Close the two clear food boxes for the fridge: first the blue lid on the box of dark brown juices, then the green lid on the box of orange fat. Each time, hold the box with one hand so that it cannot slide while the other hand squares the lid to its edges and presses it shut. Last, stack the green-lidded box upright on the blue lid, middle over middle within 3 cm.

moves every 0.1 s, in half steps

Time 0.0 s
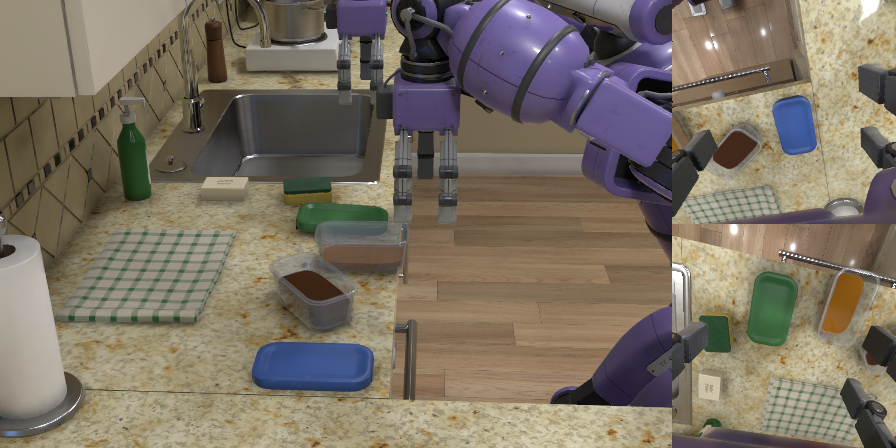C526 R507625642500600500491500400128e550577714 L524625524500600500491500400128e591595484

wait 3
L500502500
L498502500
L498504498
L498506498
L496506497502498500500
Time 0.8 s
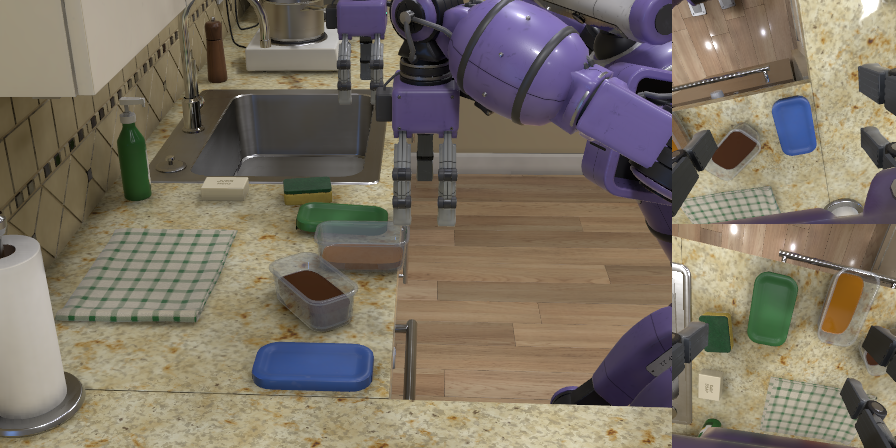C526 R507625642500600500491500400128e550577714 L524625524500600500491500400128e591596484

L496506497
L496508497e498508498
L494510497e496510497
L492510497502498500500e498508498
L494512497e500508498
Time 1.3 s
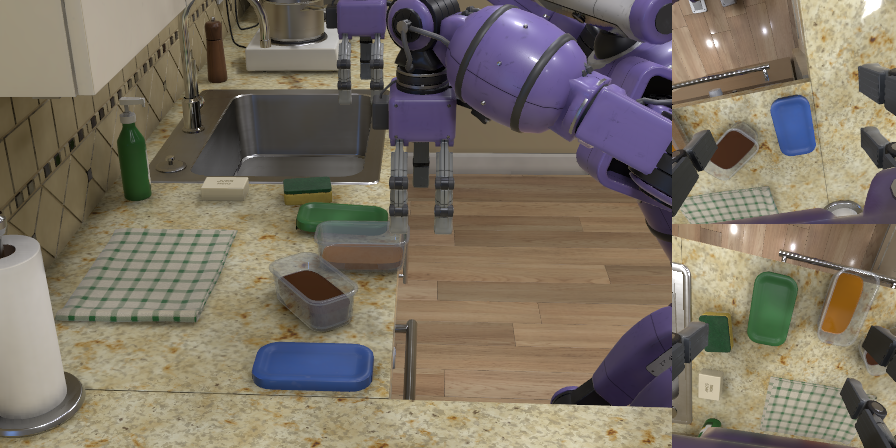C526 R507625642500600500491500400128e550577714 L522628523500600501492501400128e591597484

L495512495502498500500e500508498
L493512495502498500500e498508498
L492514497502498500500e498508498
L491516496502498500500e498508498
L491518496502498500500e496512497
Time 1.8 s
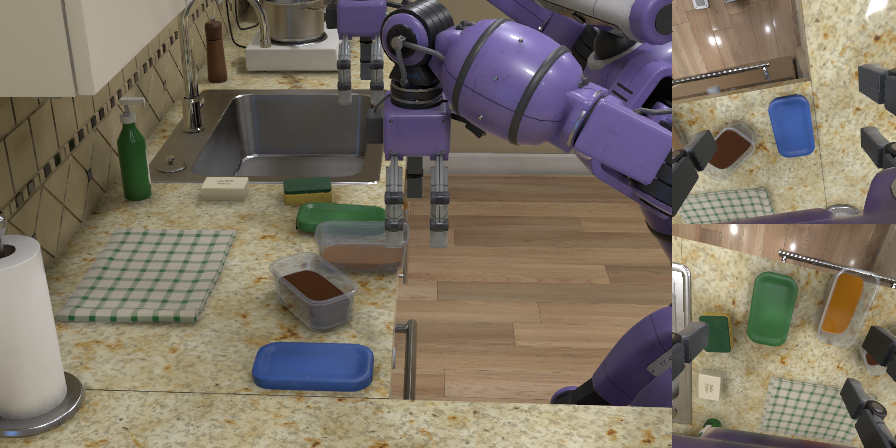C526 R507625642500600500491500400128e550577714 L520632522500600503494503400128e590599483

L491518496502498500500e496512497
L491518496502498500500e498510498
L488520498504498499500e494510499
L486520497e492512499
L486520499502500500500e492512499
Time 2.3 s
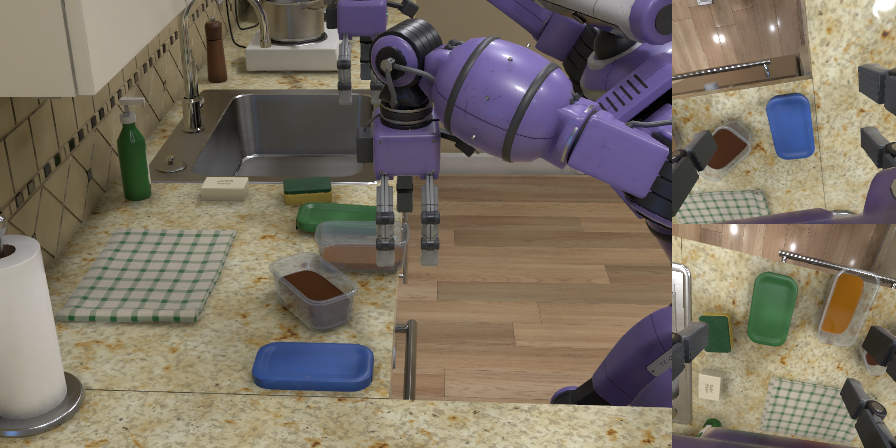C526 R507625642500600500491500400128e550577714 L517637521501600506496506400128e589602483

L486522499502498500500e494510499
L486522499504498501500e492514499
L484522501e488514500
L483522503502500500500e488512500
L483524503502500498500e488514500
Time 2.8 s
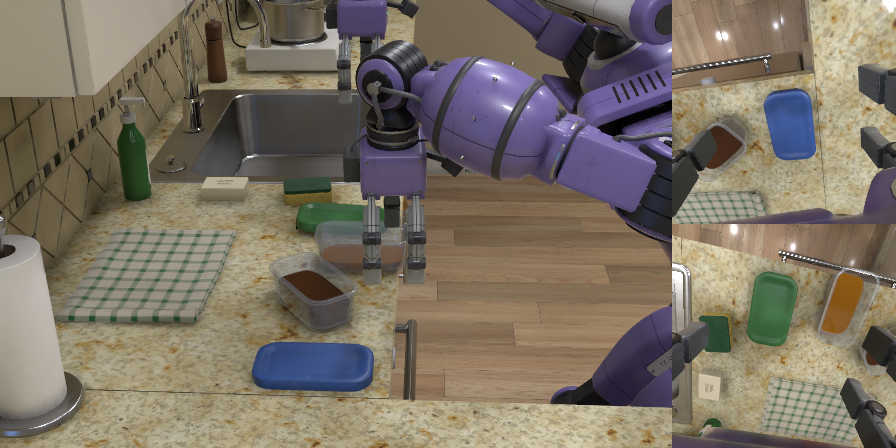C526 R507625642500600500491500400128e550577714 L513643521501600508496508400128e586605483

L481522505504500499500e488514500
L480522507e487508502
L480522507502500500500e486512501
L480522507502500500500e486512501
L480520509e483510503
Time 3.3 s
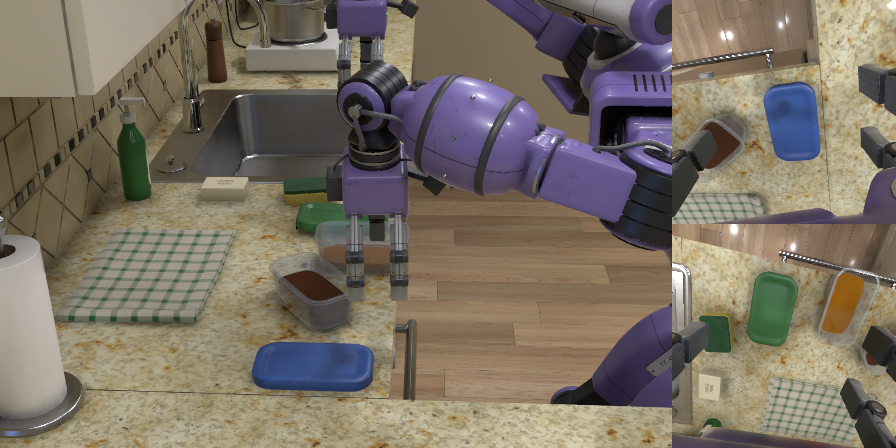C526 R507625642500600500491500400128e550577714 L508649523502599510496511401128e582608483

L480520509502500500500e483510503
L480520511502502500500e481508505
L480518511e479504506
L480516511500502500500e483502505
L480516511e480500507
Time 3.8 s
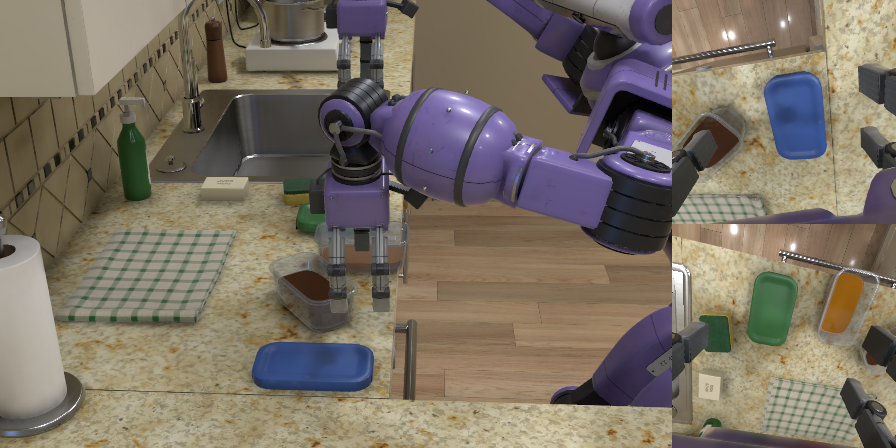C526 R507625642500600500491500400128e550577714 L503654525503599511495511401128e577609485

L482516511500502500500e487494506
L482514511e484492507
L482510511e484492507
L484510509498502502500e482490509
L484510507e486490508
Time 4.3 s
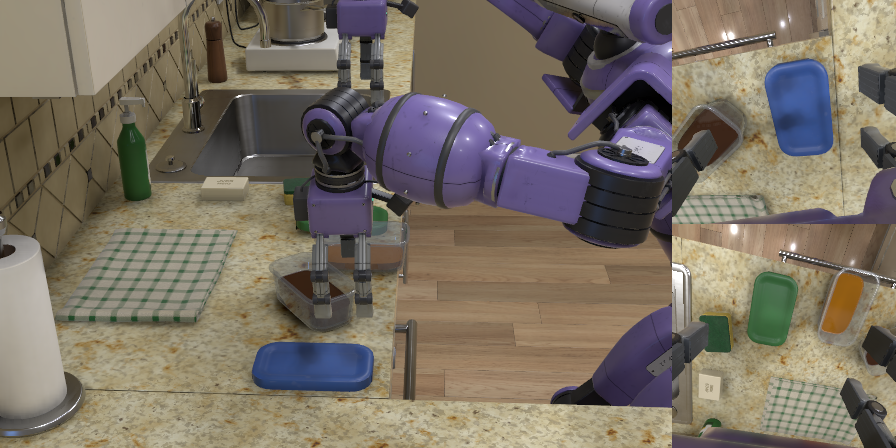C526 R507625642500600500491500400128e550577714 L498658528503599510494511401128e572608487

L484508507498502502500e486490508
L485506505e486490508
L485504505498502502500e488486508
L487506504e488486508
L489502504496502501500e493484507
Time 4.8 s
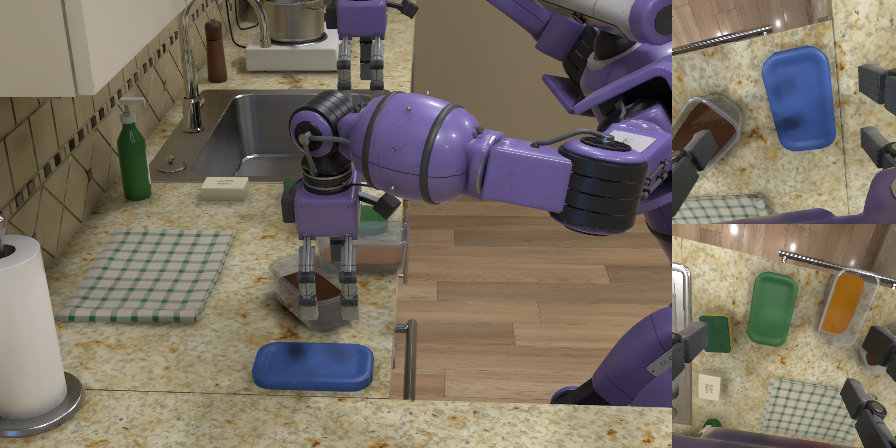C526 R507625642500600500491500400128e550577714 L494660530503600509492509401128e568605489

L489502502e493486507
L489502502498500502500e493486507
L492500501498500502500e493486507
L492498499496500501500e495488505
L492500499496500501500e495490505
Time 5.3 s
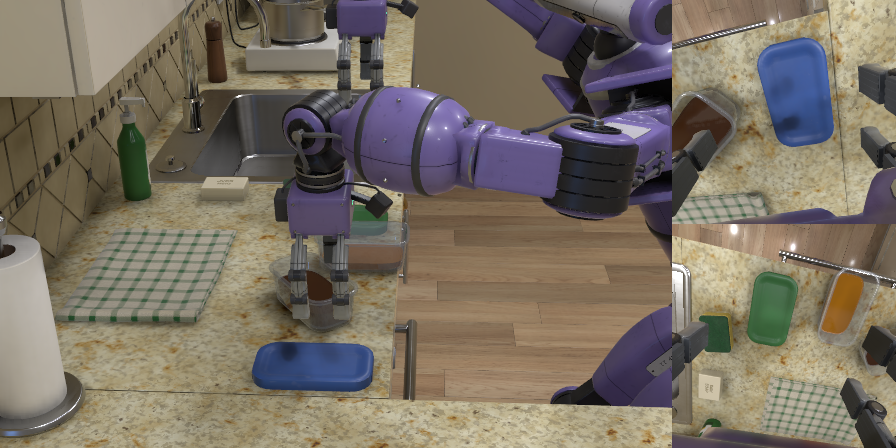C526 R507625642500600500491500400128e550577714 L491660530502600505491505401128e566602491

L492500499e495490505
L494500499498502502500e495490505
L494498497496500501500e497486506
L494498497e497486506
L494498497498500502500
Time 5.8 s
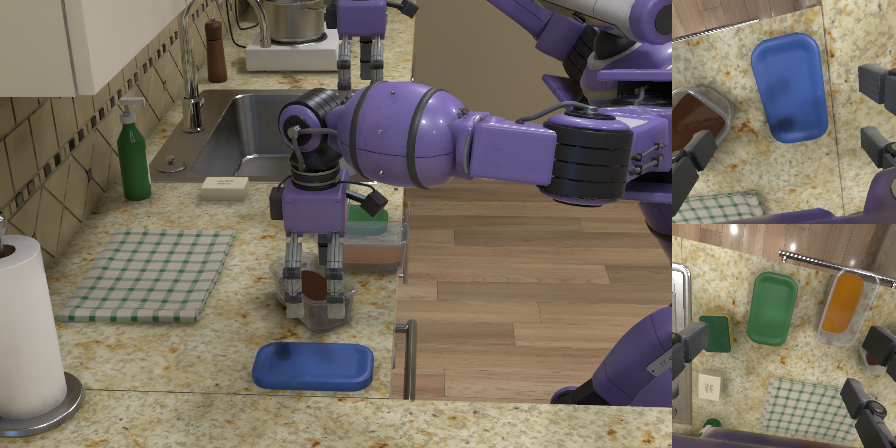C526 R507625642500600500491500400128e550577714 L489660529501600502491502400128e565598492

L496498497
L498498498498500500500
L499498496498500500500e502490502
L496498497498500502500e499488504
Le502490502
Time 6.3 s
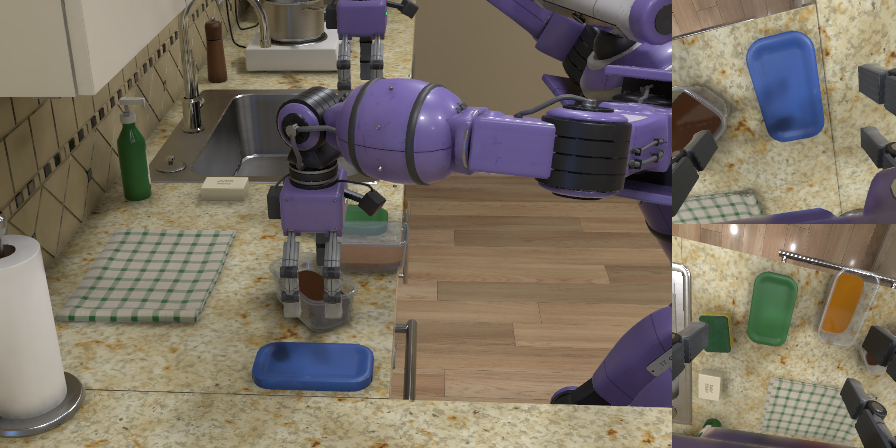C526 R507625642500600500491500400128e550577714 L488659528500600501491501400128e565597493

L500500498
hold
hold
hold
R495506495496502497500 L496526499498500500482
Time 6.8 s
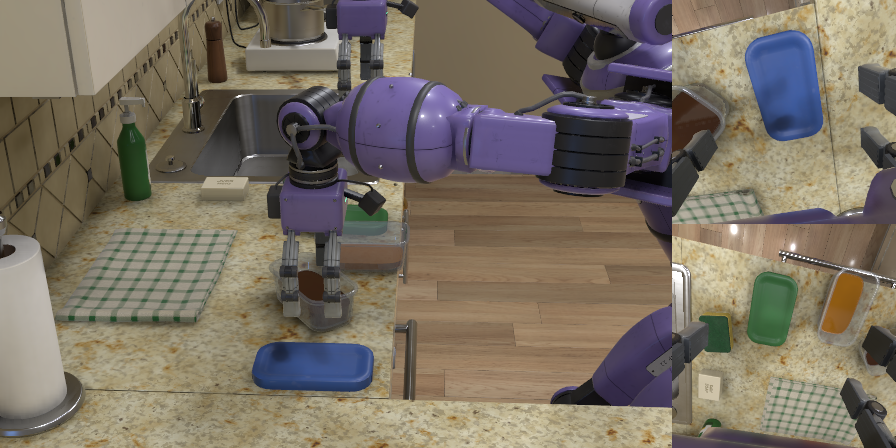C526 R507625642500600500491500400128e550577714 L488659528500600500491500400128e565596493

R488512488493504493496 L492554501
R480520478488508488500 L490578500
R471526470483512485493 L488588500
R469530468481512482500 L490584500
R469532468481512482500 L494570501
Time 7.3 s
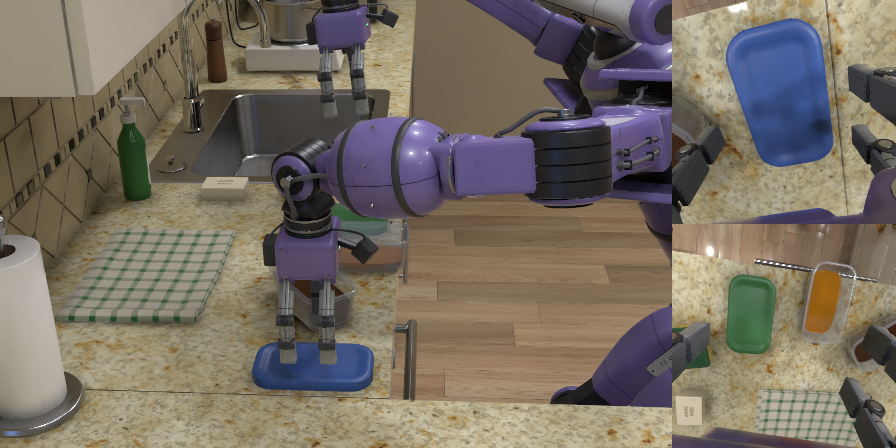C526 R502631636512598487482490402122e545583710 L486679528501600499491500400110e560600494

R469532468481512482495 L498552500
R470530466479512482493 L500540500500498502475
R470530466479514482500 L500522500
R469530468481514482497
R469532468481512482500e477534480
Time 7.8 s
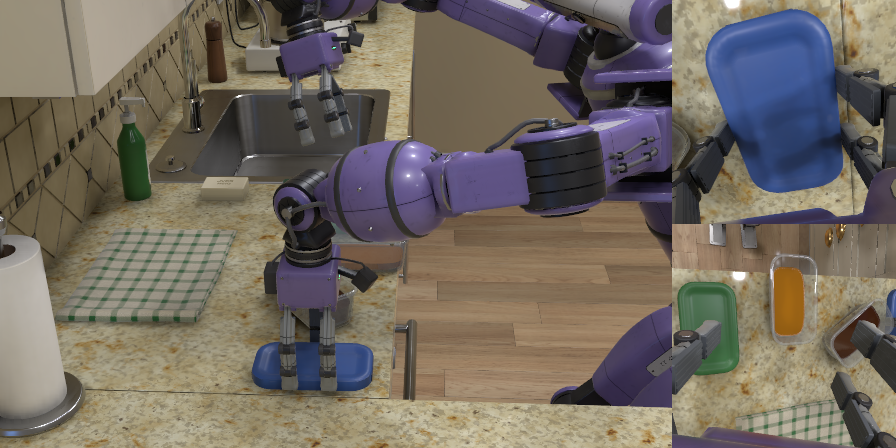C526 R493639627526591467468476408111e537593705 L486688528500600499492499400097e559603494

R468532466481512482497 Le500494502
R468530466481514482500
R468530466479514482496
R467532468479514482500
R467532468481514482497 L500496500
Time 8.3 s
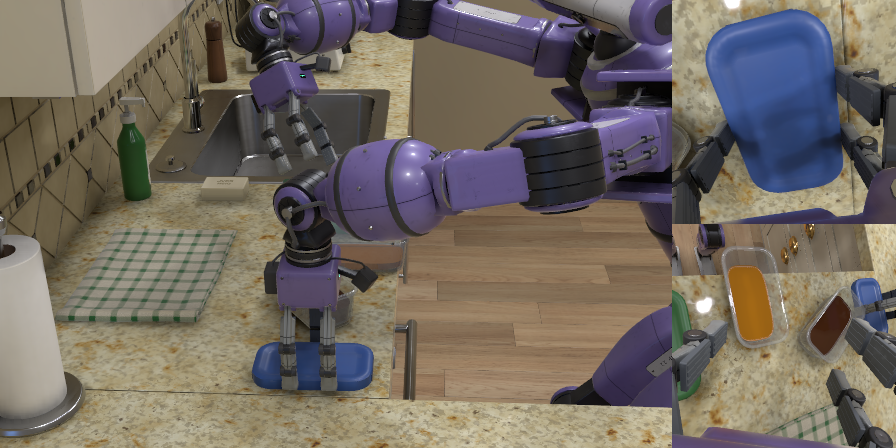C526 R484648618536577448452467419104e531605699 L486688528500600499492499400097e559602495

R470530466481512482500 L500472500500504500500
R470530466481512482497 L500444502500510498500
R469530468479514482500 L499426508501520496500
R469528468479514482497 L497422514501532494500
R467530468481514482500 L498432524499536494500
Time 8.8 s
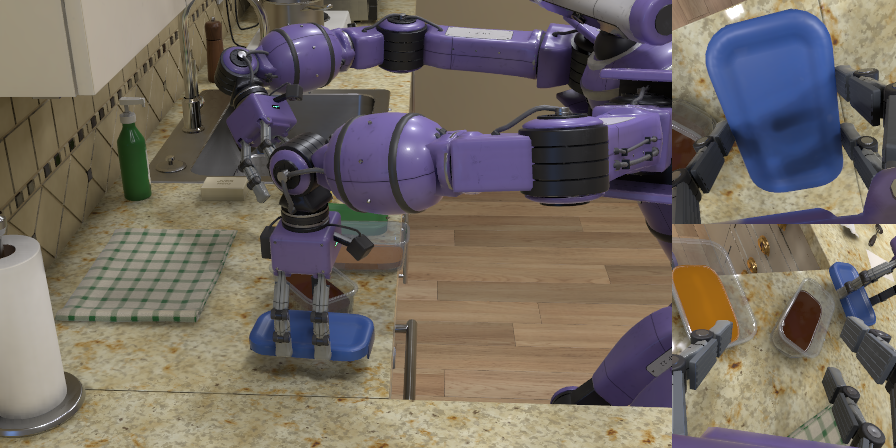C526 R476656609541558430437463432095e526619689 L486673530502600500477500403097e560599495

R468530466481514482496 L498446534499536494500
R473534469481512480500 L497464550499538494500
R479536472481512480500 L496482564499538494500e462488530
R482542474481514482500 L494496576499536494500
R489548480481514484500 L493502582501536494500
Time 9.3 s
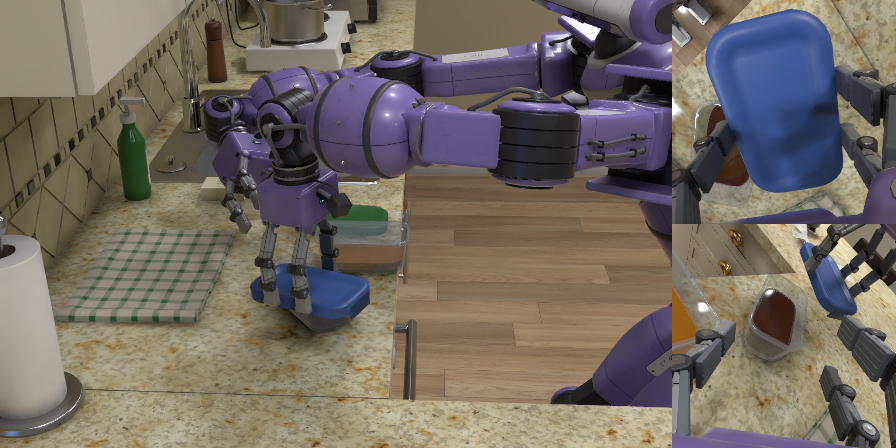C526 R469665600541537417423465447091e524633676 L484664545507600497445502417097e551597501

R497554485483512485500 L495506582501536494500
R502554488484510485500 L495504582501536494500
R506548491486510487500 L495504582499536494500e454496549
R505536495490508490500 L496504579501534496500
R502518500 L495502562500528498500
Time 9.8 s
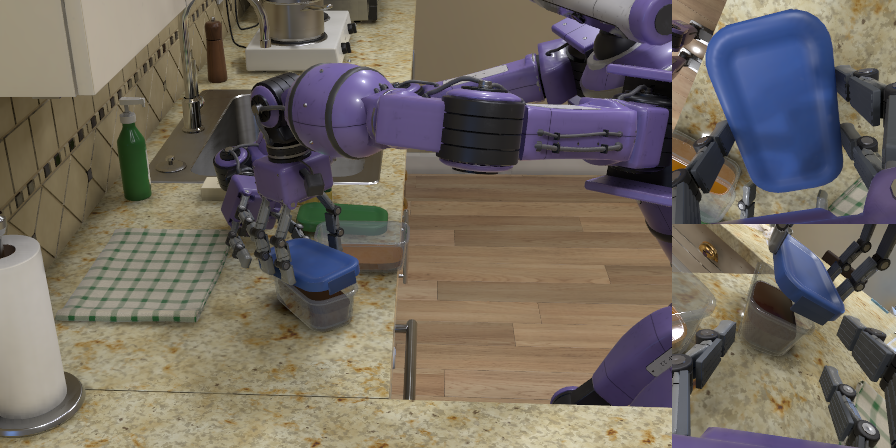C526 R469678598536520409414469459091e527647674 L483666567511599494420506440097e538597514

L497502540500518498500
R502500498 L499502518500508498500
hold
hold
hold
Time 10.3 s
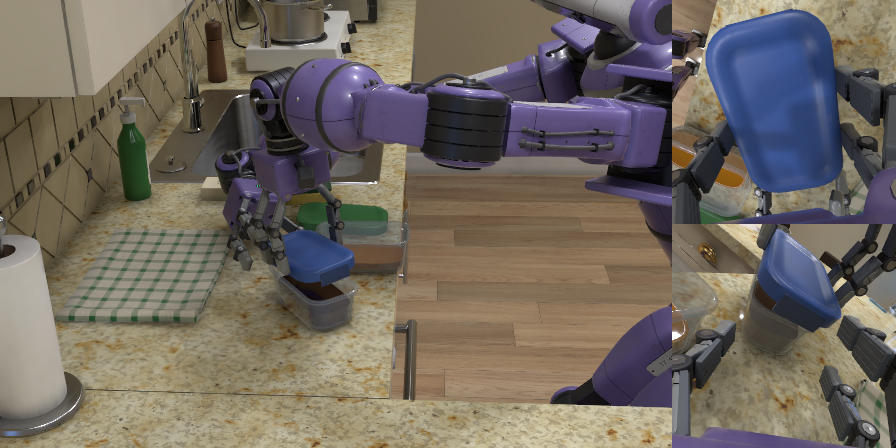C526 R470679598536519409414469460091e527647675 L482666573512599493415507447097e535597518

R505502487500496500500 L500516498
R509504473500492500500 L501530496502500500500
R518502459500490500500 L499528494
R525500454500490500500 L499518496
R528500458500492500500 L500508500500500500500
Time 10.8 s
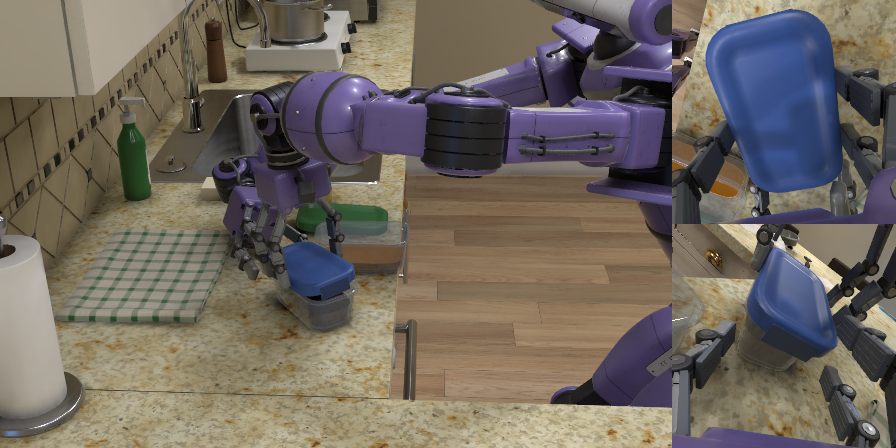C526 R473679590542519411417469454091e526647666 L482672572512599494415507448097e535600517

R525500464500494500500 L502502502
R517500475500496500500
R511500482
R505500493500498500500
hold
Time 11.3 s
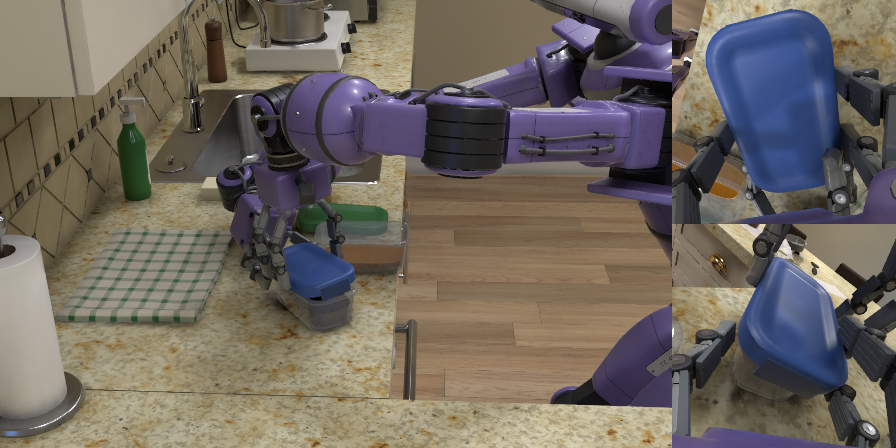C526 R478679583545519413418470451091e527648666 L482672572512599494415507448097e535600517

hold
R500500500500500500484
hold
hold
hold
hold
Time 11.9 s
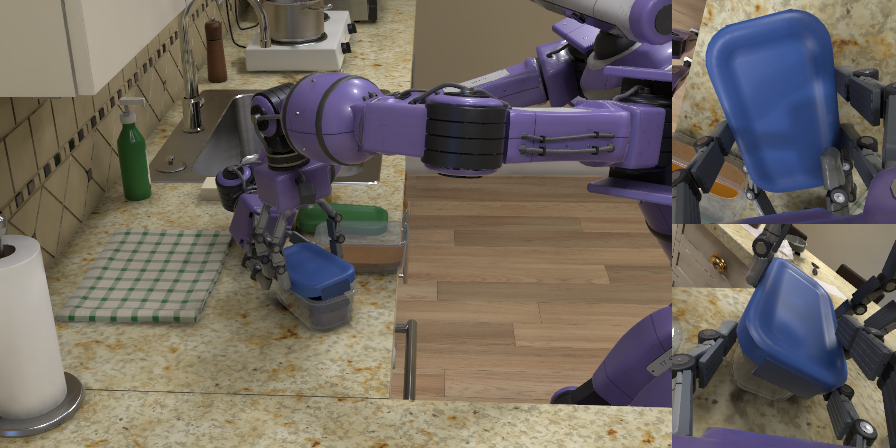C526 R478679583546519413419469451082e527648665 L482672572512599494415507448097e535600517

hold
hold
L506500499
R502500500500500500494 L513500498
L515500495
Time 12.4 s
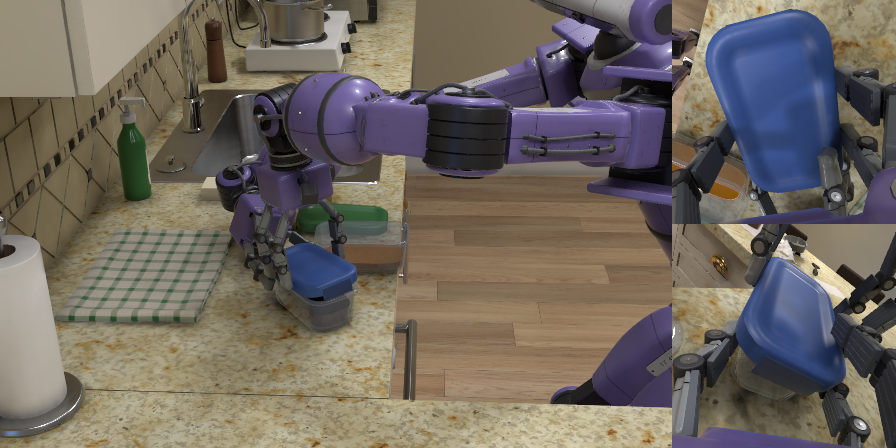C526 R478679583546519413419469450080e527648666 L483672572511599494415506447097e535600516

R500502502 L514500490
R498504500500502500500 L511504494502502502500
R496508501 L507508497501502506500
R496508501 L505510497501502508500e515494484
R496510501 L503512496502504509500
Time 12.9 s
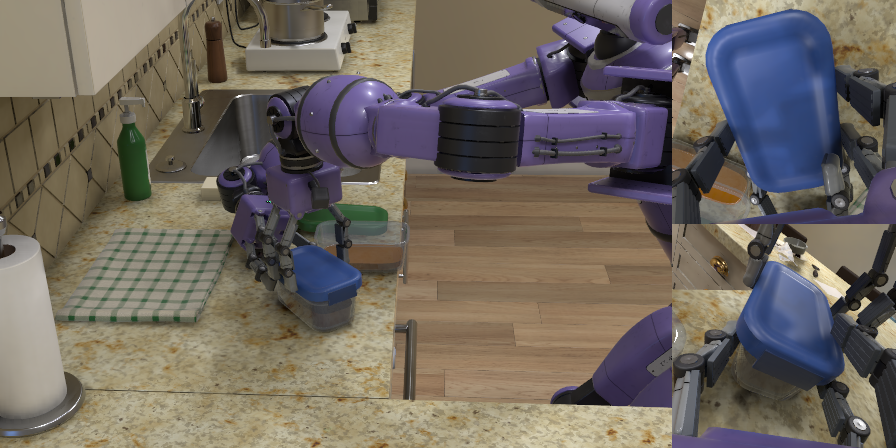C526 R478679583546518413419470450080e527648665 L485673570505600495415502447097e539599513

R496512501504502503500 L503516496507502507500
L501516496509502506500
L498518498
L498524500
L498526502
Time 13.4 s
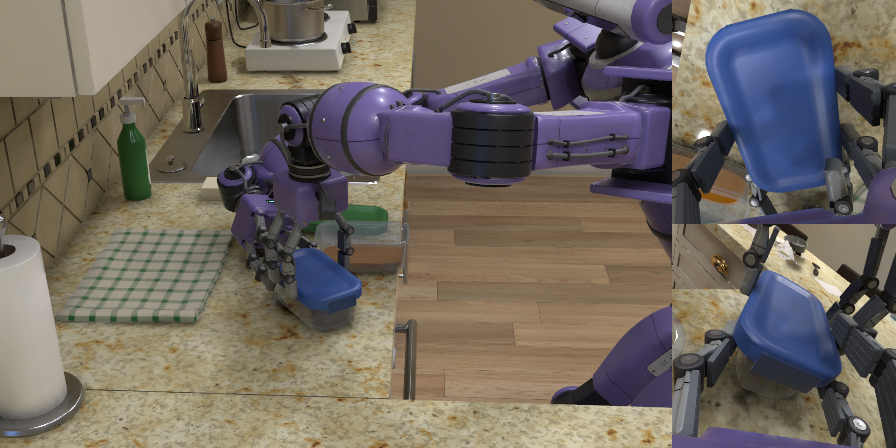C526 R478679583546519413418470451080e527648665 L485675570500600500415500448097e541600509

L498528500
hold
hold
hold
R494506501 L500512498500500498500
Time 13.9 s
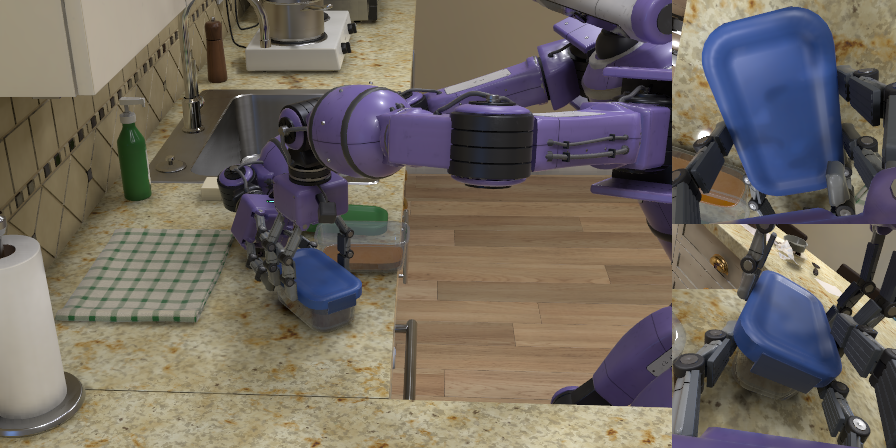C526 R478679583546519413418470451080e527648666 L485676570499600500415499448097e541600509

R494502501500500500510 L500506500500500500500
L500504498
hold
hold
hold
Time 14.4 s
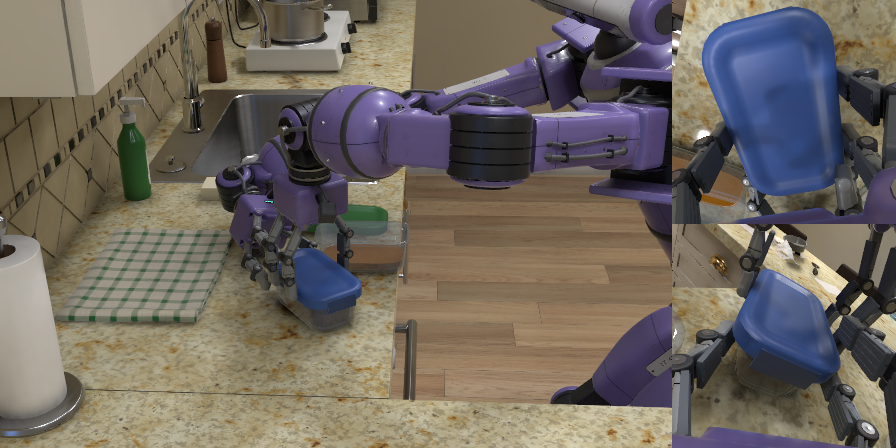C526 R478680584546519413418470451090e527648665 L485676570499600500415499448097e541600509

hold
L500502500
L500496500
L500488500
hold
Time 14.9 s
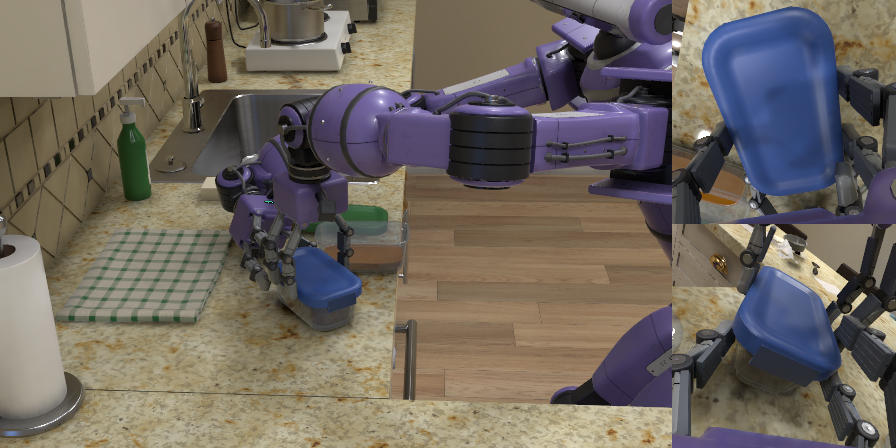C526 R477680583546519413418470451090e527648665 L485675570499600500415499448097e541600509

L500492500
hold
hold
R495500507500502500500 L500500500
R488500520500504500500 L500502500
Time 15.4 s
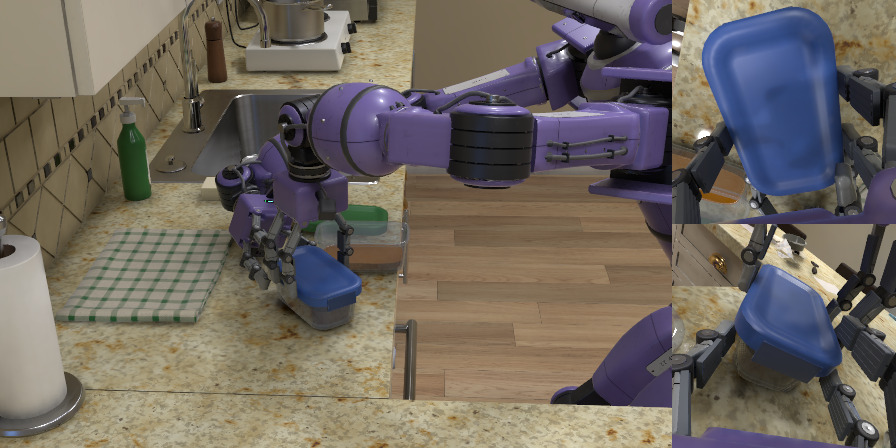C526 R477679585545519413418470451090e527648666 L485675570499600500415499448097e542600509

R477500538500508500500 L500504500
R468496551500512500500 L500504502
R463482556500522500500e503490582
R466468555498532500500e513486627 L500502500498500500517
R483460548498536500500e528488645
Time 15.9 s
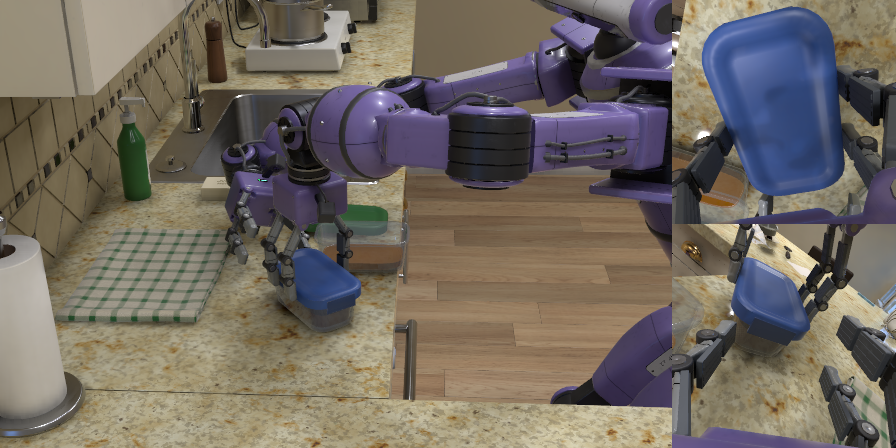C526 R468675598527519405410470469090e528646683 L485676570499600499415499448097e541600509

R502462535498536500500
R516464525498536500500 L502500498500500500500
R523468520498536500500
R526474515498538500500
R527482509498538500500
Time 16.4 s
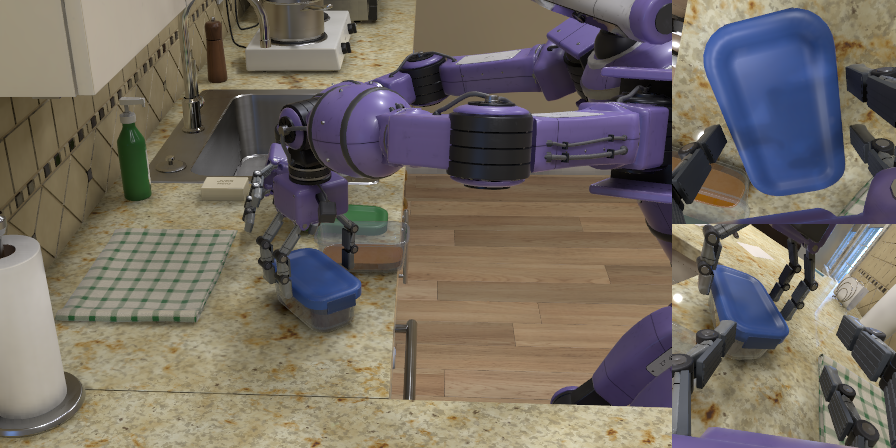C526 R473666604492518402405470502090e541643715 L485676570499600500415499448114e541600509

R532490504498536500500 L500502500
R535492500498536500500
R535494500500536500500
R535492500500536502500 L500498500
R535494500500536502500 L500492500
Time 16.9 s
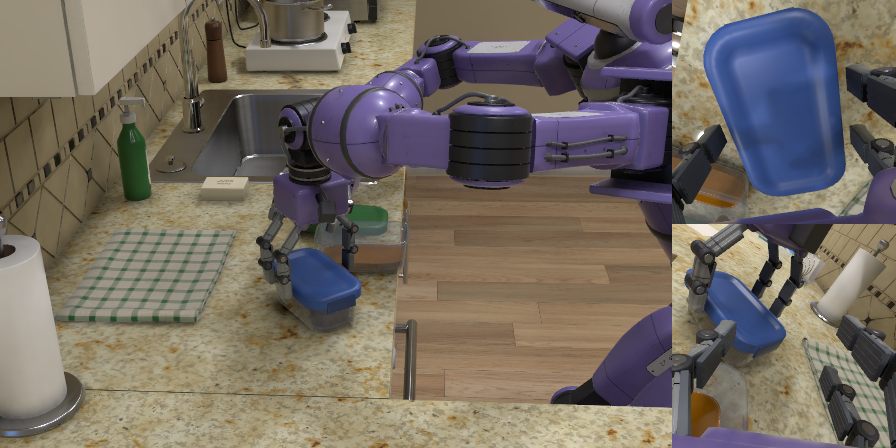C526 R482664604459517411411469535090e551638729 L485676570499600499415499448114e541600509

R535496498498536500500 L500482500
R535494498498536500500e500484502 L500466502
R535496498500536500500e493496495 L497454504
R537498497500536500500 L492456511500492500500
R538500495500538500500 L487468518500482500500e491482517
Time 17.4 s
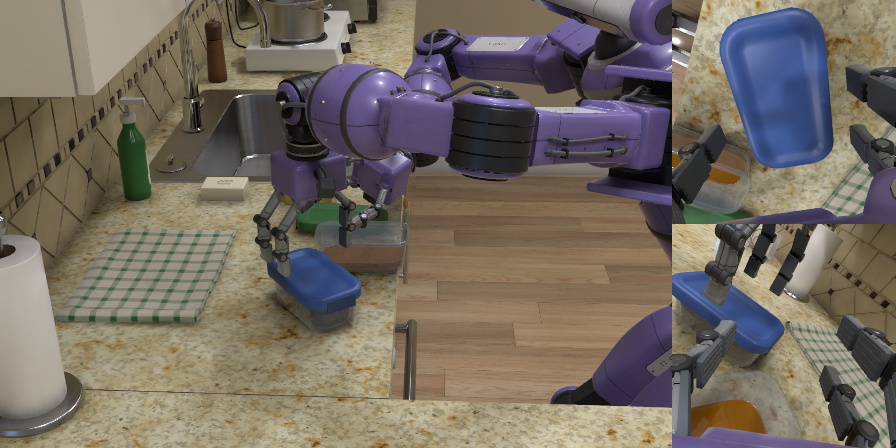C526 R493663604431517430429470563090e550635729 L484666572499600500417499444114e542598510

R536500494500538500500 L478480529502474502500
R538502495500538500500 L475486536502468502500
R538502493500538500500 L476490542502466502500
R540500493500538500500 L477492549502466502500
R548500493500538500500 L481496568502466502500
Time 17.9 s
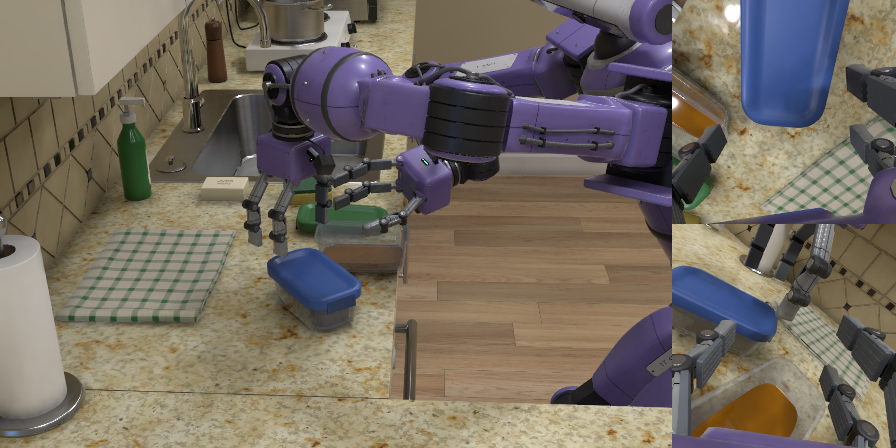C526 R504663603411517458455470584090e541648713 L478663583497600500438499421114e535596518

R558502492500538500500 L488498589502466502500e460492564
R562502493500538500500 L493500602502466502500e460490572
R565502492500536502500e516622369 L500504602502466502500e464494573
R561508491500532502500e582682387 L507506585502472502500e473496560
R551512499500528500500e623684407 L512504567502480502500
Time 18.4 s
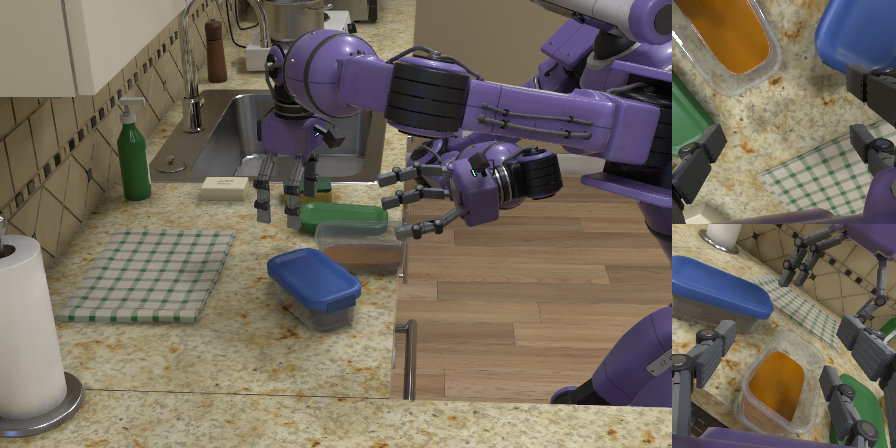C526 R521664601402518487482470594090e544679683 L477664608496600500464498407114e525594536

R546514504500526500500e624642421 L517504560502484502503
R553526508500528502500e622608433 L526506568502484500500
R567548514500530502500e629592451 L538510578502484500500
R560560517500524502500e628574481 L552514585502484500500
R538558513e612554510 L558514584502484502504
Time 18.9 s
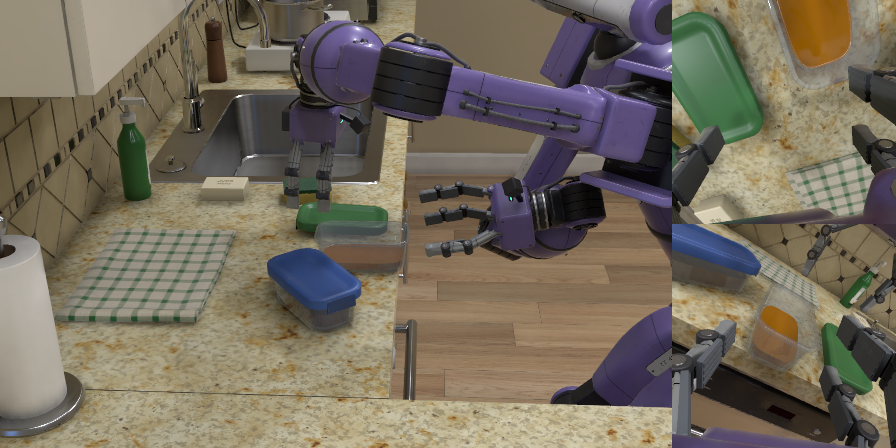C526 R535675605402518509503470595090e577708668 L487666629495600500480499402118e521593550

R517542507502504502500e576532518 L558514582502486502500
R504520503e535512510 L559514580500486500500
Re508502503 L549512568500488498500
L535510551502490498500
R500502500 L521506528502494500500
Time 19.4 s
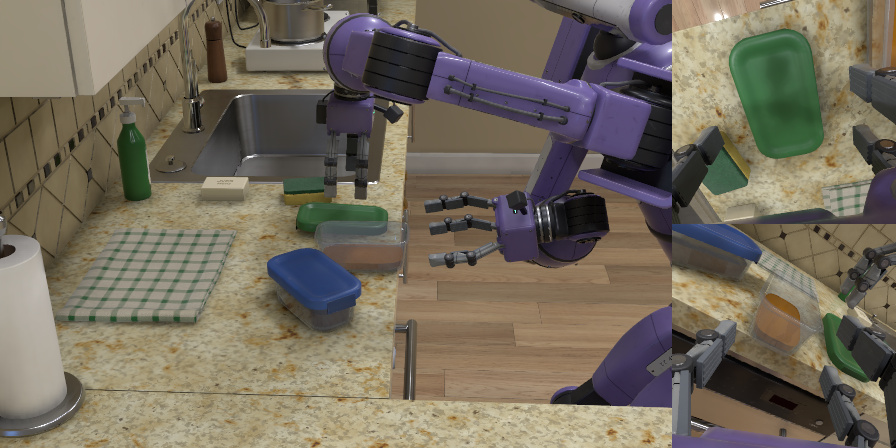C526 R537679605402517510505469595090e587712670 L500670647494600500491499400118e519592565

L508500510
hold
hold
L498504500500500500496
L492526501
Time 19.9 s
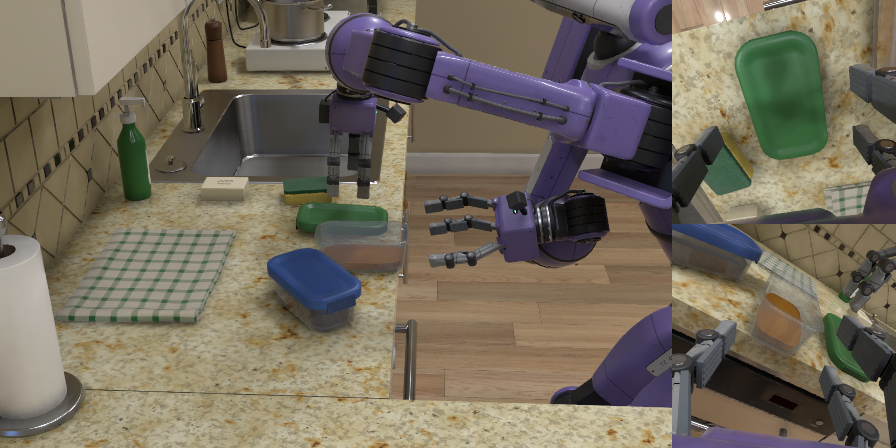C526 R537679605402517510505469595090e588712671 L500670647494600500492499400118e519592566

L486548501500500500492
L481560503
L481560503
L490554500e493528505
L496540499e497514508
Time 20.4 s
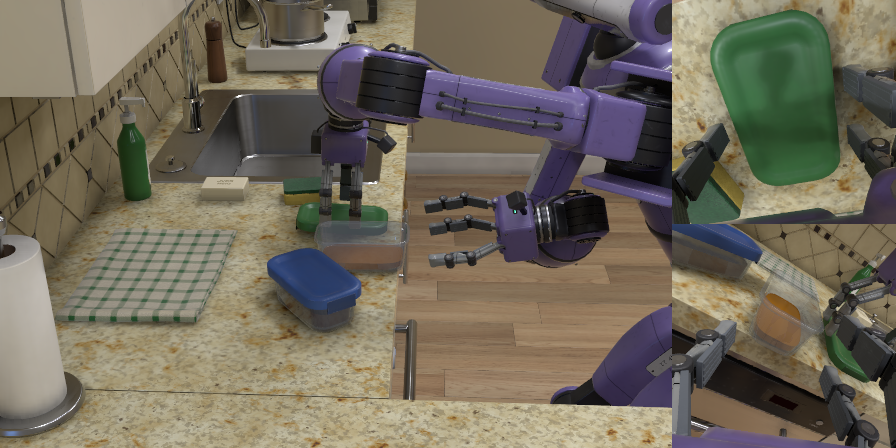C526 R537679605402517510505469595090e588712671 L496685648494600500492499400110e517601568

L498522500e498510502
Le498506498
L500498502
L502500500500500500475
L500502500
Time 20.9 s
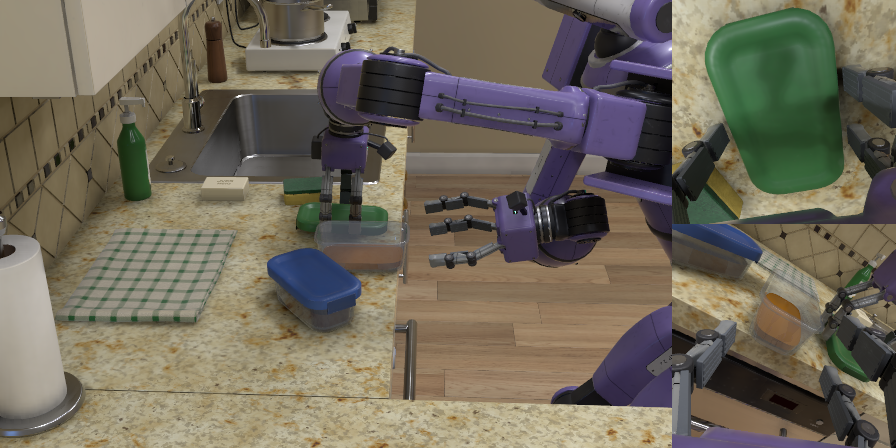C526 R537679605402517510505469595090e588712671 L496687648494600500491499400110e516602569

hold
L500500500
hold
hold
hold
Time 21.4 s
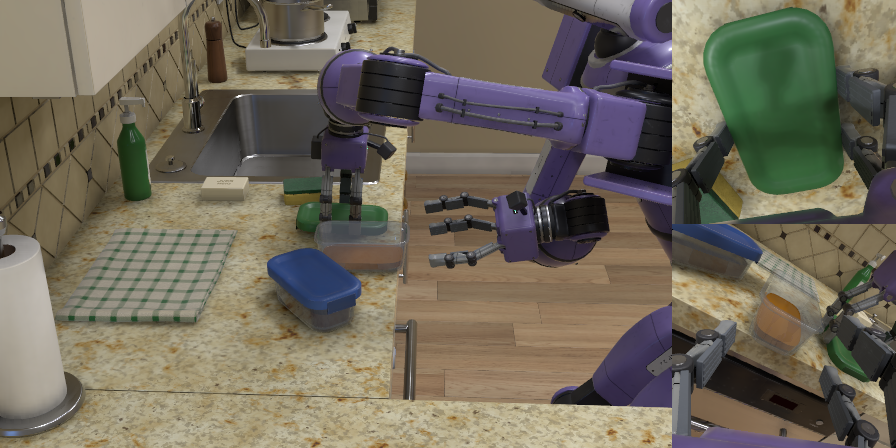C526 R537679605402517510504469595090e588712671 L496687648494600500492499400097e516602569

hold
L500496500
L500472498
L501444496
L504422489e513452486
L506412477498500502500
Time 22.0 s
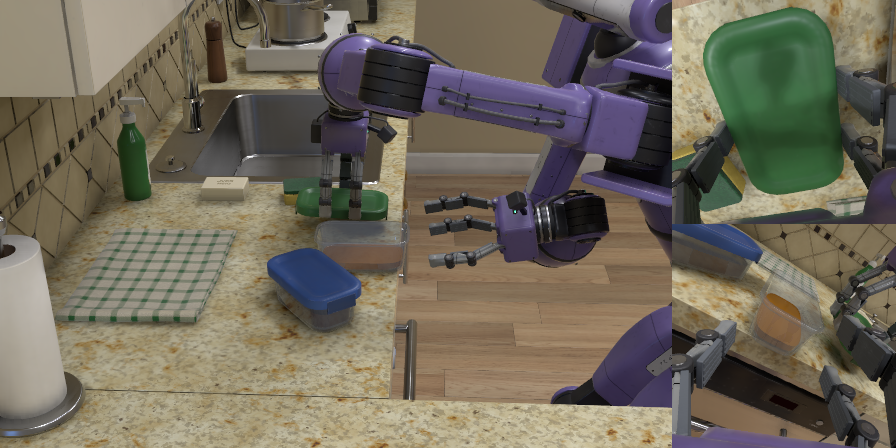C526 R537679605402517510504469595090e588712671 L496677646493600500492499400097e518596566

L513428450495500503500
L522452427495500503500
L525480411495500503500
L526498405493500503500e525482419
L528506403
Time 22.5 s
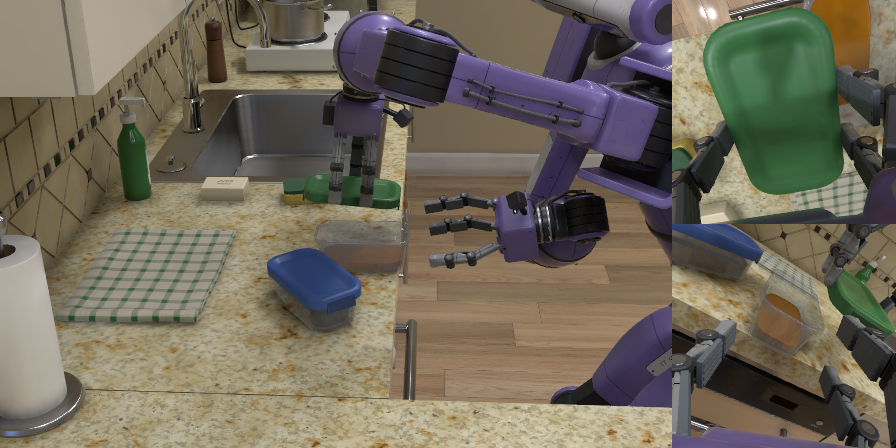C526 R537679605402517510504469595090e588712671 L502665627489599496491496400097e524587548

L527504407496500501500
L522504425496498501500
L514504448496498501500
L507502475
hold
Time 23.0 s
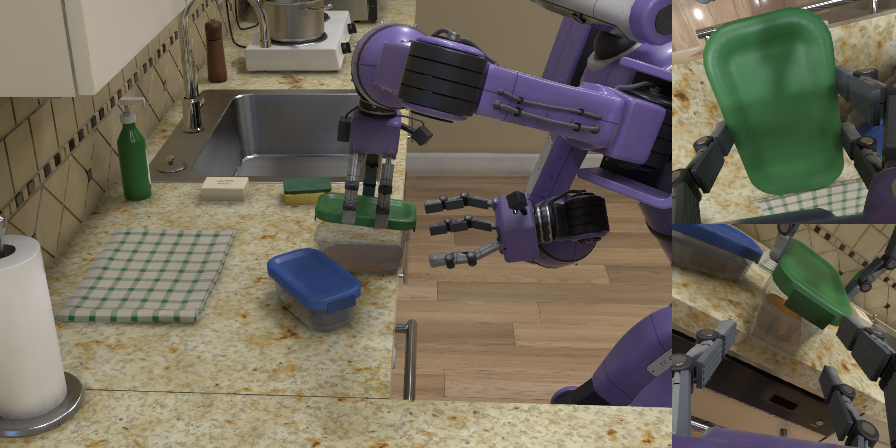C526 R537679605402517510504469595090e587712671 L507666610488599494492493401097e530587533

hold
hold
R482500501500502500500e511504496 L500518500
R461498503500504500500e523508494 L498534500498500502500
R442500506500506500500e530510489 L498532500
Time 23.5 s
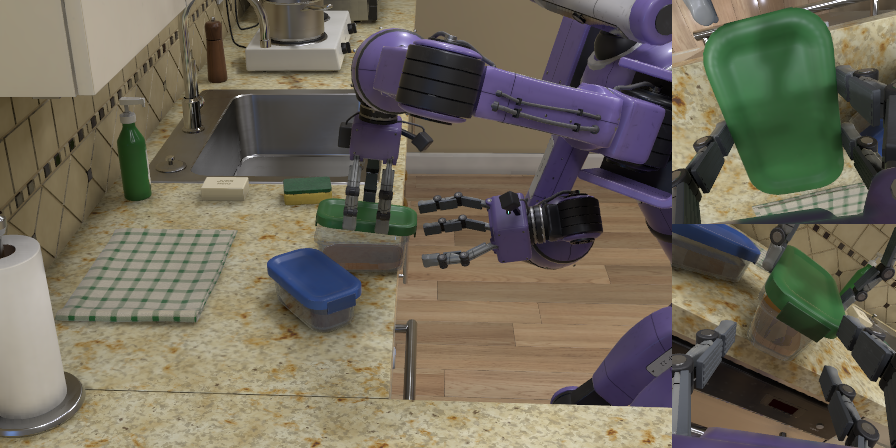C526 R532679605402517512506469595090e590713670 L507670610488599493492492401097e528588534

R432500506500506500500e514504490 L500518500
R438500505 L502508500
R453498503500502500500 L500502500
R473498503
hold
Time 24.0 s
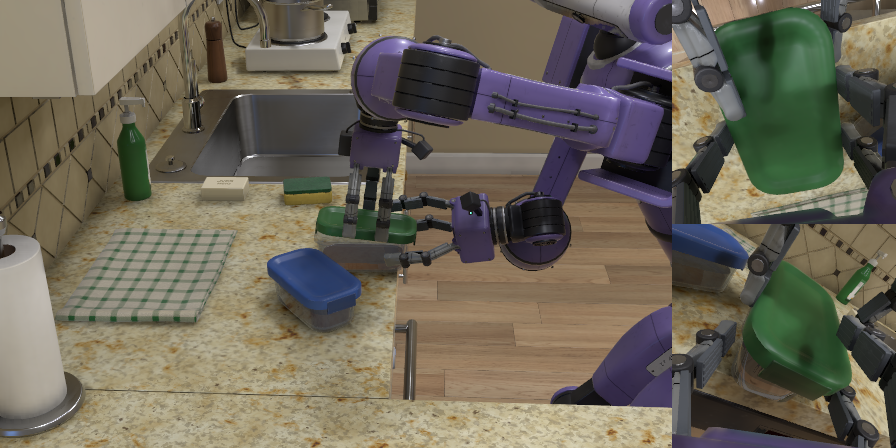C526 R518679607403518515509469595090e589713668 L507672610487599492492491401097e528589534

hold
R500500500500500502485
hold
hold
hold
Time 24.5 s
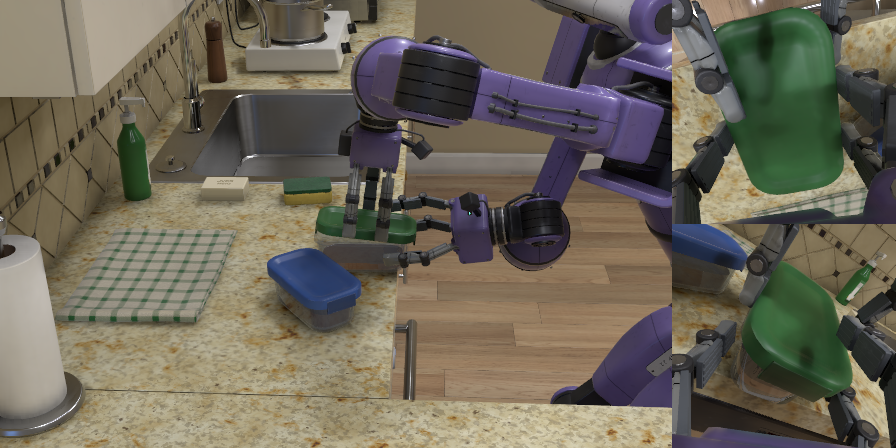C526 R518679607403517515510469595090e589713668 L507672610487599492492491401097e528589534

hold
hold
hold
hold
R500500500498500500494
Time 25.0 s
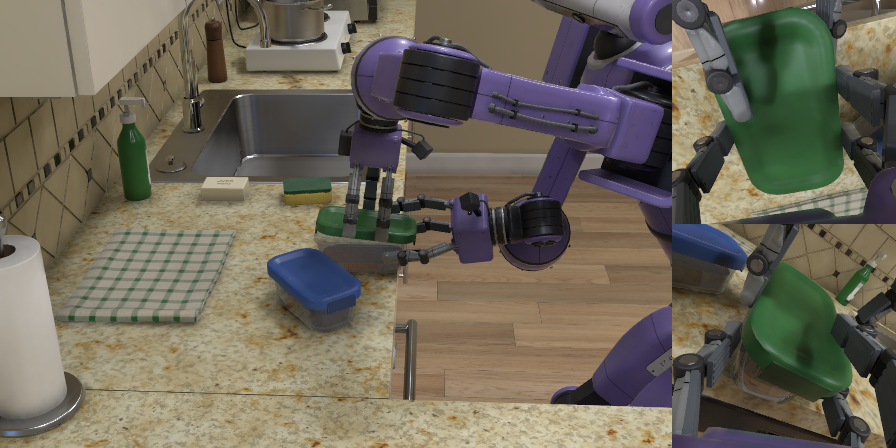C526 R518679607403517515510469595080e589713669 L507672610487599492492491401097e528589534

L495500495
L490500490
R500502500 L487502492
L486502497500500498500
R500506500500500500500 L490504498505502497500
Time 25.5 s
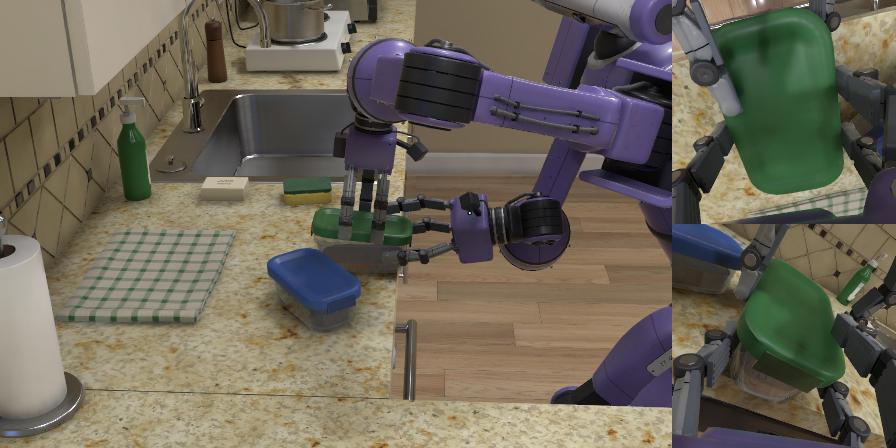C526 R518679607403517515509470595080e589713669 L505673609489599493492492401097e528590533

R502508500 L492506499507500497500
R504510501501502496500 L494508499507500495500
L494512501507500493500
R502512500501502494500 L494514501504500491500
L495516503502500490500e495506507
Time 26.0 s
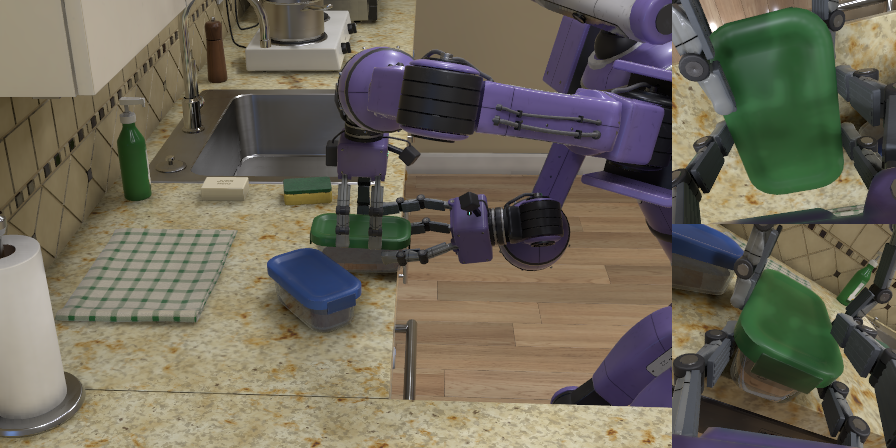C526 R518679607403517515509471595080e589713669 L504675608497600499491498400097e528593531

L499518504
L500524502500500500500
R502512500 L500526502
L500526502
hold
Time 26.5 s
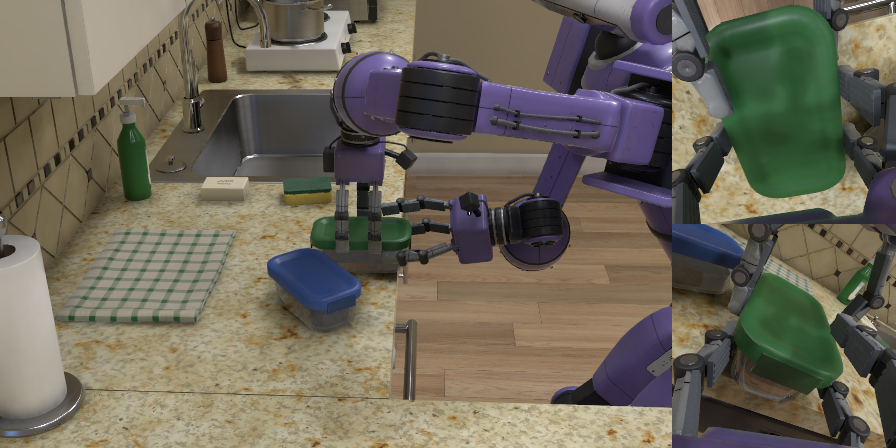C526 R518679607403517515509471595080e589713669 L504677608499600498491498400097e528594532

hold
hold
R502506500 L500510500
R502500500502500498513 L500506500498500500500
L498504500
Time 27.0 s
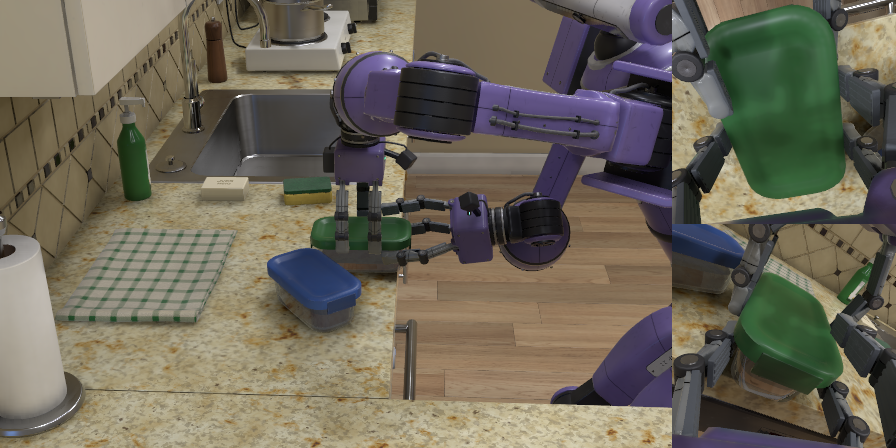C526 R518679607403517515509471595080e589713669 L504677608499600498491498400097e527594532

hold
hold
hold
hold
R502500500
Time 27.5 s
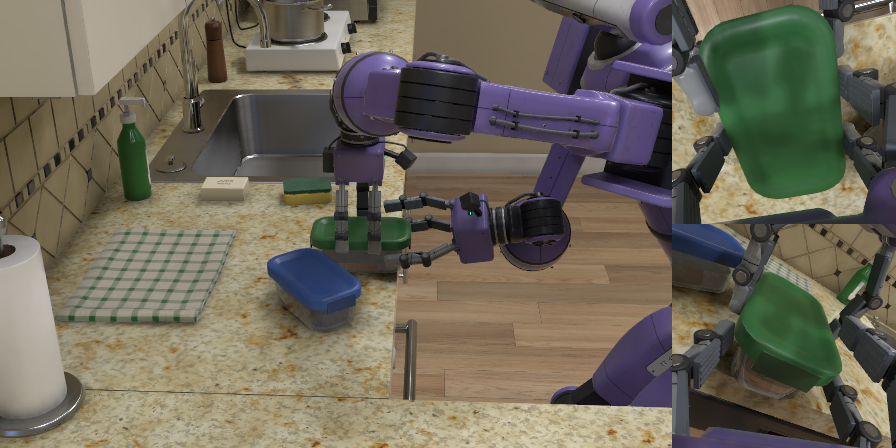C526 R519679607403517515509470595093e589713668 L504677608499600498491498400096e527594532

R518500499 L500500500
R537500497500498500500 L500496500
R562498495500494500500 L500492500
R576496494500492500500e569516501 L500490500
R570496497500492500500e571516499 L502490500
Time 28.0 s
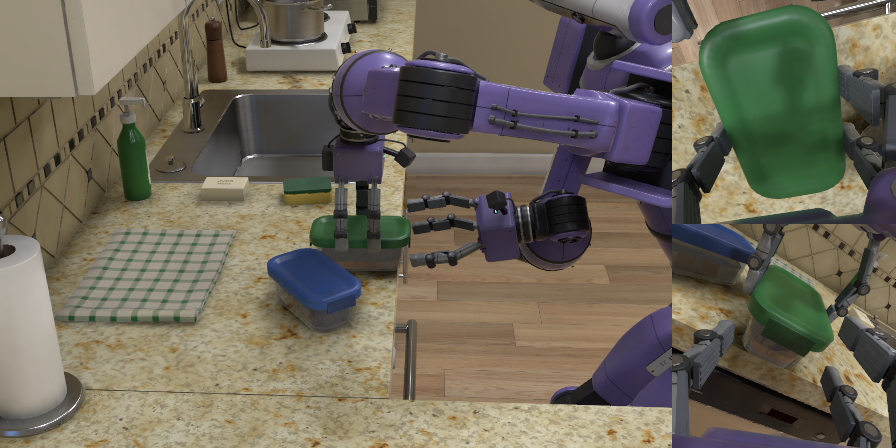C526 R531679606402518511505469595093e598715669 L504676608499600497491497400096e528593532

R553496498500494500500 L502490500
R527498499 L500494500
R506500499
hold
hold
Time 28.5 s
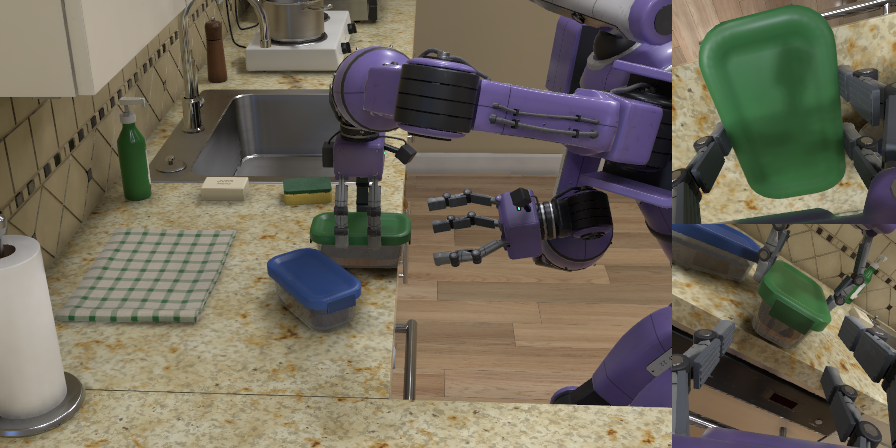C526 R538678605402518508503469595093e604717669 L504675608499600497491497400096e528593532

L496472499500508500500
R500500500 L492442497500518502500
L488420490500526502500e518466491
L485418483498532502500
L479436472498534502500
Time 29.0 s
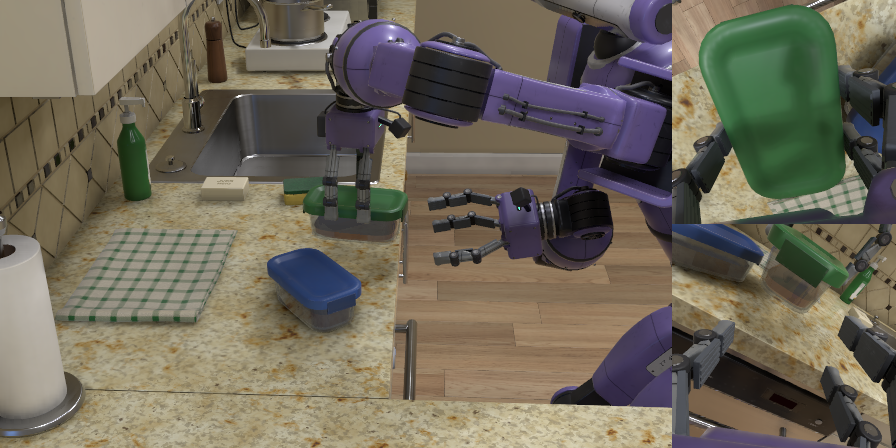C526 R538678605402517508503469595093e604716669 L501660606497600497472496404096e531587529

L477464459498534502500
L473484446498534502500
L472496440498534502500
L471502438498534502500
L471502436498534502500e525506464
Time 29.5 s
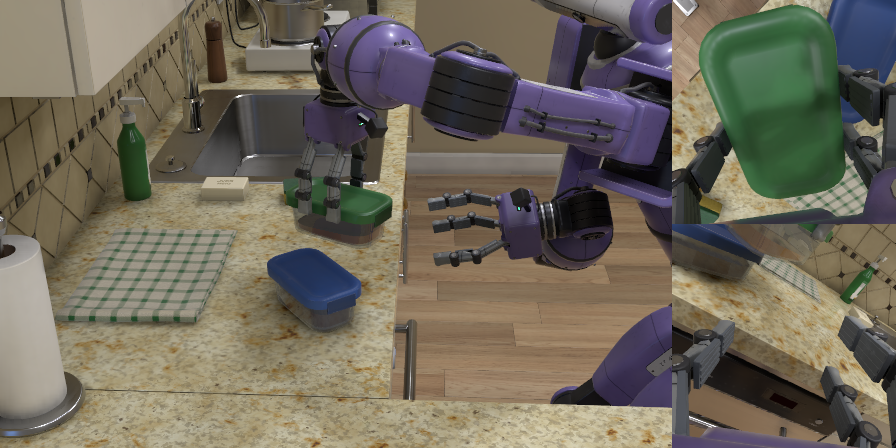C526 R538678605402518508503469595093e604716669 L494655592495600497442494418096e537589520

L471502436498534502500
L469500435498534502500
L471502438496534501500
L472502442498532502500
L480502456498526502500
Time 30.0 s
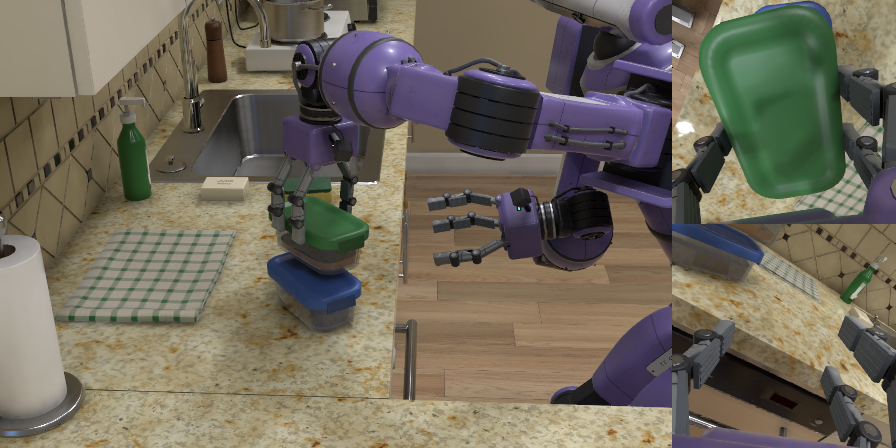C526 R538678605402518508503469595093e604717669 L486656575493600497419493441096e543592511

L487500469498516502500
L495498485498508502500
hold
hold
L500500502
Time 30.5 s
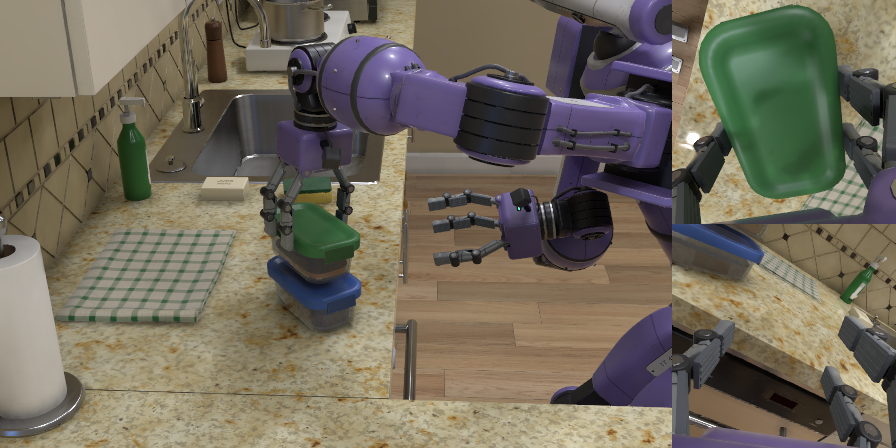C526 R538678605402518508503469595093e604717669 L485656570492600496415491448096e544593509

hold
hold
L500510500
L500520500
L500520500
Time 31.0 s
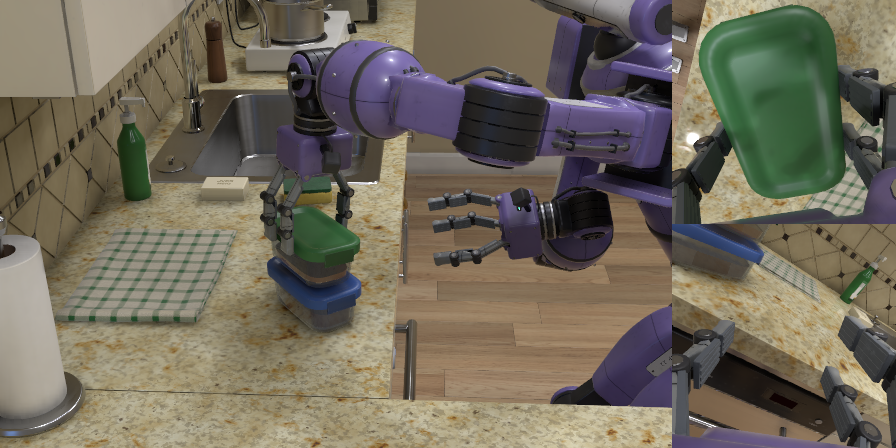C526 R538678605402518508503469595093e604717669 L485659571492600496415492448096e544594509

L500514500e500500500
L504508503e502494500
L508502503500500498500
L502504500503500492500
L494506497506500489519
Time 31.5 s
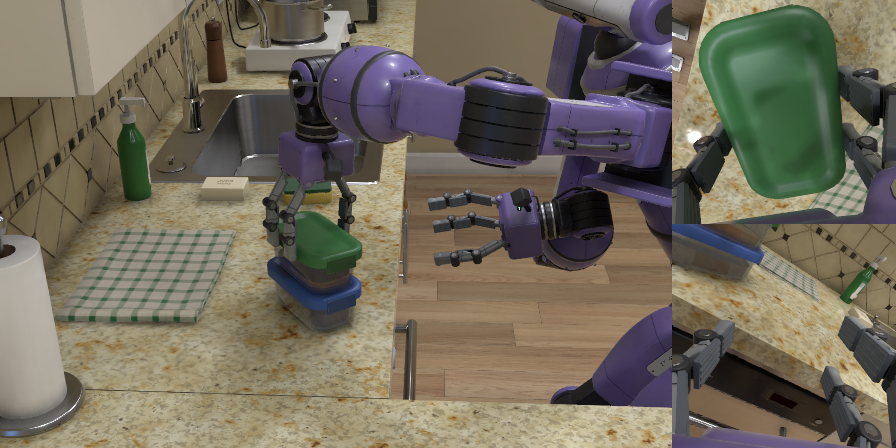C526 R538678605402518508503469595093e604716669 L485661571494600498415494448096e544593509

L494506497
hold
hold
hold
hold
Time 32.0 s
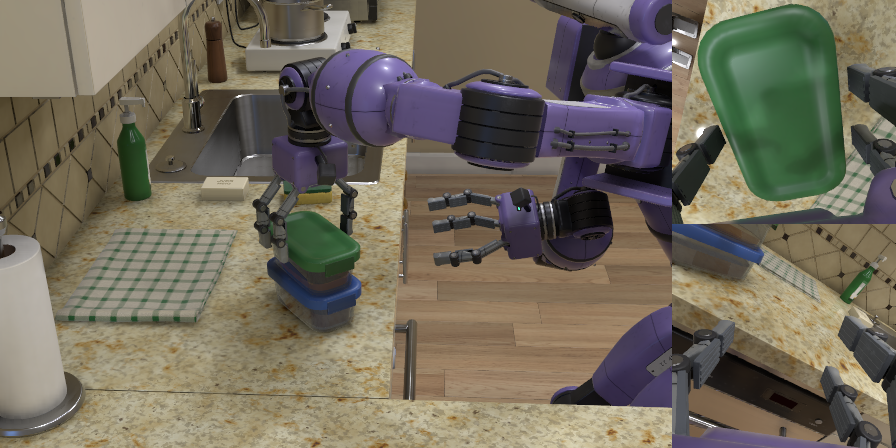C526 R538678606402518508503469595093e604717669 L484661571497600500415497448116e544594509

L500498500
L500492500
L500480498
L503452492
L509430485
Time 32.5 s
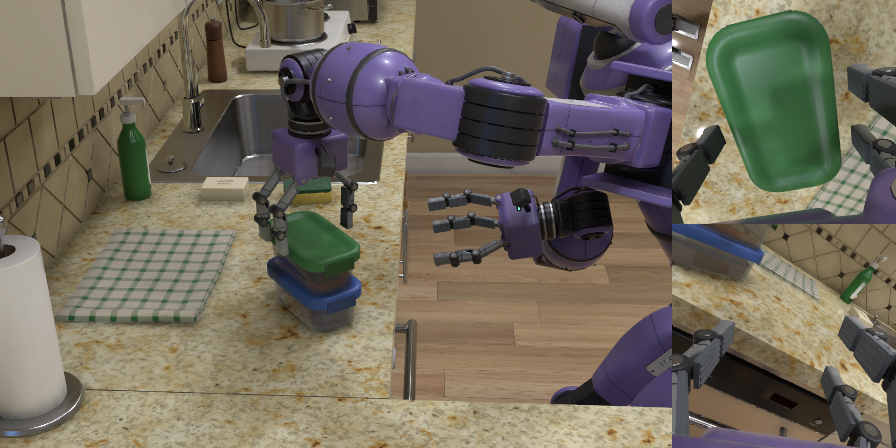C526 R538678605402518508503469595093e604717669 L485656570497600500415497448116e544593509

L522432467
L534448449
L538458440
L536464439
L529470452
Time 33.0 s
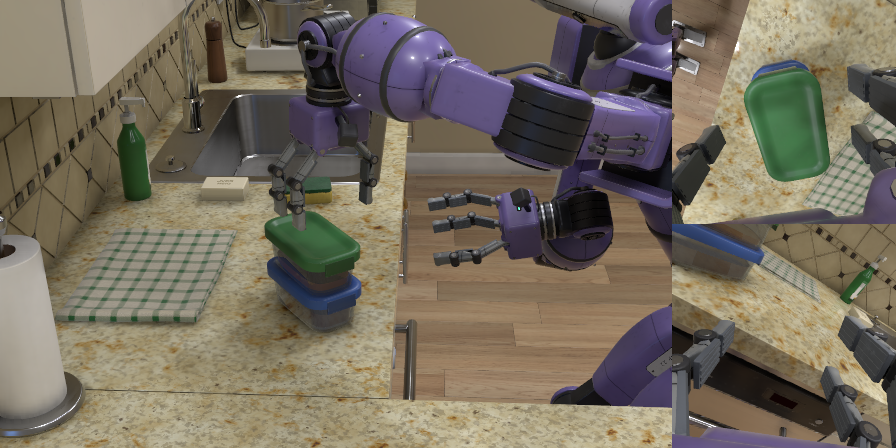C526 R538678605402518508503469595093e604717669 L493642557497600500415497448116e556591500

L520480469
L509490483498500498500
hold
hold
hold
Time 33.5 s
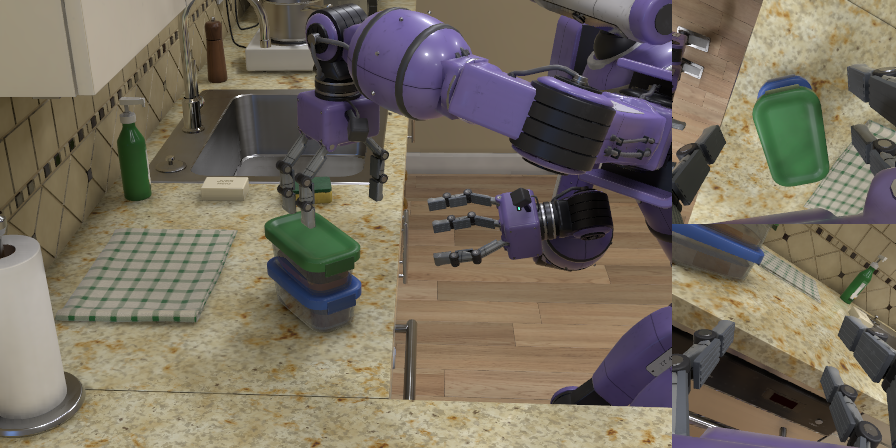C526 R538678605402518508503469595093e604717669 L496639553497600500415498448116e560591498

hold
hold
hold
hold
hold
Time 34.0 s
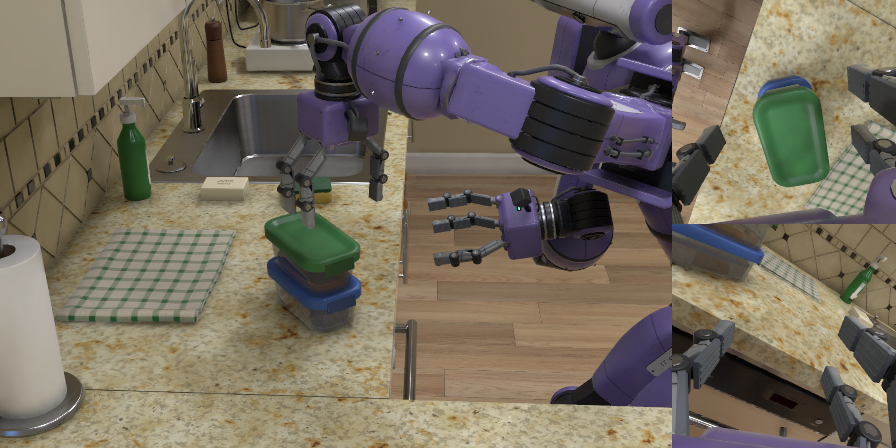C526 R538678605402518508503469595093e604717669 L496639553498600500415498448116e559591498

hold
hold
hold
hold
hold
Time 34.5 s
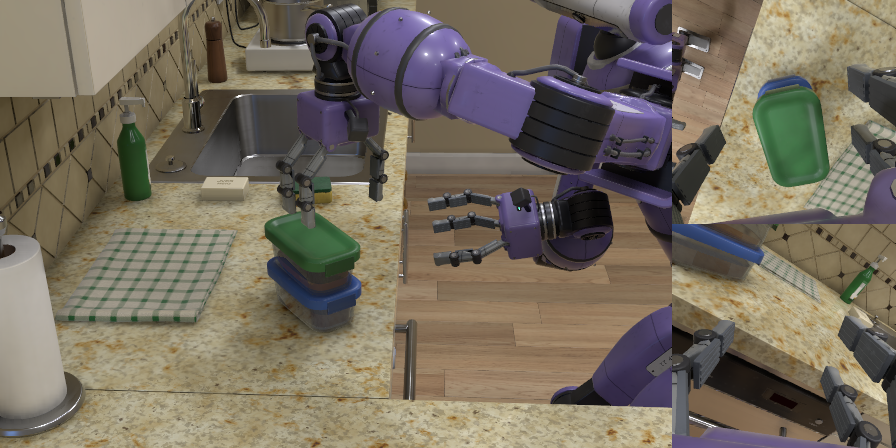C526 R538678605402518508503469595093e604717669 L496639553498600500415498448116e559591498

hold
hold
hold
hold
hold
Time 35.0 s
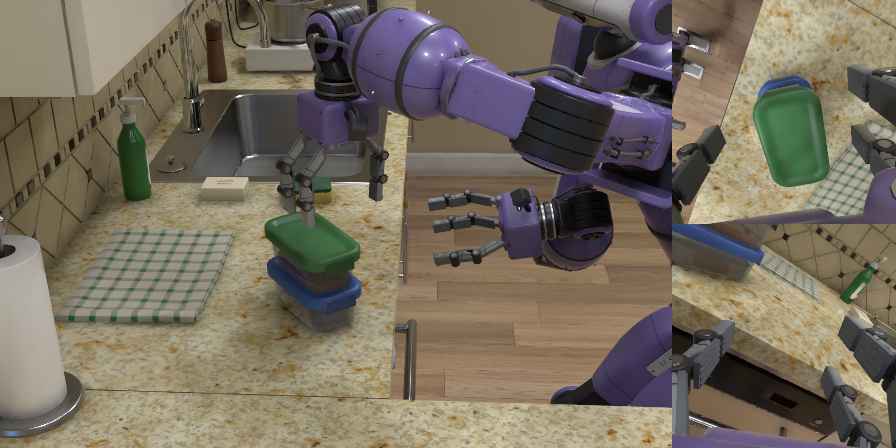C526 R538678605402518508503469595093e604717669 L496639553497600500415498448116e559591498

done
